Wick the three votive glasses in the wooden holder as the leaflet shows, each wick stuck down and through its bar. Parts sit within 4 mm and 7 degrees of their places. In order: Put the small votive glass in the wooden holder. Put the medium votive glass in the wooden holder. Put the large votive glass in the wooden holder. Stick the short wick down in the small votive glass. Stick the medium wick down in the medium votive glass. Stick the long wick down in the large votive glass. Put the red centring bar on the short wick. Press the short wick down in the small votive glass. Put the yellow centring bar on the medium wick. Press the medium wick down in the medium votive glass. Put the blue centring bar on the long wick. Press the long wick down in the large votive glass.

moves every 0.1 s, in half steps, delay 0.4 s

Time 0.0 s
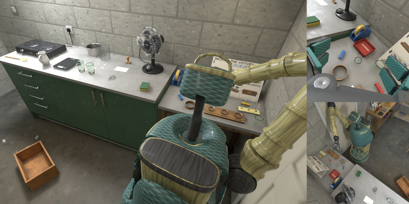C540 R592655502471549583594498534112e647555366

hold
B500500502
B500500507
B500500514
B500500522
R498500501 B500500529
B500500535
R498500501 B500500542
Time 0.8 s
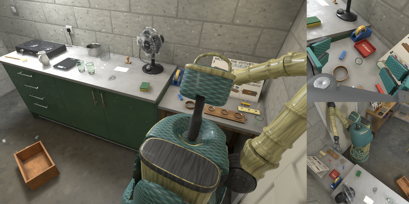C540 R590655503470549582593498535112e647555367

R496500502 B500500548
B500500554
B500500559
B500500564
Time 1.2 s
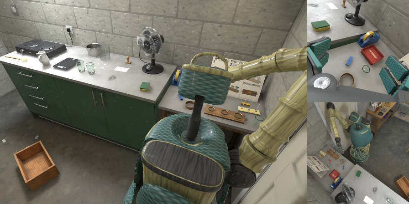C540 R576655507463549579590498544112e646555376

B500500568
B500500573
B500500576
R498500498 B500500579
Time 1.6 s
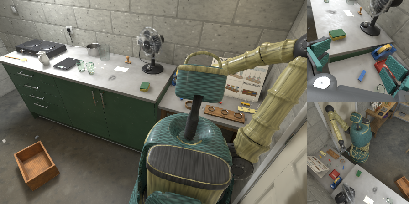C540 R550655510450549571581498558112e642554392

B500500581
B500500582
B500500583
B500500584
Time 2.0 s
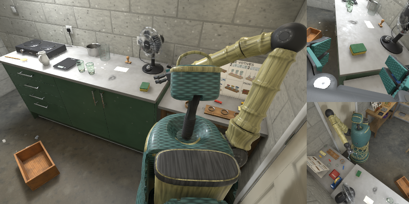C540 R516655509435549559566498575112e632554413

B500500584
B500500583
B500500581
B500500579
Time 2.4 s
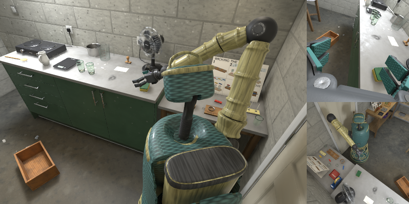C540 R479655497423549541545498589112e615554433

B500500576
B500500573
B500500569
B500500564
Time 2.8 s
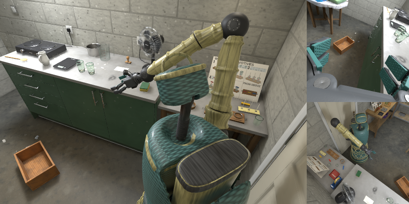C540 R447655477415549520522498598112e594554449

B500500560
B500500555
B500500549
R501500502 B500500542
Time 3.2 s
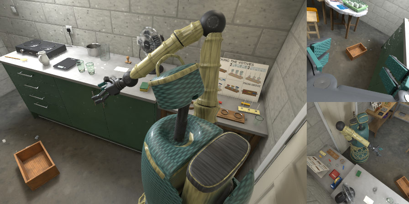C540 R423655454413549501500498600112e572554458

B500500536
B500500529
R500498500 B500500522
B500500515
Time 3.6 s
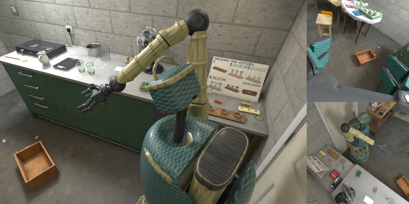C540 R409655433414549487484498599112e555554462

R501498502 B500500508
R501500502
hold
hold
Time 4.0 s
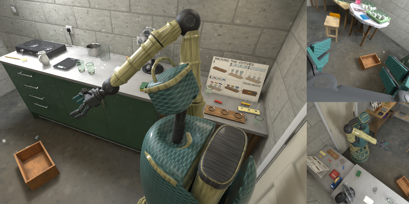C540 R403655423415549480476498597112e545554463

hold
B502500500
B508500500
B517500500
B526500500
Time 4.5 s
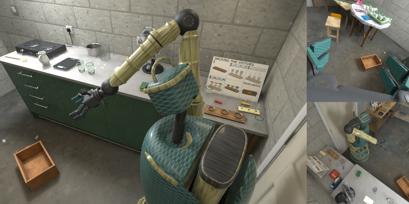C540 R403655422415549479475498597112e544555463

B534500500
B542500500
B549500500
B555500500
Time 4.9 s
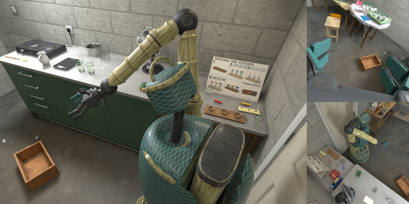C540 R400654423415549479475497597112e541554465

B561500501
B565500501
B568500500
B569500500
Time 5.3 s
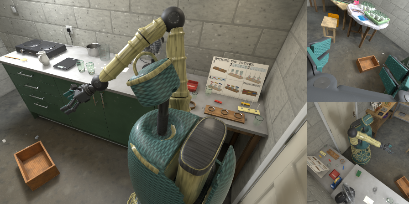C540 R385655433415549479475497597112e526554475

B570500500
B569500501
B566500501
B563500500
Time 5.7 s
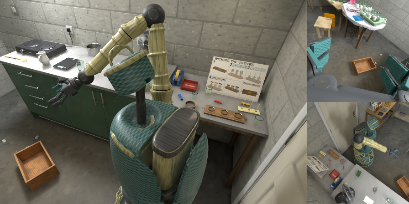C540 R362655449415549479475498597112e503555491

B559500500
B554500500
B548500500
B540500500
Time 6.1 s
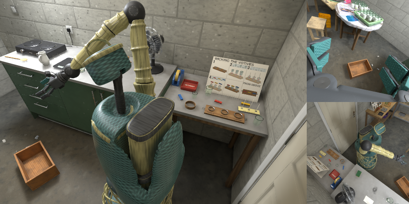C540 R337655465415549479475498597112e478555507

B532500501
B523500500
B514500500
hold
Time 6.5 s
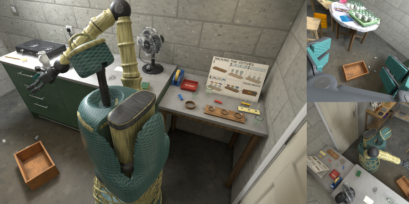C540 R317655479415549479475498597112e458555521

B501500496
B500500490
B499500484
B499500477
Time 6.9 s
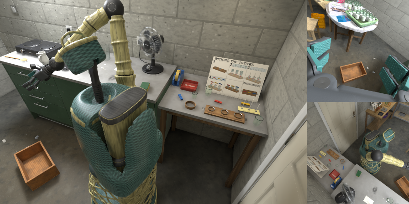C540 R308655484415549479475498597112e449555527

R503498501 B499500471
B500500465
B500500459
B500500453
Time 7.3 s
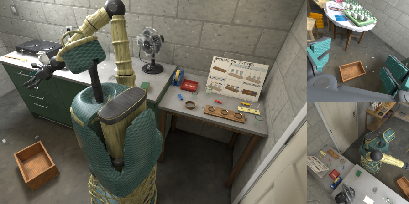C540 R310655488415549481477498597112e452555527

B500500448
B500500443
R501500501 B500500438
B500500433
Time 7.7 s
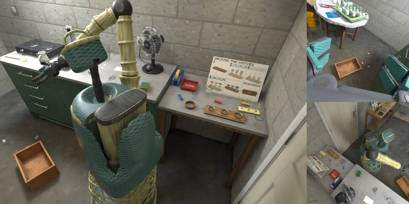C540 R318655502413549490488498599112e463555526

B500500430
B500500426
B500500423
B500500421
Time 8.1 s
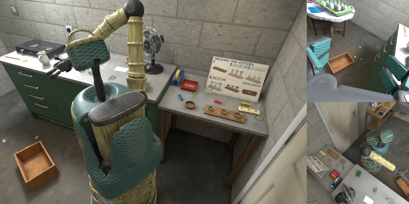C540 R334655523413549505505498600112e481555522

R500500500 B500500419
B500500417
B500500416
B500500415
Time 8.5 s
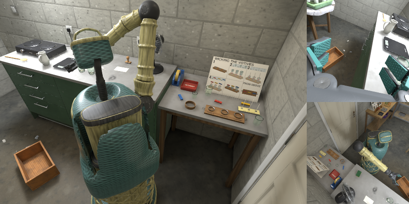C540 R360655546416549524527498596112e503555512

B500500415
B500500416
B500500416
B500500418
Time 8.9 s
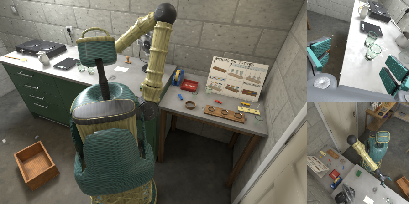C540 R394655564425549544550498587112e524555496

B500500420
B500500422
B500500425
B500500428
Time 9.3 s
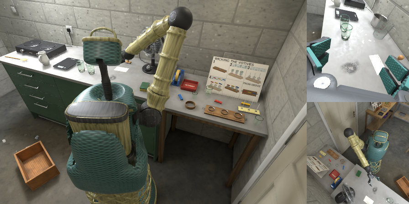C540 R432655573439549562570498571112e540555474

B500500432
B500500437
B500500441
R498500501 B500500446
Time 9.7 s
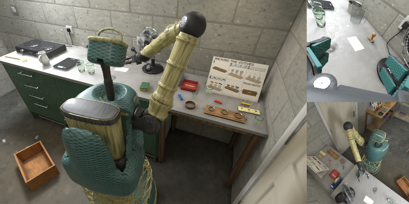C540 R468655573455549575585498553112e550555450

B500500451
B500500457
R498500501 B500500462
R497500502 B500500468
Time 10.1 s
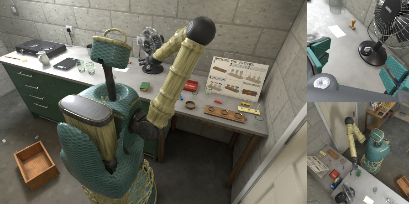C540 R497655566470549582594498535112e554555430

B500500475
B500500481
B500500487
R497500500
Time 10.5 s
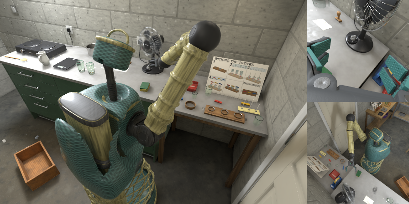C540 R516655558482549585598498522112e554555416

hold
hold
hold
hold
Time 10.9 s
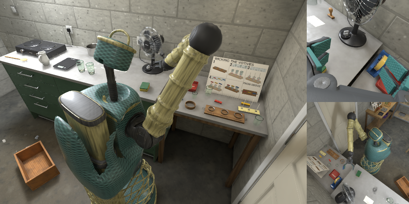C540 R525655553487549586599498516112e553555409

hold
R498502501499498498500
R497504500498492494500
R496506498497484487500
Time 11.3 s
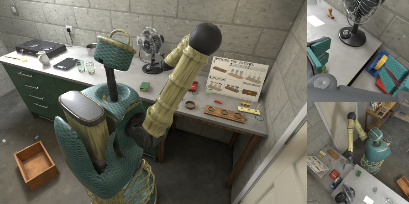C540 R524655553487549586599498516112e553555409

R495510497497478480500
R496516495495472474500
R498518494494464469500
R504520489494458464500
R512526486493454459500
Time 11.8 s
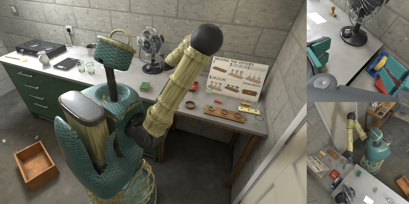C540 R524656553485550585597493522112e555556409

R518528484494450454500
R529532482494446451500
R542534479495444448500
R557536478495444445500
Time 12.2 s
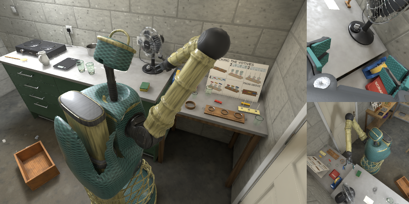C540 R524660551476558578584472547112e563560409

R568538477494444444500
R578538477492444445500
R590538475491444443500e553546494
R600536475489448445500e552546492
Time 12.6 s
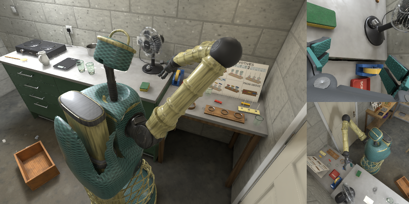C540 R530666547471571564544450575112e577568409

R603534475489452447500e547544491
R603530475487456451500e542542492
R603528475486460453500e537540492
R599522478485466458500e531536494
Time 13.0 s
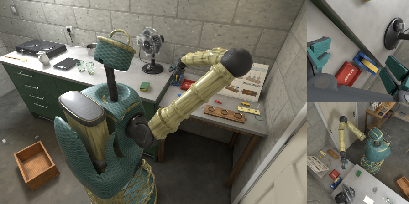C540 R547675542479584550485447584112e589578407

R591518477484470464500e526532495
R579514478485476468500e522526493
R566512481486480473500e518522496
R552508485490486477500e513516497
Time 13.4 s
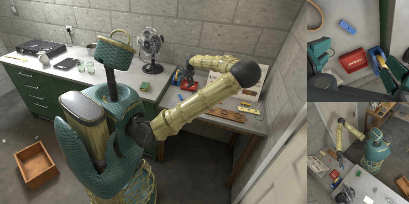C540 R570681536497593537441468574112e600588404

R535504490493490485500e509510498
R519502495495494491500e503504500
R507500499
hold
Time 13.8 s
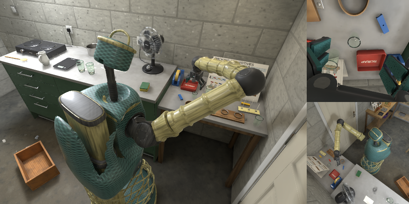C540 R588685532512595528421492561112e605595402

R497498500
hold
hold
hold
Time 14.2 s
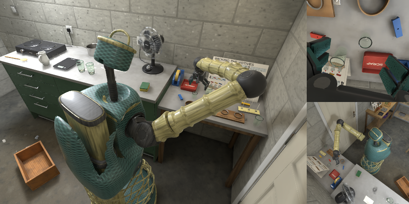C540 R594686530518595526418500557112e607597402

R496516514500500500460
R492538529500500500460
R491560537500500500460e505512555
R493572533500500500474e508520555
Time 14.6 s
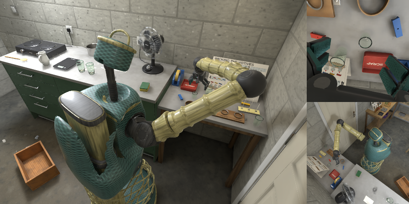C540 R594686530518595526418500557112e607597402

R495572519e508520542
R498562507e509518528
R498550501e509516518
R498540501e507512515
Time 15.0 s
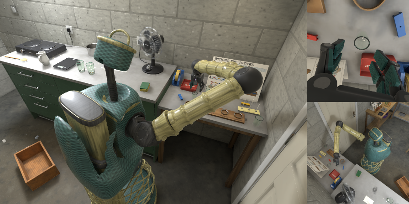C540 R592695536518595525418500557066e607598410

R500524500e503508508
hold
R499498498
hold
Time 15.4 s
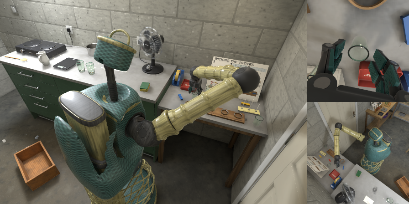C540 R592708538518595525418500558066e609602417

R498500501500500500468
hold
hold
R500500500
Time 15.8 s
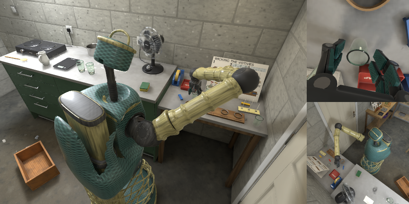C540 R592710538518595526418500557066e609603418

R500496500
R502478499500502500500
R504456492500504500500
R518444468500508500500e498486448
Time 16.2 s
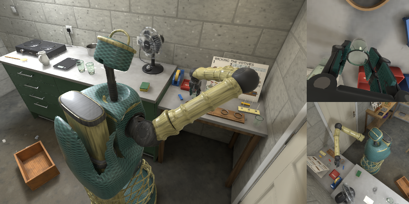C540 R592710538518595526418500557042e609603418

R534446443500512500500e503494423
R547460424500514500500e507502408
R555474418499514498500e508510404
R557486414497514500500e508518404
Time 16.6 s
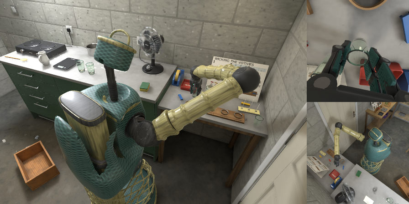C540 R593704536518595525419500559042e608601416

R556494413498516501500e508522407
R553502415500516500500e506526411
R551508422499514498500e505530419
R540512438497510500500
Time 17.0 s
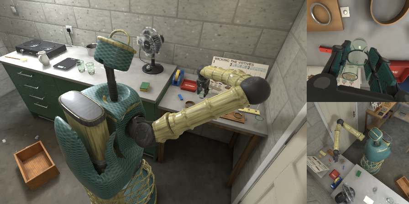C540 R603696520521595524426500567042e610601396

R527510456497508500500
R515506478
hold
hold
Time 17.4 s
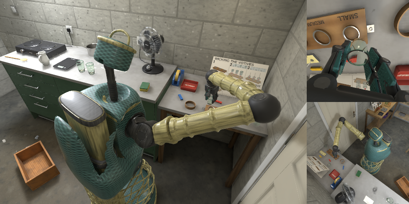C540 R616697501523595522434499575042e611609373

hold
R498522501
R498542504e510512513
R498542504e511514511
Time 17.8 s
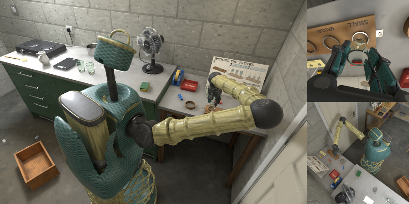C540 R618698498524595520435500576042e611610371

R498532501
R498516501
hold
hold
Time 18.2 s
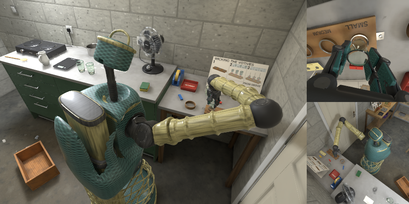C540 R618704499524595520435500576042e612611372

hold
R500502500500500500530
hold
hold
hold
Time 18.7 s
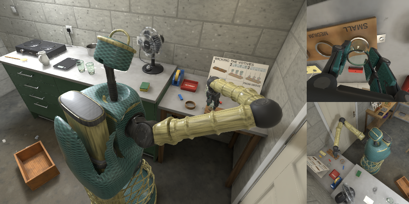C540 R617706499524595520435500576042e613612374

hold
hold
R497486500
R497460500
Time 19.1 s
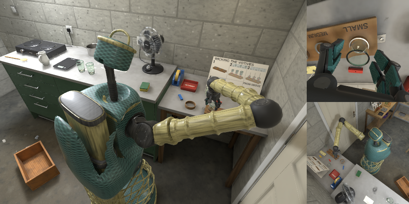C540 R618707499524595520435500576073e613612374

R515444490500504500500e490494477
R545444477500512500500e492504463
R574458462502520499500e495514455
R590472452502522499500e497520454
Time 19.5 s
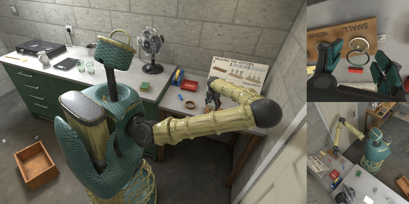C540 R618706499524595520435500576072e613612373

R596482447499522498500e499524457
R598488446499524498500e500526464
R600492446499524498500e500524467
R600494446500524497500e500522474
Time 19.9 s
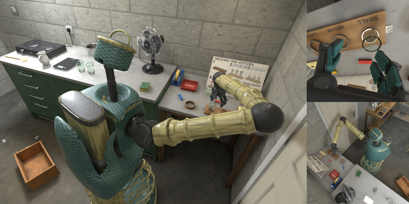C540 R627695494525595519442500581072e611612366

R600494446500524497500e501520476
R600494446500524497500e502518483
R598498446498524497500e503516488
R596500450498522497500e503512495
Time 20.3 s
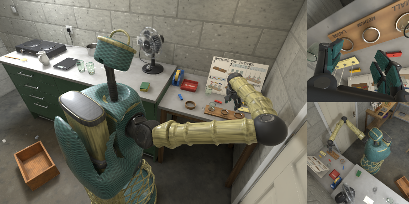C540 R648692482528595514456499590072e611618357

R583500457500520497500e503508500
R565498466500516497500e503506500
R540496479500510497500
R517498492
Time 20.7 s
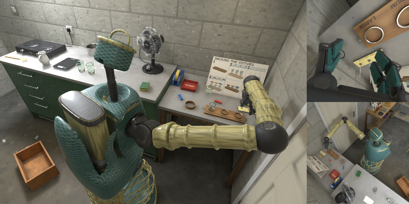C540 R670691471531595509473500596072e612623352

hold
R498498501499500498500
hold
hold
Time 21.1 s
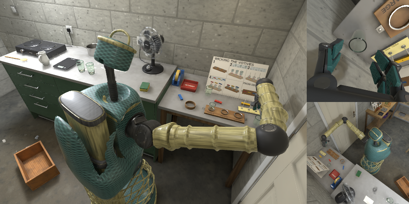C540 R684691463532594506484499599072e612624352

hold
R497498502
hold
hold
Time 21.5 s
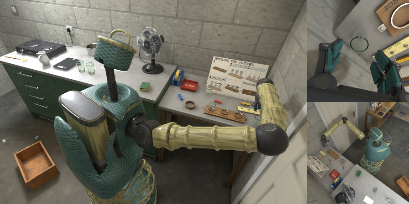C540 R685691463533594505484500599072e612624352

R499498498
hold
R500502500
R508516504
R517534505
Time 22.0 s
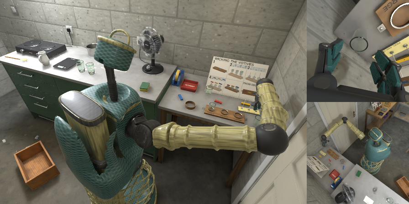C540 R685691463533594505484500599072e612624352

R514548504
R506552501e509518505
R502548499e508520501
R500538500e506514501
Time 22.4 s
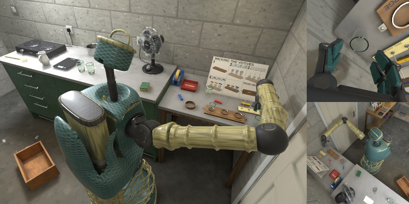C540 R686693463533594506484500599072e613624353

R498520501e503506500
Re502504499
hold
hold
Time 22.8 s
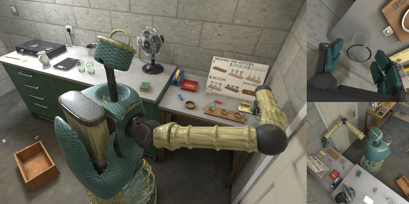C540 R688704463533594505484500599072e615627355

R498500501500500500468
hold
hold
hold
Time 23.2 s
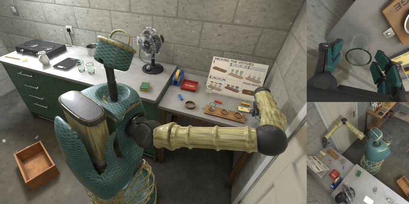C540 R688706463533594506484500599072e615628355

hold
hold
R498494501
R497476500500498500500
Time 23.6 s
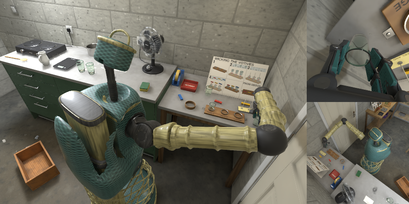C540 R688706463533594505484500599049e615628355

R492456503500496500500
R470444516500490500500
R445444531499484498500e491482495
R425456541499480498500e492484499
R418470547500480500500e492482503
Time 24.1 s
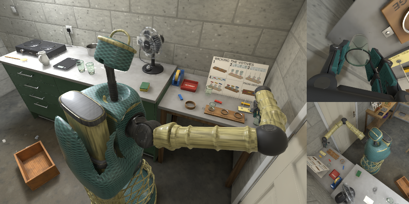C540 R688703463533594506483500599049e615628354

R414484550501480502500e495484507
R412492549500480503500e497484512
R410498548498480501500e498484514
R412504549500480500500e500482520
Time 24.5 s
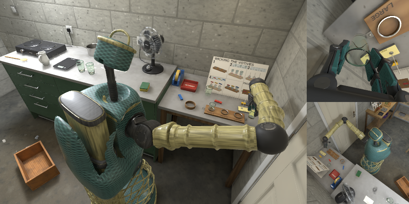C540 R675693470533594510471500596049e613624353

R416512548501480502500e502484522
R423518545501482502500e503488526
R440520534501486502500
R459518522501488502500
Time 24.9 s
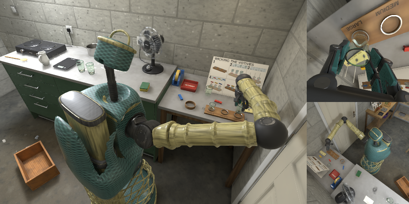C540 R656692481531594514457501590049e612620356

R477510510
hold
hold
hold
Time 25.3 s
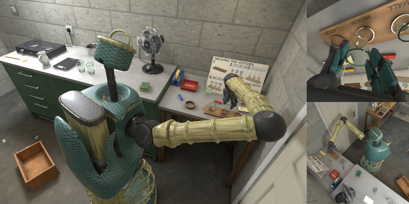C540 R641695489529594518447500585049e612616361

R498514504
R498528504
R497532502
R497524500
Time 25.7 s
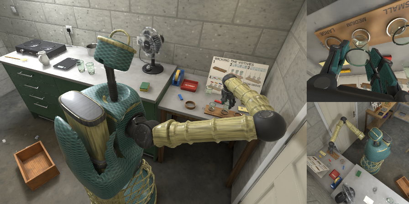C540 R640696490528594519445500584049e612616362

R499512498
hold
hold
R498500501500500500529
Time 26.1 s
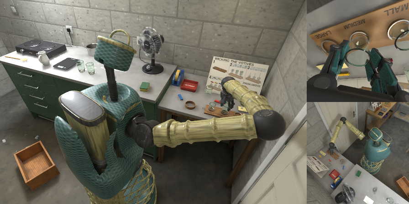C540 R640702490528594519445500584049e613617363

hold
hold
hold
hold
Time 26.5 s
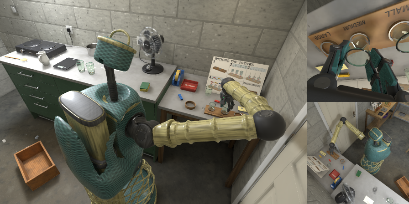C540 R640703490528594519445500584049e613617363

R500500500
R500486500e500502497
R498462501e495496494
R494446515500498500500e492482506
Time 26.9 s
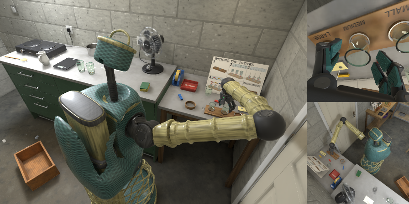C540 R640703490528594519445500584078e613617363

R484442541500492500500e492468532
R475452568499488498500e495458558
R470468588499486498500e498458581
R466482596500484500500e499464590
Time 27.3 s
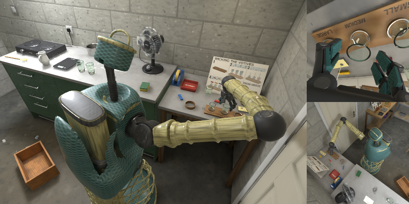C540 R640698490528594519445499584078e613617362

R464488600501484502500e498470591
R464490600503484500500e498476591
R464492603502484499500e497482594
R464494603502484499500e496488592
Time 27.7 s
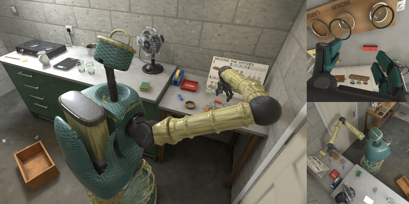C540 R634689506527594521438501578078e612609374

R466498596502484499500e494494586
R472498581502486499500e493496572
R478498563503490500500e495500555
R485500540503494500500e498502532
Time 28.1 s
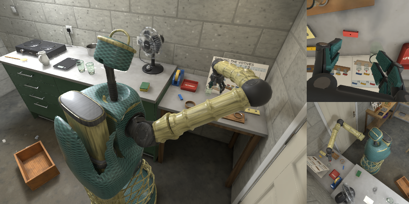C540 R626687528524594524429501570078e611603395

R494500515
hold
hold
hold
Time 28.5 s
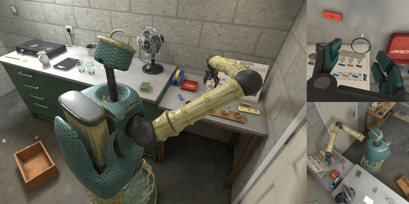C540 R621687544522594526423500564078e609602411

hold
hold
R502500499
R503500498
hold
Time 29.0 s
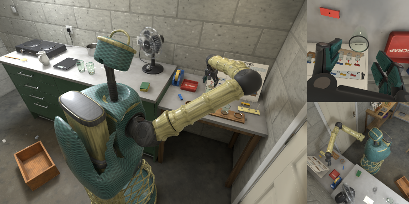C540 R620687545522594527422500563078e609602413

hold
hold
R503518513
R508538519
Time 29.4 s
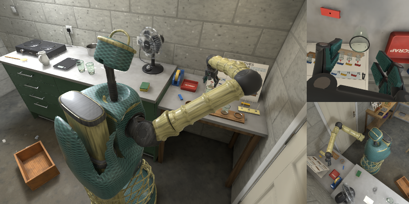C540 R621687545522594527422500563078e609602413

R508552517
R506554508e512522519
R501548502e511520511
R500540500500500500500e507516509
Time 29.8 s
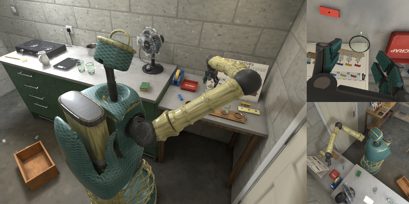C540 R621690546522594527422500563078e610602414

R498522501
hold
hold
hold
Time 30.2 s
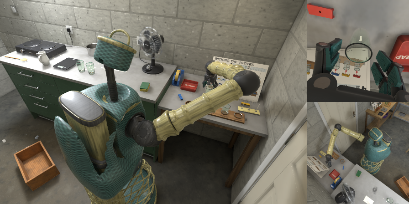C540 R623701548522594527422500563078e611606418

R500500500500500500468
hold
hold
hold
R500496500
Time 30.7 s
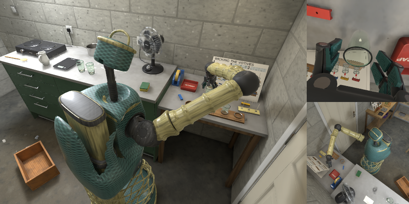C540 R622703548522594527422500563078e612607419

R499476498500502500500
R501450494500504500500
R511430476500508500500e493478465
R524424456500512500500e496480447
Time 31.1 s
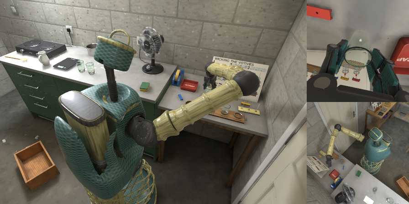C540 R622703548522594526422500563055e612607419

R539434436500514500500e498486430
R545448424500514500500e499492424
R548462416498514501500e501500420
R550468412498514501500e501504420
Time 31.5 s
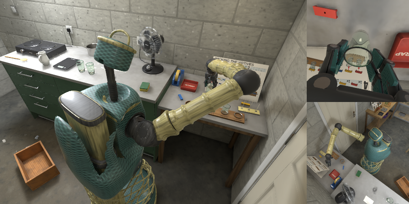C540 R624694545523594526425500566055e610604415

R553476412499516498500e502510419
R553482412499516498500e502514422
R553488410497514500500e502520422
R554492407498514501500
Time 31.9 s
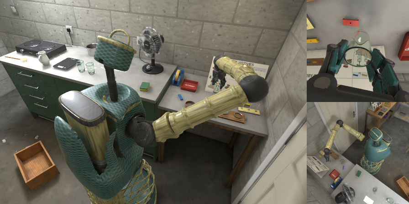C540 R633682530525594524432499573055e610602398

R552498408500516500500
R552500411499516498500e499530427
R552506411497516500500e501538430
R552518414498514501500e502542435
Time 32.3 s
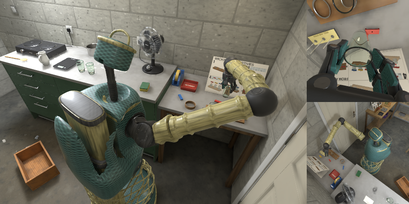C540 R645678510527594521440500580055e611606380

R537542437499510498500e504538453
R521564465499508498500e507532477
R507564487e508522494
R499548496e507516499
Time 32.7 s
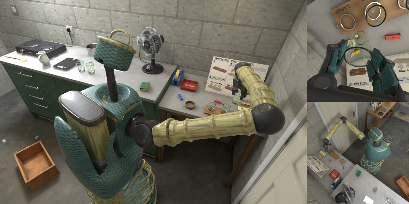C540 R656678491529594518450499586055e611613364

R496524498
hold
hold
R498498504
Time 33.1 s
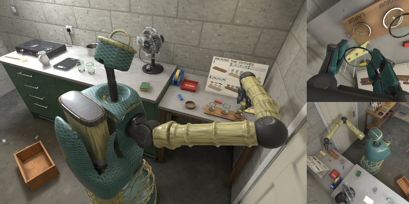C540 R663690481530594516455500589055e612620357

R498500504
R495512504
R495524504
R497528502
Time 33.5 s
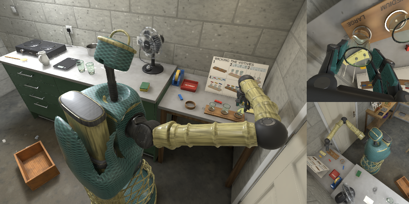C540 R662693481530594516455500589055e613621357

R497522502
R498512501
hold
hold
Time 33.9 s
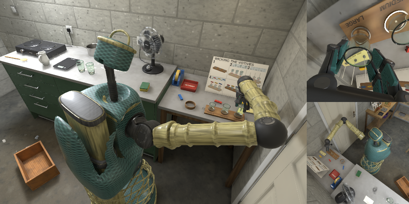C540 R662696481530594515455500589055e613621358

R498500501501500502515
hold
R498500501500500500500
hold
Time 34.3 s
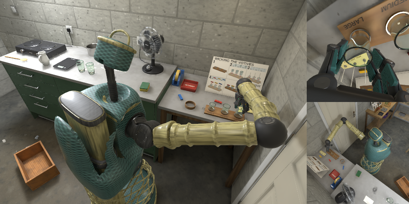C540 R662699482531594515455500589055e614622358

R497486500
R497466500e496496495
R508446501500502500500e494488499
R525438509500506500500e496480514
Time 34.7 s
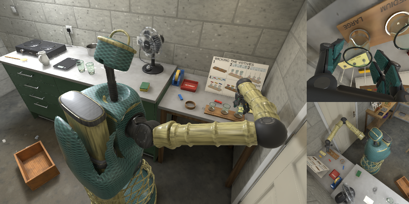C540 R662699482531594516455500589070e614622359

R546444520500508500500
R569460527500512500500
R586472529500514500500
R592484529500514500500e513488569
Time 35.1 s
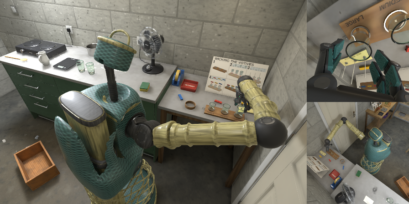C540 R663693482531594515455500589070e613621358

R590490531500512497500e514496570
R583494531500512497500e512498570
R569496527500510497500e510500561
R553498519500508497500e509502547
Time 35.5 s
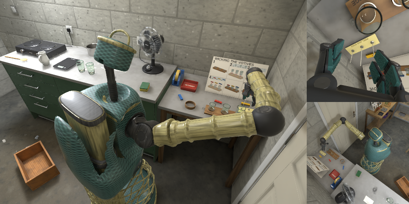C540 R677683487531594513463500593070e613615369

R533498510
R512498503
hold
hold
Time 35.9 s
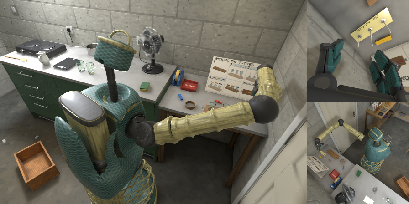C540 R695682493532594510471500596070e616614384

R498498501
R501502502500500500460
R512520506500500500460
R520540510500500500460
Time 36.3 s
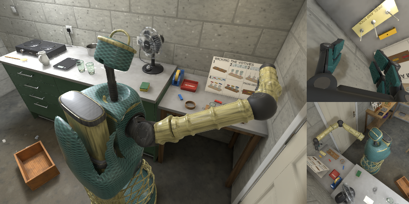C540 R699682494533594509473500596070e617614387

R519554508500500500476
R510554503e512522509
R503544500e511520504
R500534503e507514502
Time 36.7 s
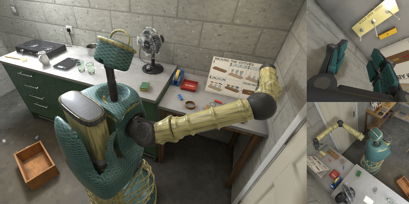C540 R700684495533594509473500596044e617615388

R497520502e504508502
hold
hold
hold
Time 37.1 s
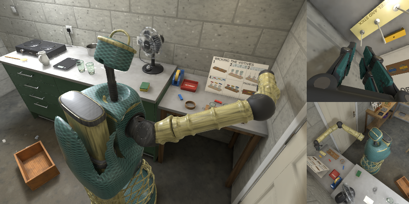C540 R703695496533594509473500596020e620619391

hold
hold
R498498501
hold
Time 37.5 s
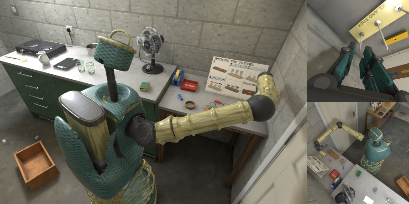C540 R703698496533594509473500596020e620620391

hold
hold
R497498500500500500480
hold
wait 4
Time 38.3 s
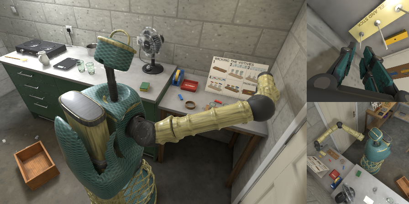C540 R703698496533594509473500596019e620620391

R498488501
R498468501
R498444501
R497426500e490480497
R497418500e490478497
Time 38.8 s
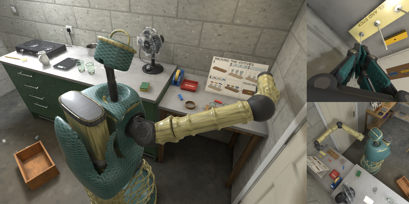C540 R703698496533594509473500596001e620620391

R499420498e488476501
R483424501500498500500e486474496
R452430504500492500500e483472478
R422444505499488498500e482472464
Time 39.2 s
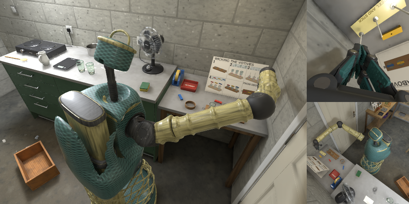C540 R703687496533594510473500596001e618617391

R401464504500486500500e481478454
R390482505498484501500e483484452
R387492505498484501500e485488456
R385498506500484503500e486490460
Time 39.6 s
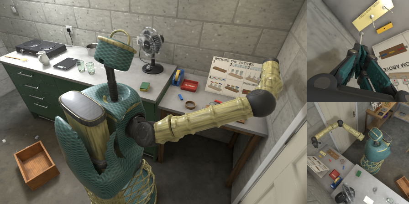C540 R699671496533594511470500595001e615611388

R385504506500484503500e489494463
R385510506500484503500e491496469
R387516508500484503500e492498473
R387522508500484503500e493500478
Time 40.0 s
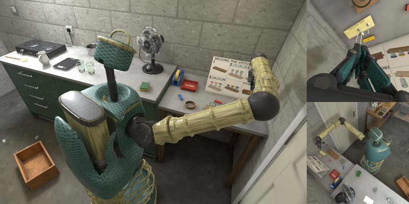C540 R676665497533593514460500591001e611607378

R388528507500484503500e495500484
R393534506498484501500e497500487
R397542505498484501500e501502494
R413548505500486503500
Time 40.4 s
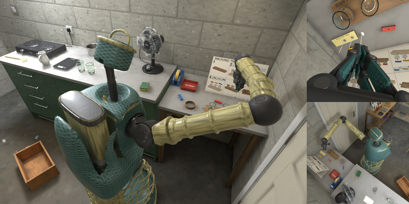C540 R652667498530594518449500586001e609606370

R437546504500490503500
R461534503500494503500
R483516501
R496502501500498500500
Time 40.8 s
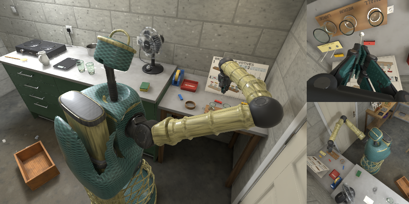C540 R628674499528594521439501579001e608605368

hold
R498500501
hold
hold
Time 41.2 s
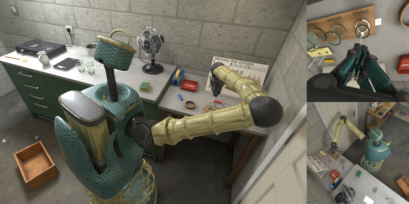C540 R619681500526594522436500576001e608605368

hold
R498500501
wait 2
R498522501
R498542501e511516504
R498554501
R498554501
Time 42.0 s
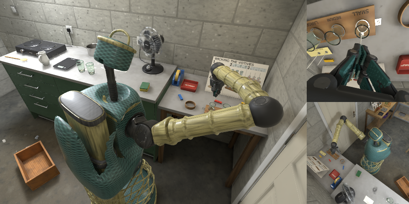C540 R619681500526594522435500576001e608605369

R498540501
R497524500
R497516500
R500512500
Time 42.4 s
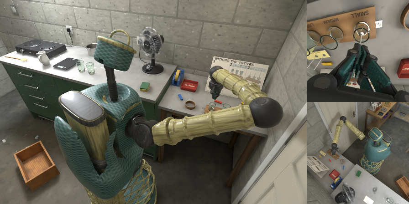C540 R619689500526594522435500576001e610608370

hold
hold
hold
hold
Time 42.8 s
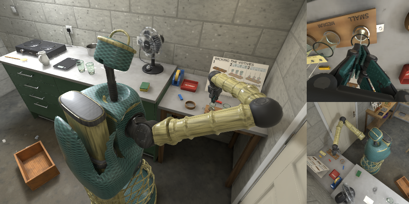C540 R619695500526594522435500576001e611609371

R500510500500500500500
hold
hold
R500510500500500500514
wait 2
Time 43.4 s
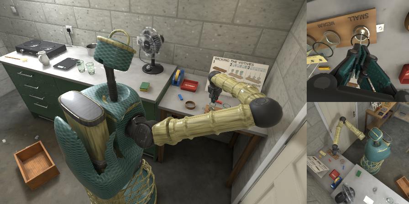C540 R619695500526594522435500576001e611609371

hold
R498482501
R498462501e495496491
R516450500e496496488
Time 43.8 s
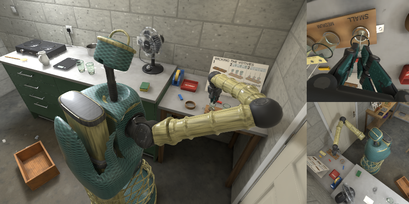C540 R619697500526594523435500576020e611609371

R544448501e497500490
R572456501e502506493
R591472502e506512498
R599484503e509514505
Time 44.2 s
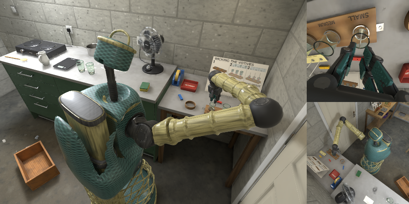C540 R619693500526594523435500576020e611609370

R602490504e511516511
R602492504e512514516
R601494502e512514519
R598496502e513512523
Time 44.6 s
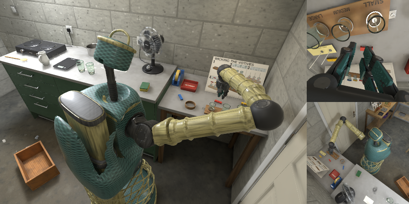C540 R633684500526594523435500576020e611610369

R595496504499500498500e513512526
R581498502
R561500503
R537498502
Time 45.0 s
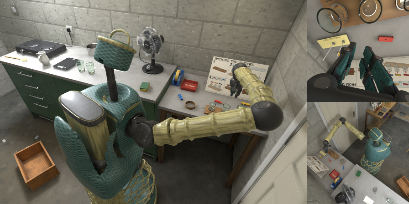C540 R656682501525594523435499576020e613613372

R514498502
hold
hold
hold
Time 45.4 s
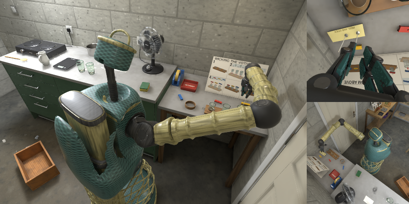C540 R673682502525594522435500576020e616615377

hold
R510514510
R519530518
R516542518
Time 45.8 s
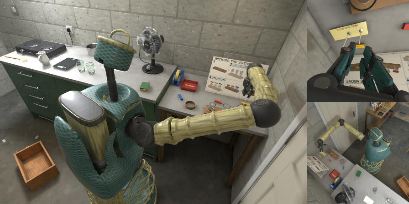C540 R675682502526594522435500576020e616615378

R509542508e510518510
R504536502
R500530500
R498516501
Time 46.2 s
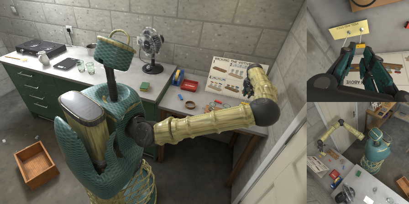C540 R678685504526594522435500576020e617616381

hold
hold
hold
R498500501
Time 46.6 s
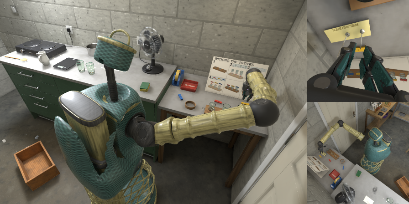C540 R679693505526594522435500576020e618619382

R498500501500500500480
hold
hold
hold
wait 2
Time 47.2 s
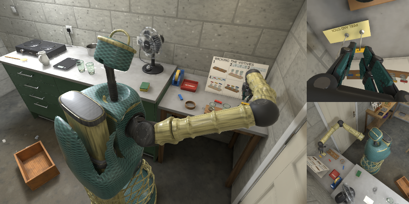C540 R679694505526594522435500576020e619619382

hold
hold
R497490500
R497474500
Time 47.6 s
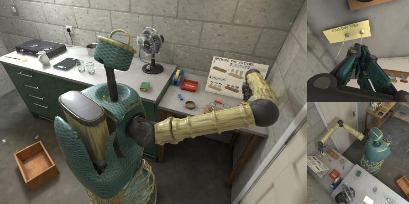C540 R679694505526594522435500576001e619619382

R493452498500502500500
R483432495500504500500e487480487
R462424487500506500500e483476475
R436430477500508500500e477472462
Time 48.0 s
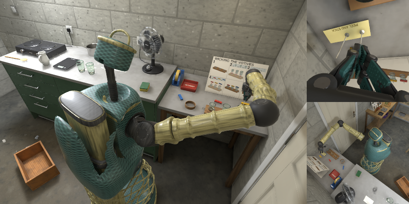C540 R679693505526594522435500576001e618619382

R415444470500508500500e476474453
R403462467498508501500e478480449
R402480466498508501500e480488449
R403496467498508501500e483494452
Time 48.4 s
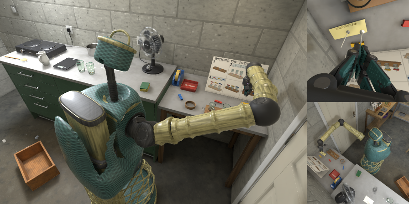C540 R673679503527594522438500578001e616615379

R415506470498506501500
R434510478498504504500
R459510487498504504500
R483506495
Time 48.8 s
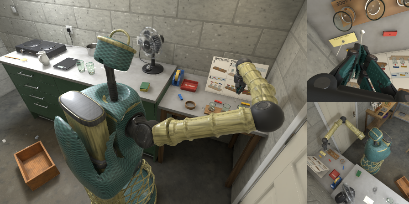C540 R653672495529594520443500582001e611610367

R496504498
hold
R498500501
R500512503
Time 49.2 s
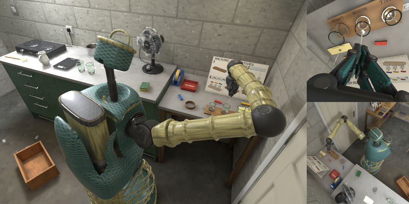C540 R641673491529594519445500584001e608610361

R500536503
R498556501e513522500
R500568500e516526500
R500562500e512520503
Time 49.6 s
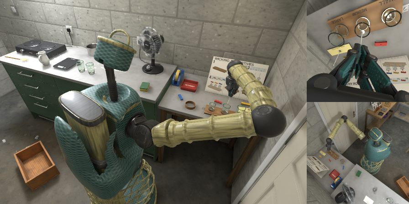C540 R641674491528594519445500584001e608610361

R498544501e508514501
R498526501
R497516500
R497510500
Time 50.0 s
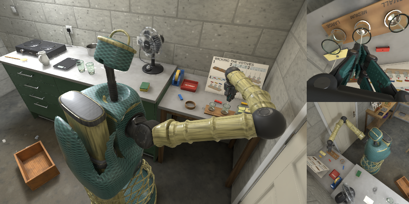C540 R642687491528594518445500584001e611613362

hold
R500504500500500500500
hold
hold
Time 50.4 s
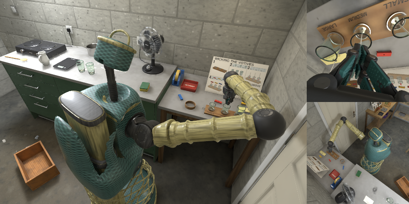C540 R641692491528594519445500584001e612615363

hold
R500504500500500500514
hold
hold
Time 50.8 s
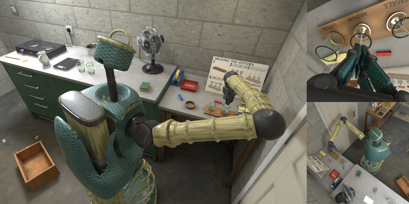C540 R641692491528594519445500584001e612615362

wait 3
R497486500
R498462501
R515448503
R545446508500502500500e497488510
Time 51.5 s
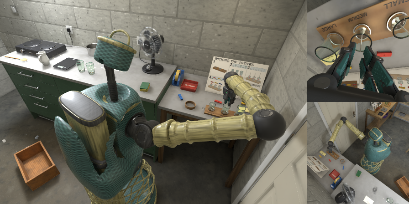C540 R642693491528594519445500584020e612616362

R574458513499506498500e505492522
R594474515499506498500e508496532
R600486518502506499500e510498538
R602488516502506499500e511500540
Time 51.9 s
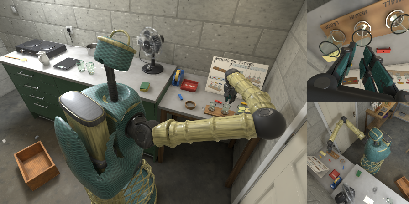C540 R643686491528594519445500584020e611613362

R599492516500506497500e512502544
R595496517500506497500e513504546
R582498514e511506540
R561498510500504497500
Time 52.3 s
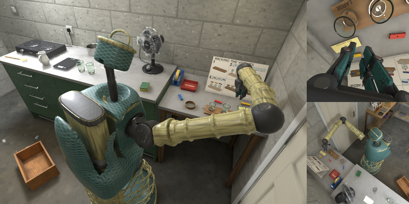C540 R662680494529594518449500586020e612612369

R538498506
hold
hold
hold
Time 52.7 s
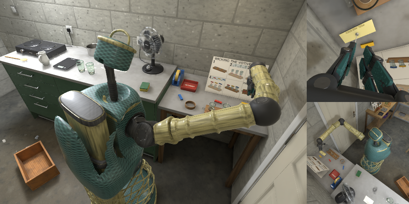C540 R682679498530594517452500588020e615613379

R498500501502500499500
hold
hold
hold
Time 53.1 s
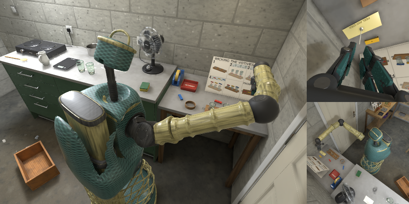C540 R687679498531594516453500588020e616613382

hold
R499496498
hold
hold
hold
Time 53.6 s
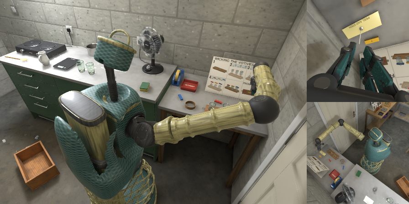C540 R687679498531594517453500588020e616614381

R512514509
R522528515
R518540514
R509540505
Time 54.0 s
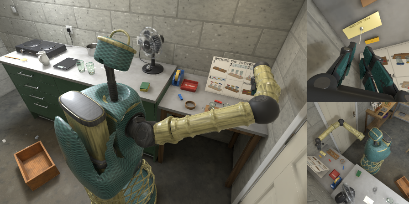C540 R687678498531594517453500588020e616613381

R501536502e510516503
R498530501e507514499
R498518501e504508499
hold
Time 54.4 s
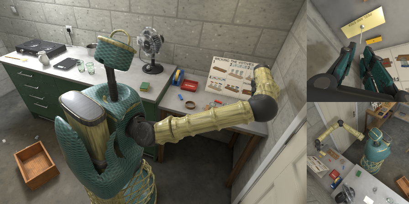C540 R691685500531594517453500588020e617615385

hold
hold
R500498500500500500480
hold
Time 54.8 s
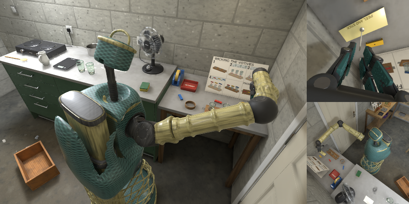C540 R691691501531594517453500588020e618618385

hold
hold
R498496501
R498484501
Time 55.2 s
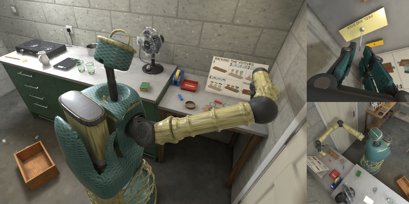C540 R691690500531594517453500588012e618618385

R497468500
R493444498
R487426493e486478488
R470418481e483478472
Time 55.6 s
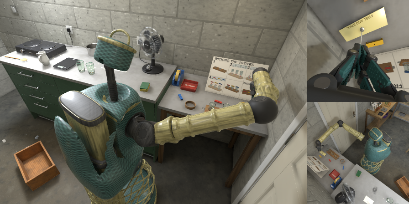C540 R691690500531594517453500588001e618618385

R452422469500502500500e480476455
R437436458e479480441
R423454451498502501500e478490431
R421476448e481502428
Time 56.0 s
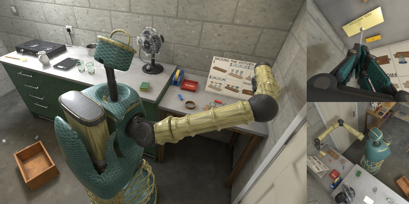C540 R689677499531593517453500588001e616614384

R426494451e485510433
R440508463e490512449
R456512473e494512464
R477508487
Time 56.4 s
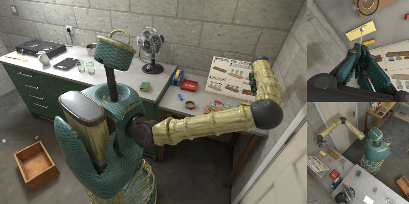C540 R675665490532593517454500589001e611610370

R493504495
hold
hold
hold
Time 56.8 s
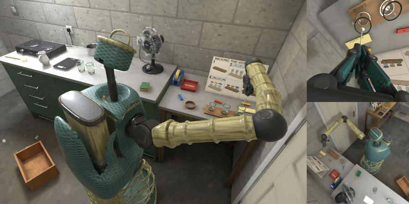C540 R664666482532593517454500589001e609613358

hold
R498528504
R498558504
R501578504e513526500
R501580502e516530500
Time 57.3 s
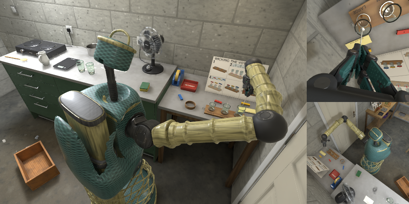C540 R664666482531594516454500589001e609613358

R498566501e512524499
R497546500e507514499
R497526500e504510499
R498514501
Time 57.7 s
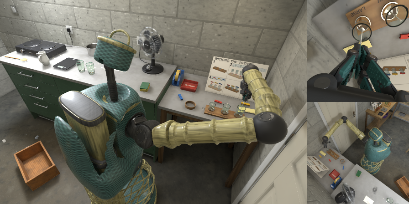C540 R664679483531594516454500589001e611616358

R498508501
hold
hold
hold
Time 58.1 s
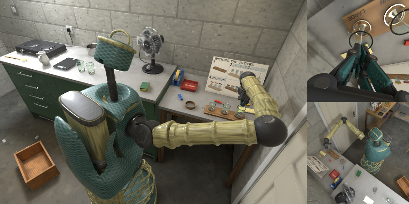C540 R664688482531594516454500589001e612619358

hold
R500508500500500500540
R500508500500500500540
R500506500500500500540
R500498500500500500540
R497496500500500500527
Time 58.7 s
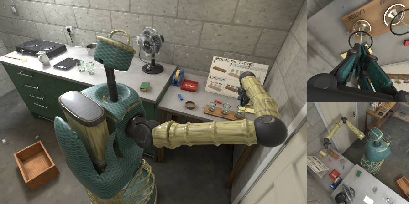C540 R664688483532593516454500589001e613620358

R498498501
hold
hold
R497486500
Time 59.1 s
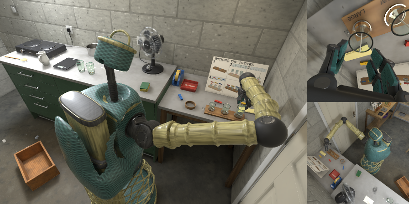C540 R664689482531593517454500589059e613620358

R497466500
R490456516500496500500
R474462541498488501500e499476528
R460480562497480500500e503476543
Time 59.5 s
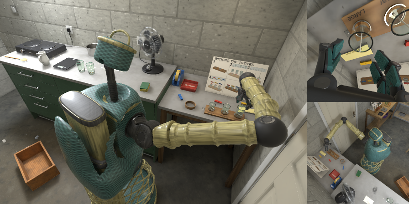C540 R664689482531593517454500589072e613620358

R451502574498476501500e505478555
R448516579498476501500e507482558
R448526579500476500500
R449534578501474502500
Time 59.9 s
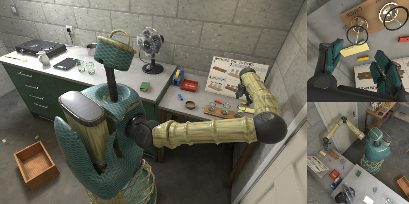C540 R661682486530594518450500587072e612616361

R449542578500474503500e511500563
R453550570500474503500e513508561
R460556562501476502500e514512553
R469552548501480502500e513514543
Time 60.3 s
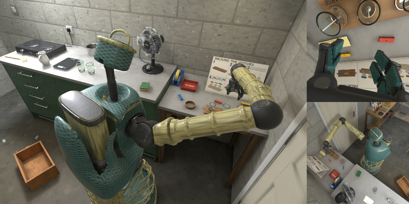C540 R651684503527594521436501577072e613611374

R478546533500484500500e512516531
R486534518500488500500e508514517
hold
R498500501
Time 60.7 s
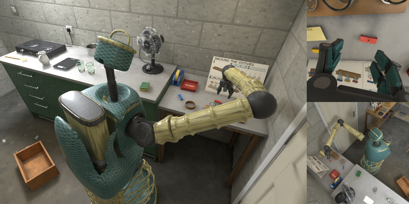C540 R641695518521595525423500563072e615612387

hold
hold
hold
hold
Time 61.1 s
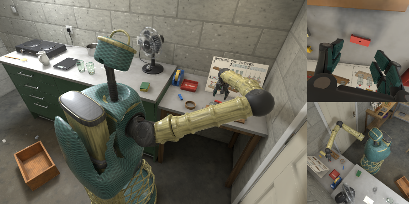C540 R638702523518595526417500556072e617614392

R500500500
hold
R500500497
R500500500
hold
R500502503
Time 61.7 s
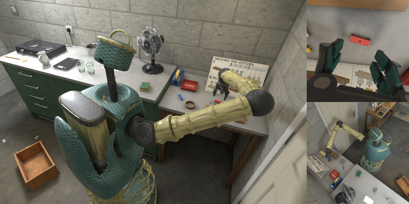C540 R638702523518595526417500556072e617614392

R502516509
R507534515500498500500
R508548517500496500500
R506550511
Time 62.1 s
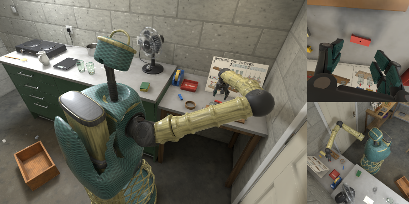C540 R638702523518595526417500556072e617614392

R501540504502498499500e511520507
R498530501
R497518500
R497506500
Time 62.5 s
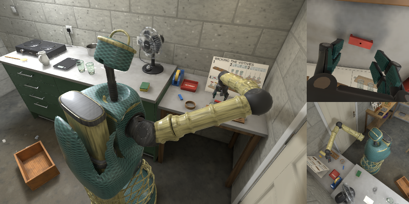C540 R639710526518595526417500555072e618616396

hold
hold
R500500500500500500475
hold
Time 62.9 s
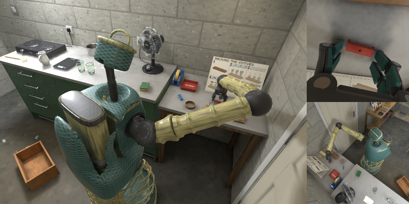C540 R639716526518595527416500555072e620619398

hold
hold
R500496500
R498476501
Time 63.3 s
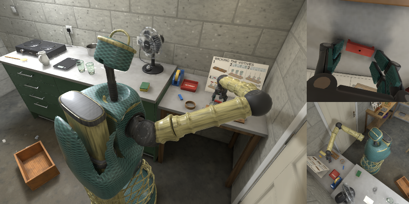C540 R639716526518595527416500555064e620619398

R497454500500498500500
R492430493500494500500
R485416484500490500500e490484462
R474416470500488500500e491490446
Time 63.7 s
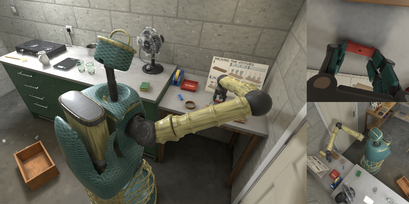C540 R639715526518595527416500555055e620619398

R463426456498486501500e489492437
R450442443498486501500e489496427
R444460435498488501500e489504422
R444480432498490501500e492514425
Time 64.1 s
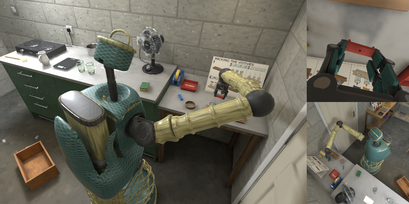C540 R637700523517594528413500550055e618615392

R448498437498490501500e494522431
R459508451498490501500e498522448
R468510466e500518467
R484508482498498501500e499510483
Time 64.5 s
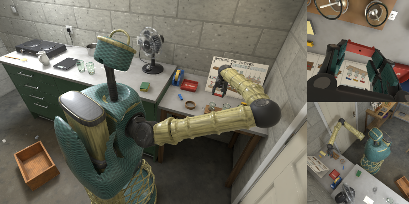C540 R627689510514594530409500541055e615614376

hold
hold
hold
hold
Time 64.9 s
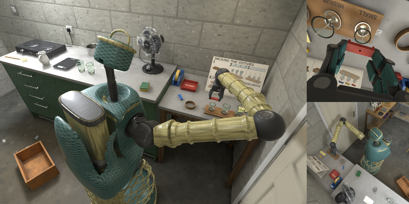C540 R619690501512595530407500537055e614619364

R498500501
R497500502
hold
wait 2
R498516501
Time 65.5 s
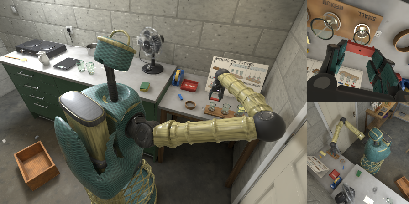C540 R619690501511595530407500536055e614619364

R498534504
R498538504
R498532501
R497528500
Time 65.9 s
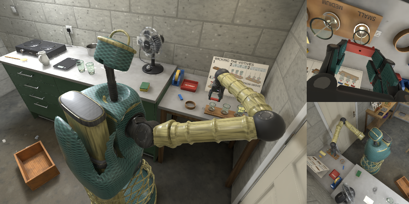C540 R618690501511595530407500536055e614619364

R498526501
R500516500
hold
hold
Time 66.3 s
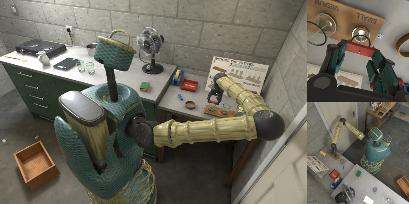C540 R618698501511595530407500537055e615620366

R498502501
R498502501500500500512e504508499
hold
hold
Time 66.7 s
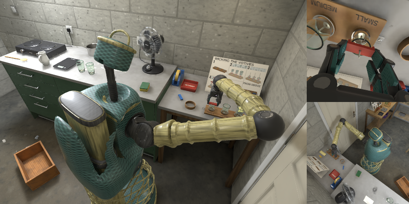C540 R618701501512595530407500536055e616621366

hold
R498496501
R501484504491500502500
R502474506482498506500
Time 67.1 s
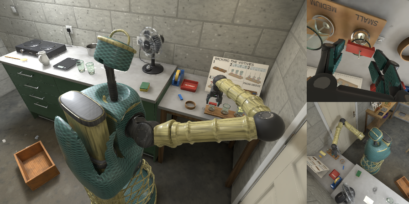C540 R618701501512595530407500536067e616622366

R500472510481498508500
R499476506482500506500
R498484504
hold
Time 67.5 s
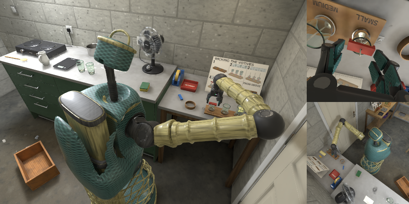C540 R619699501510596526407500536067e616620368

hold
hold
R502500499
hold
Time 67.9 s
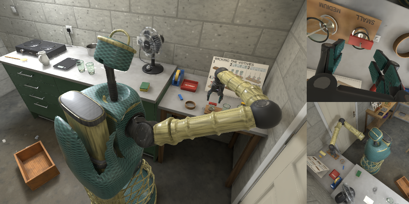C540 R619695503506598517407500536067e615614375

R502498499
hold
hold
R498500501
hold
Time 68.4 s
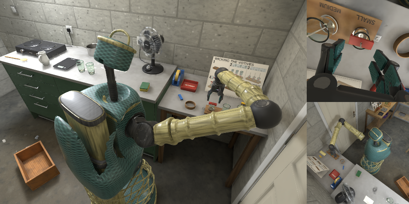C540 R619695503506598517407500536067e615614375

hold
R498498501500500500460
R498498501500500500460
R500500500500500500460
R500500500500500500460
R499500498500500500477
hold
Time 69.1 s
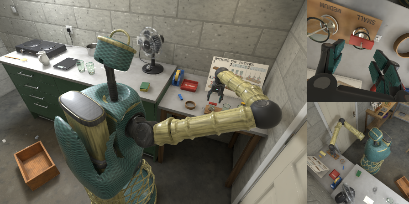C540 R619695503506598517407500536064e615614375

hold
hold
hold
hold
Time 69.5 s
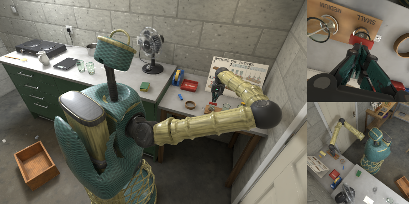C540 R619695503506598517407500536001e615614375

R497504502
R497508502
hold
hold
R500508500
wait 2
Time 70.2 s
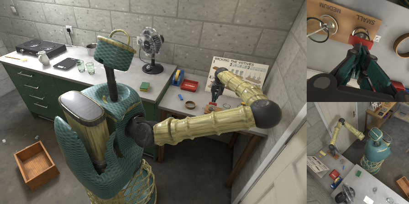C540 R619695503506598516407500536001e615614375

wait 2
R500508500500500500540
R500508500500500500540
R500508500500500500540
R498502501500500500540
R498498501500500500536
hold
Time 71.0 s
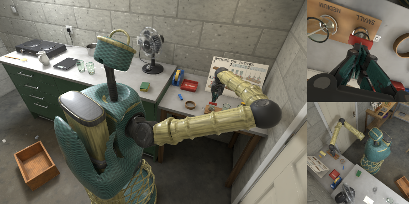C540 R619696503506598516407500536006e615614375

hold
hold
R500486500
R501464502e497496492
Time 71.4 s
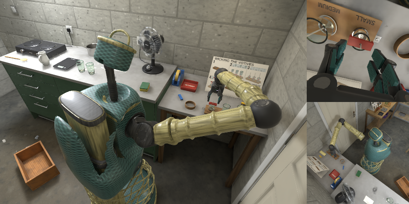C540 R619697503506598516407500536068e615614376

R525456506502500499500
R563470512503500498500
R593488518506498498500
R603502521508498497500e514524512
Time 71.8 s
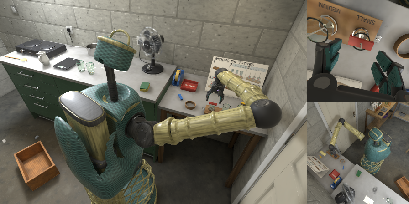C540 R619696503506598516407500536078e615614375

R604506519508500497500e517526515
R604510520508500497500e515522519
R604514522509500495500e514522524
R604518522509500495500e515524526
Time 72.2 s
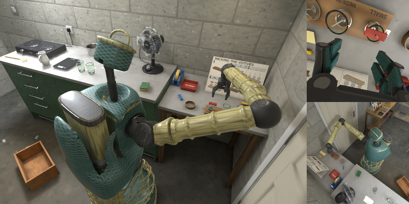C540 R631689505507598519406500535078e615615376

R603520521506500495500e516526530
R602522519508498494500
R599526519508498494500
R595530520508500497500
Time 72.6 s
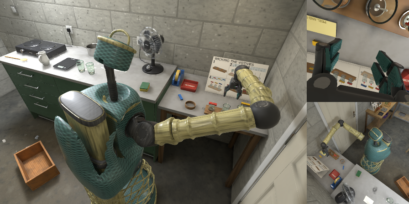C540 R654691510508597524406499535078e619620380

R580530518508500497500
R560528514506500495500
R536518507
R514508504
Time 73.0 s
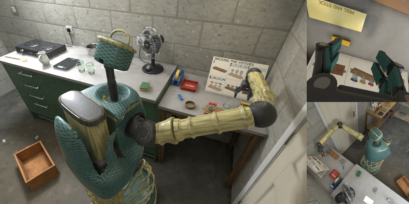C540 R676696514510595529406499534078e622626388

hold
hold
hold
hold
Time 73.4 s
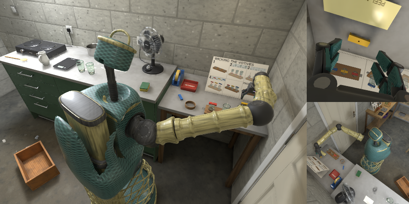C540 R690702517511594533406499533078e624630394

R500516510500504500500e505512509
R504534518500508500500
R506550518500508500500
R504548512500508500500
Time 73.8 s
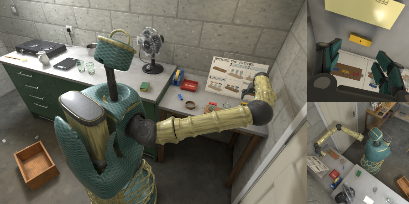C540 R691703517512594533406500534078e624630395

R500540503
R497530502
R498516501
hold
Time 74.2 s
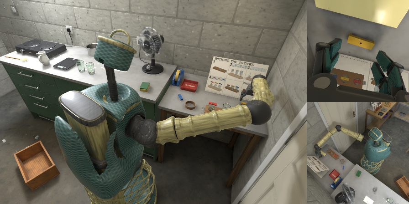C540 R692711520513594532408500538078e625633398

hold
hold
hold
hold
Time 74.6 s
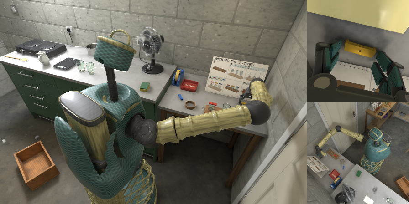C540 R692716520513594532408500540078e626635400

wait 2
R497498500500500500475
hold
R500498500
hold
R498486501
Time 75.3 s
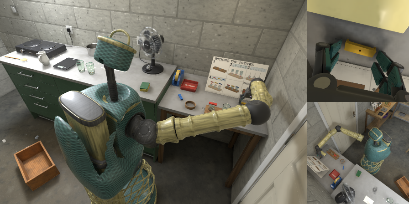C540 R692716520514594532408500540078e626635400

R497462500
R490434497e493480485
R481414492e490472477
R469408484e486464466
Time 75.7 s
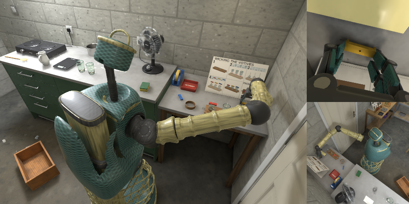C540 R692716520513594532408500540061e626635400

R452412474500498500500e484464451
R437424466e483468440
R425440460498498501500e482476432
R417456456498498501500
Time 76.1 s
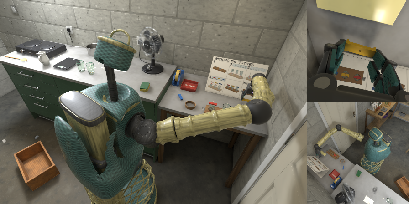C540 R690704519514594532408500540061e624630397

R412468453
R408480451500498503500
R405490450500496503500e487514426
R408502451e490524429
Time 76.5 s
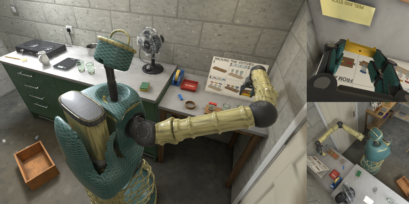C540 R677687512514593533408500539061e621623384

R414512453
R425516460498498501500
R441518470
R464516483
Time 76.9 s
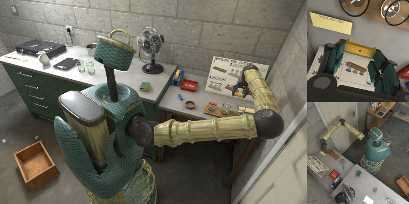C540 R658682502514593533407500537061e617623367

R485510494
R498502497
R499500498
hold
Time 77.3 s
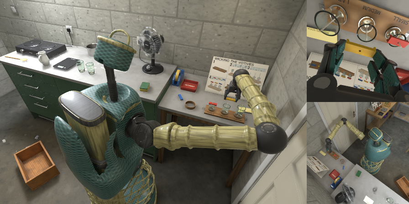C540 R642685493514593533407501537061e615627355

R498500504
R498502504
R498516504
R497532505
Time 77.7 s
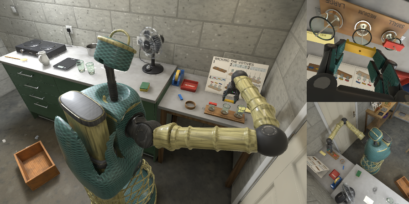C540 R641686492513594533407500536061e615628354

R498536504e507516502
R498532501
R499530498
R497526500
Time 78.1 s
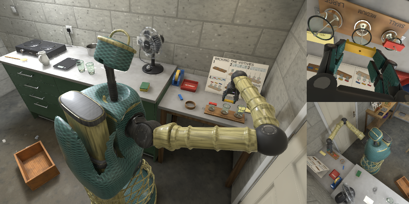C540 R640688492513594533407500536061e615628354

R498516501
hold
hold
R498500501500500500512
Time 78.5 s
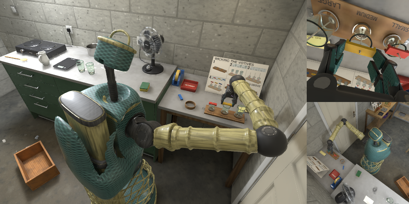C540 R640695493513594533407500536061e616630355

hold
hold
hold
R498498501498500501500
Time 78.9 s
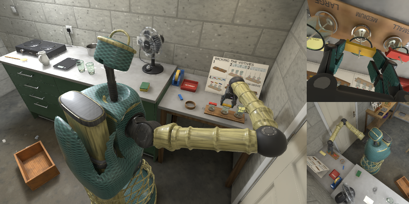C540 R640697493513594533407500536061e616631355

R501488504490500503500
R502476509481500508500
R499470511476500509500
R498474507478500507500
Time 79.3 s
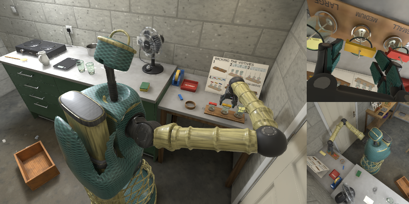C540 R640697493513594533407500536073e616631355

R500484503488500504500
R501494502
hold
hold
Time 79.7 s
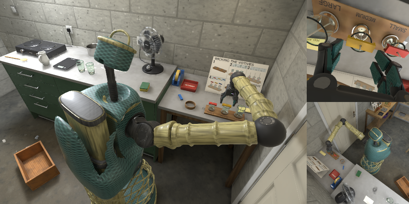C540 R641693494508597522407500536073e616623364

hold
hold
hold
R500500500
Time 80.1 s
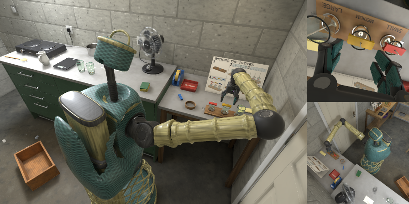C540 R641691494506598516407500536073e616620367

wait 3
R500498500500500500460
R500498500500500500460
R498498501500500500460
R498500501500500500460
R498500501500500500467
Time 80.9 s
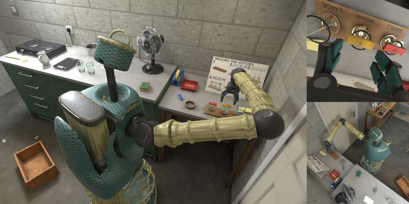C540 R641692494506598516407500536073e616620367

hold
hold
hold
hold
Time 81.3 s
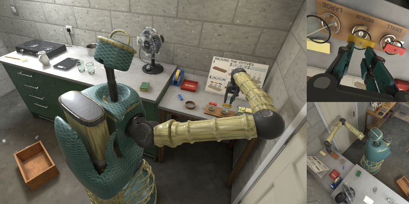C540 R641691494506598517407500536018e616620367

hold
R500504500
R500508497
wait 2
R500508500
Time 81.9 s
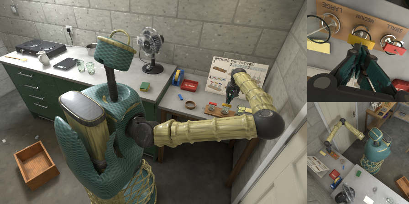C540 R641692494506598517407500536001e616620367

hold
hold
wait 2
R500508500500500500540
R500508500500500500540
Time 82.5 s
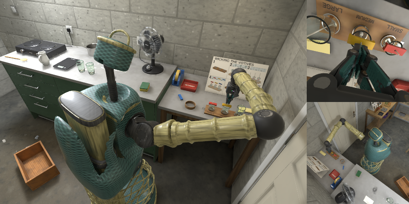C540 R641692494506598516407500536001e616620367

R500506500500500500540
R498498501500500500540
R497496500500500500539
R498498501
hold
R498500501
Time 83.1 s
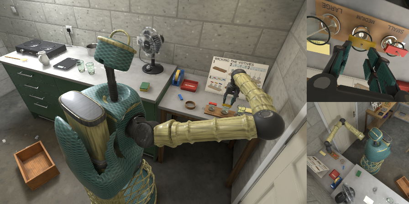C540 R641693494506598516407500536045e616621367

R496486501e500500500
R492464503500502500500e497492500
R471456515502510499500e492476509
R436470535502522496500e487458526
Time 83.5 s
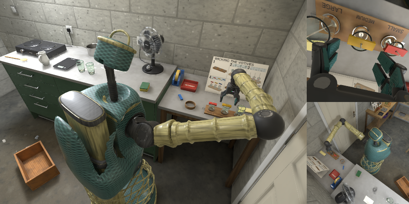C540 R641693494506598516407500536085e616621367

R410488551502532496500e483448544
R402498557503534495500e481444556
R401504552505534496500e479442560
R401508552503534498500e476440570
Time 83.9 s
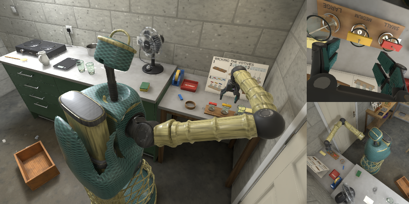C540 R639687495507598517408500539085e615618368

R402510554503534498500e472440578
R399516556505534496500e467442587
R401518555505534496500e462442594
R402520554505534496500e457446600
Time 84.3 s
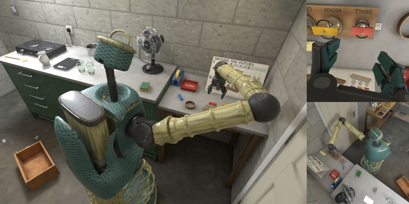C540 R619686506515598516421502561084e611606379

R404522553504534499500e451450602
R404526553504534499500e446454606
R407530550505532496500e441462610
R410536548505532496500e440470611
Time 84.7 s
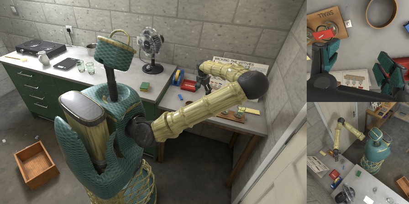C540 R597689518522597514440503580084e603593399

R423538541503528498500e446480599
R441534531503522498500e457490577
R464524518503514500500e474498548
R485510507501506502500
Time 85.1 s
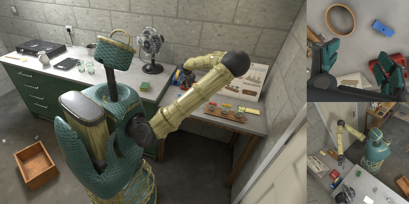C540 R577695529528595510462502593084e591582423

R498502501
hold
hold
hold
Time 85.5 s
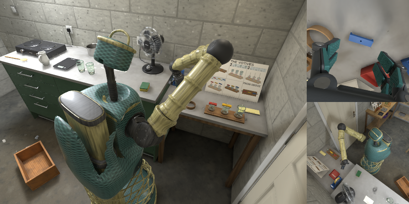C540 R563703537532595506480500598084e581579441

R511516501
R521536504
R521548504500498500500e515522519
R514548502e513522520
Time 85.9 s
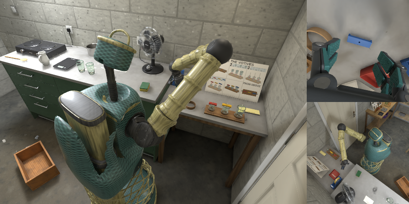C540 R563703537531595506480500598085e581579441

R506542498e508518519
R500532500e504512518
R498518501
R498506501
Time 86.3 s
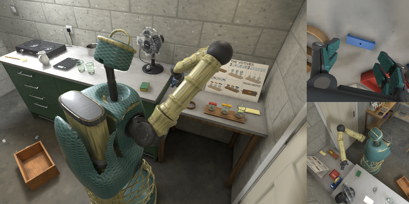C540 R567711537531595506479500598084e583582443

hold
hold
R498498501500500500475
hold
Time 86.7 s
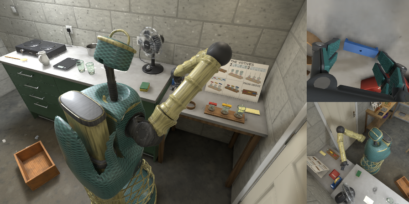C540 R567717537531595506479500598085e584585447

hold
hold
hold
R500500500500500500492
R500486500500498500500
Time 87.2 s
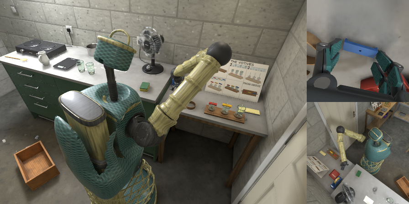C540 R567716537531595507479500598068e584585447

R502462499500496500500
R508436494500490500500e506482449
R520418487500484500500e517484425
R540414476500478500500e528488406
R558420467500476500500e535498396
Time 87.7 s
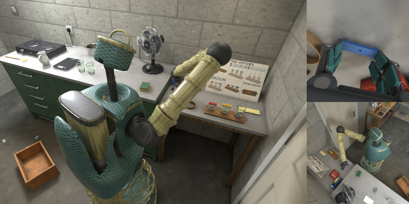C540 R567715537531595507478500598067e584585446

R569432461500476500500e541510394
R578446457499478498500e542520395
R585456453499478498500e541528397
R588464451499476498500e539536398
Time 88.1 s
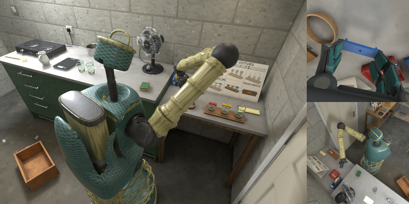C540 R572699535530595511467500594067e587581431

R590470449499476498500e539542401
R590476449499476498500e535546406
R592482448499478498500e533550410
R590484449500478500500e530554415
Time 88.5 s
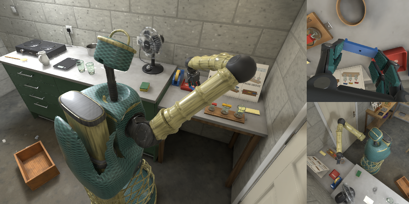C540 R589687525527595516450500587067e597585408

R590488449502476499500e525556419
R592492448500476497500e523558426
R592496448499476498500e521560433
R592498448499476498500e517558438
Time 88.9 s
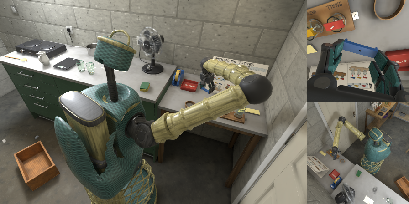C540 R608681514524595520435500576067e605596386

R592500448499478498500e515558445
R592502448499478498500e513556452
R590508449499478498500
R587512452499478498500
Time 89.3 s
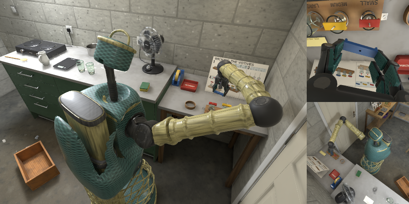C540 R629679503520595525422499563067e610609369

R576512458500480497500
R560514466502484499500
R537510479500490500500e506524488
R514504492e505512496
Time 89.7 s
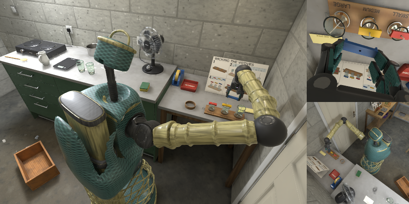C540 R649680491515595528412500548067e613621358

hold
hold
hold
hold
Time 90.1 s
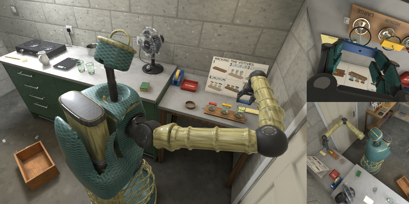C540 R663683484511595530407499536067e615629353

R498516504
R498532507
R499536506
R498532501
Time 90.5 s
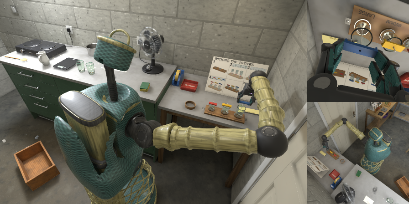C540 R663683484511595530407500536067e615629353

R497530500
R498526501
R498516501
hold
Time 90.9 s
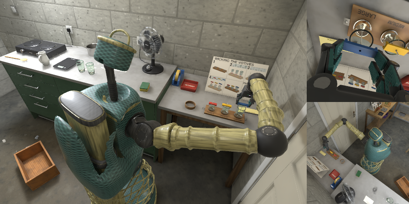C540 R663689485511595530407500536067e616630354

hold
hold
R498502501500500500512
hold
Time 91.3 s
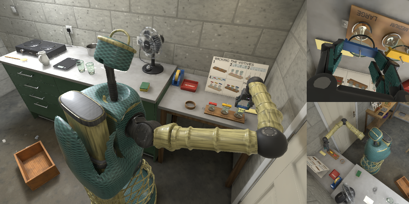C540 R663694485511595530407500536067e616631354

hold
hold
R498490501496500501500
R501478504485500504500
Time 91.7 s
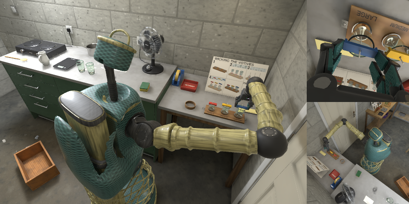C540 R663694485511595530407500536077e616631354

R501470507482500506500e502462547
R499468508482500506500e502466547
R498476504487500506500
R498488504
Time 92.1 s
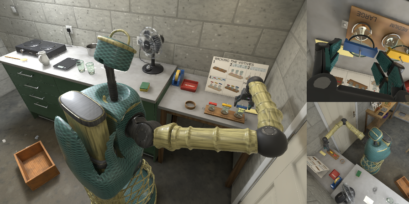C540 R663693485511596528407500536079e616630355

R498498501497500500500
hold
hold
R500498500
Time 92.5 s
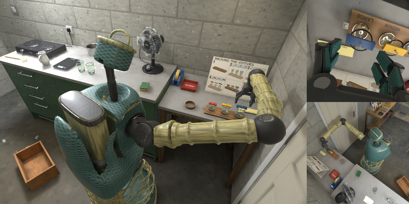C540 R663687486506598517407500536079e616623363

hold
hold
R500500500
hold
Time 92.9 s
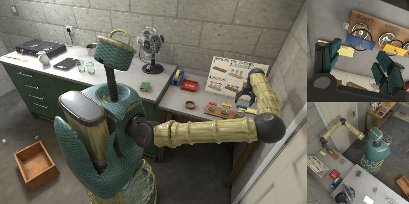C540 R663687486507598516407500536079e616622364

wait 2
R498498501500500500460
R498498501500500500460
R498498501500500500460
R497498500500500500460
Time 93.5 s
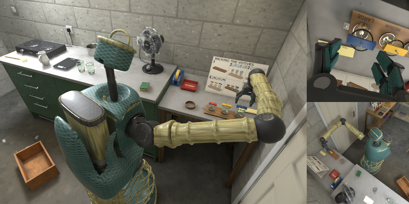C540 R663688486507598516407500536079e616622364

R497498500500500500462
hold
hold
hold
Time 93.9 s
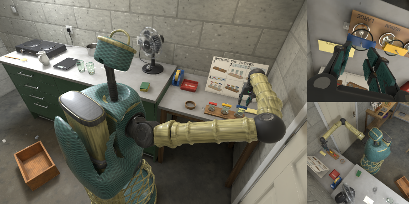C540 R663687486507598516407500536033e616622364

hold
hold
R498504501
R499508498
R499508498
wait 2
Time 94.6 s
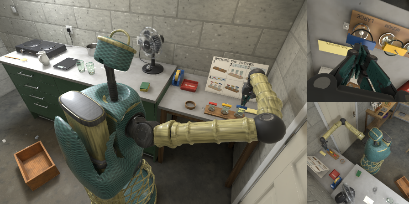C540 R663687486506598516407500536001e616622364

hold
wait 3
R499506498
hold
hold
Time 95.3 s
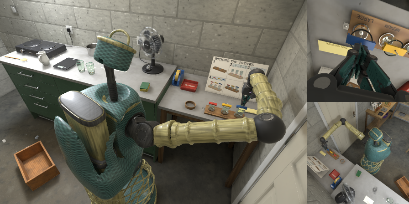C540 R663687486507598516407500536001e616622364

R499506498
hold
R500506500
hold
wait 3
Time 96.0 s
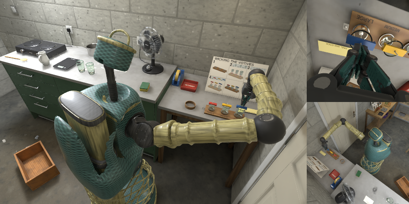C540 R663688485507598516407500536001e616623364

hold
hold
hold
hold
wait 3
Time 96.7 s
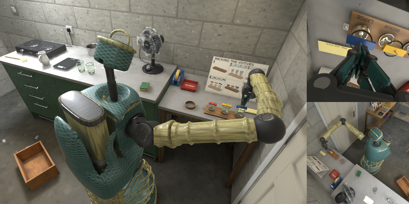C540 R663688485506599516407500536001e616622364

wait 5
R500508503
hold
R500508500
hold
hold
hold
R500508500500500500540
R500508500500500500540
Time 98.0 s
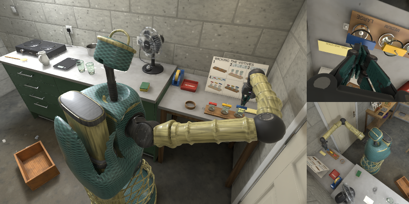C540 R663688485507599516407500536001e616622364

R500508500500500500540
R498500501500500500539
hold
hold
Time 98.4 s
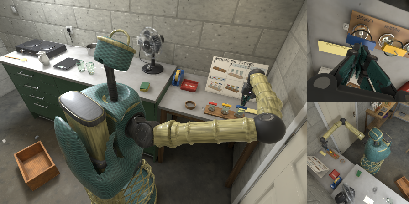C540 R663688485506599516407500536010e616622364

R500494500
R500476500
R497452500
R493428501e490482497
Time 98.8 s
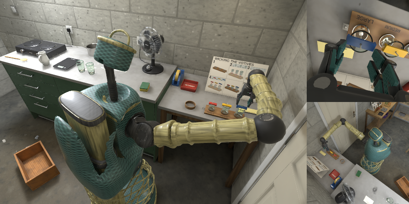C540 R663689485506599516407500536060e616623364

R488416497e489482493
R474420487500500500500
R460434478
R457460478
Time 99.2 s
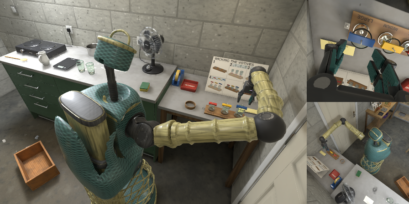C540 R663682485506599516407500536060e615621364

R464482483
R480496490
hold
hold
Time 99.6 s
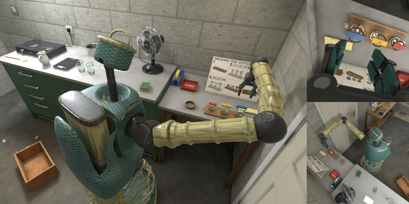C540 R657666482507598516407501536060e612617360

R497500500
hold
R498500501
hold
hold
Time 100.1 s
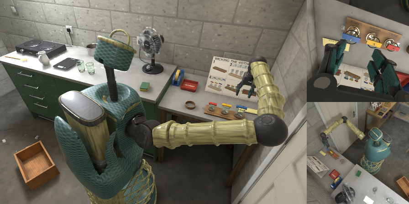C540 R653665480507598516407500536060e611617357

R498498501
hold
hold
hold
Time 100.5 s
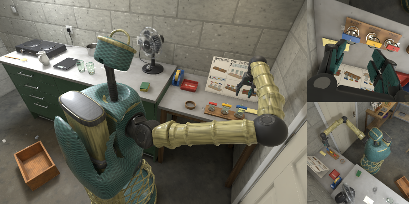C540 R653665480507599516407500536060e611617357

hold
hold
hold
hold
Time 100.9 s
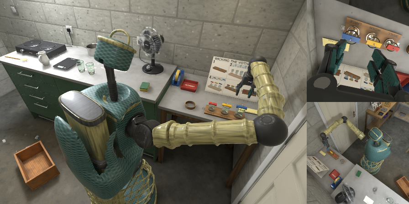C540 R653665480506599516407500536060e611617357

hold
hold
hold
hold
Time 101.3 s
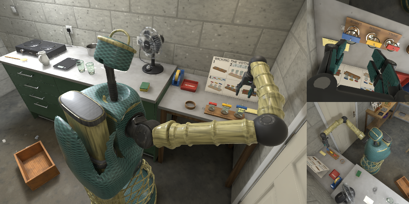C540 R653665480506599516407500536060e611617357

done
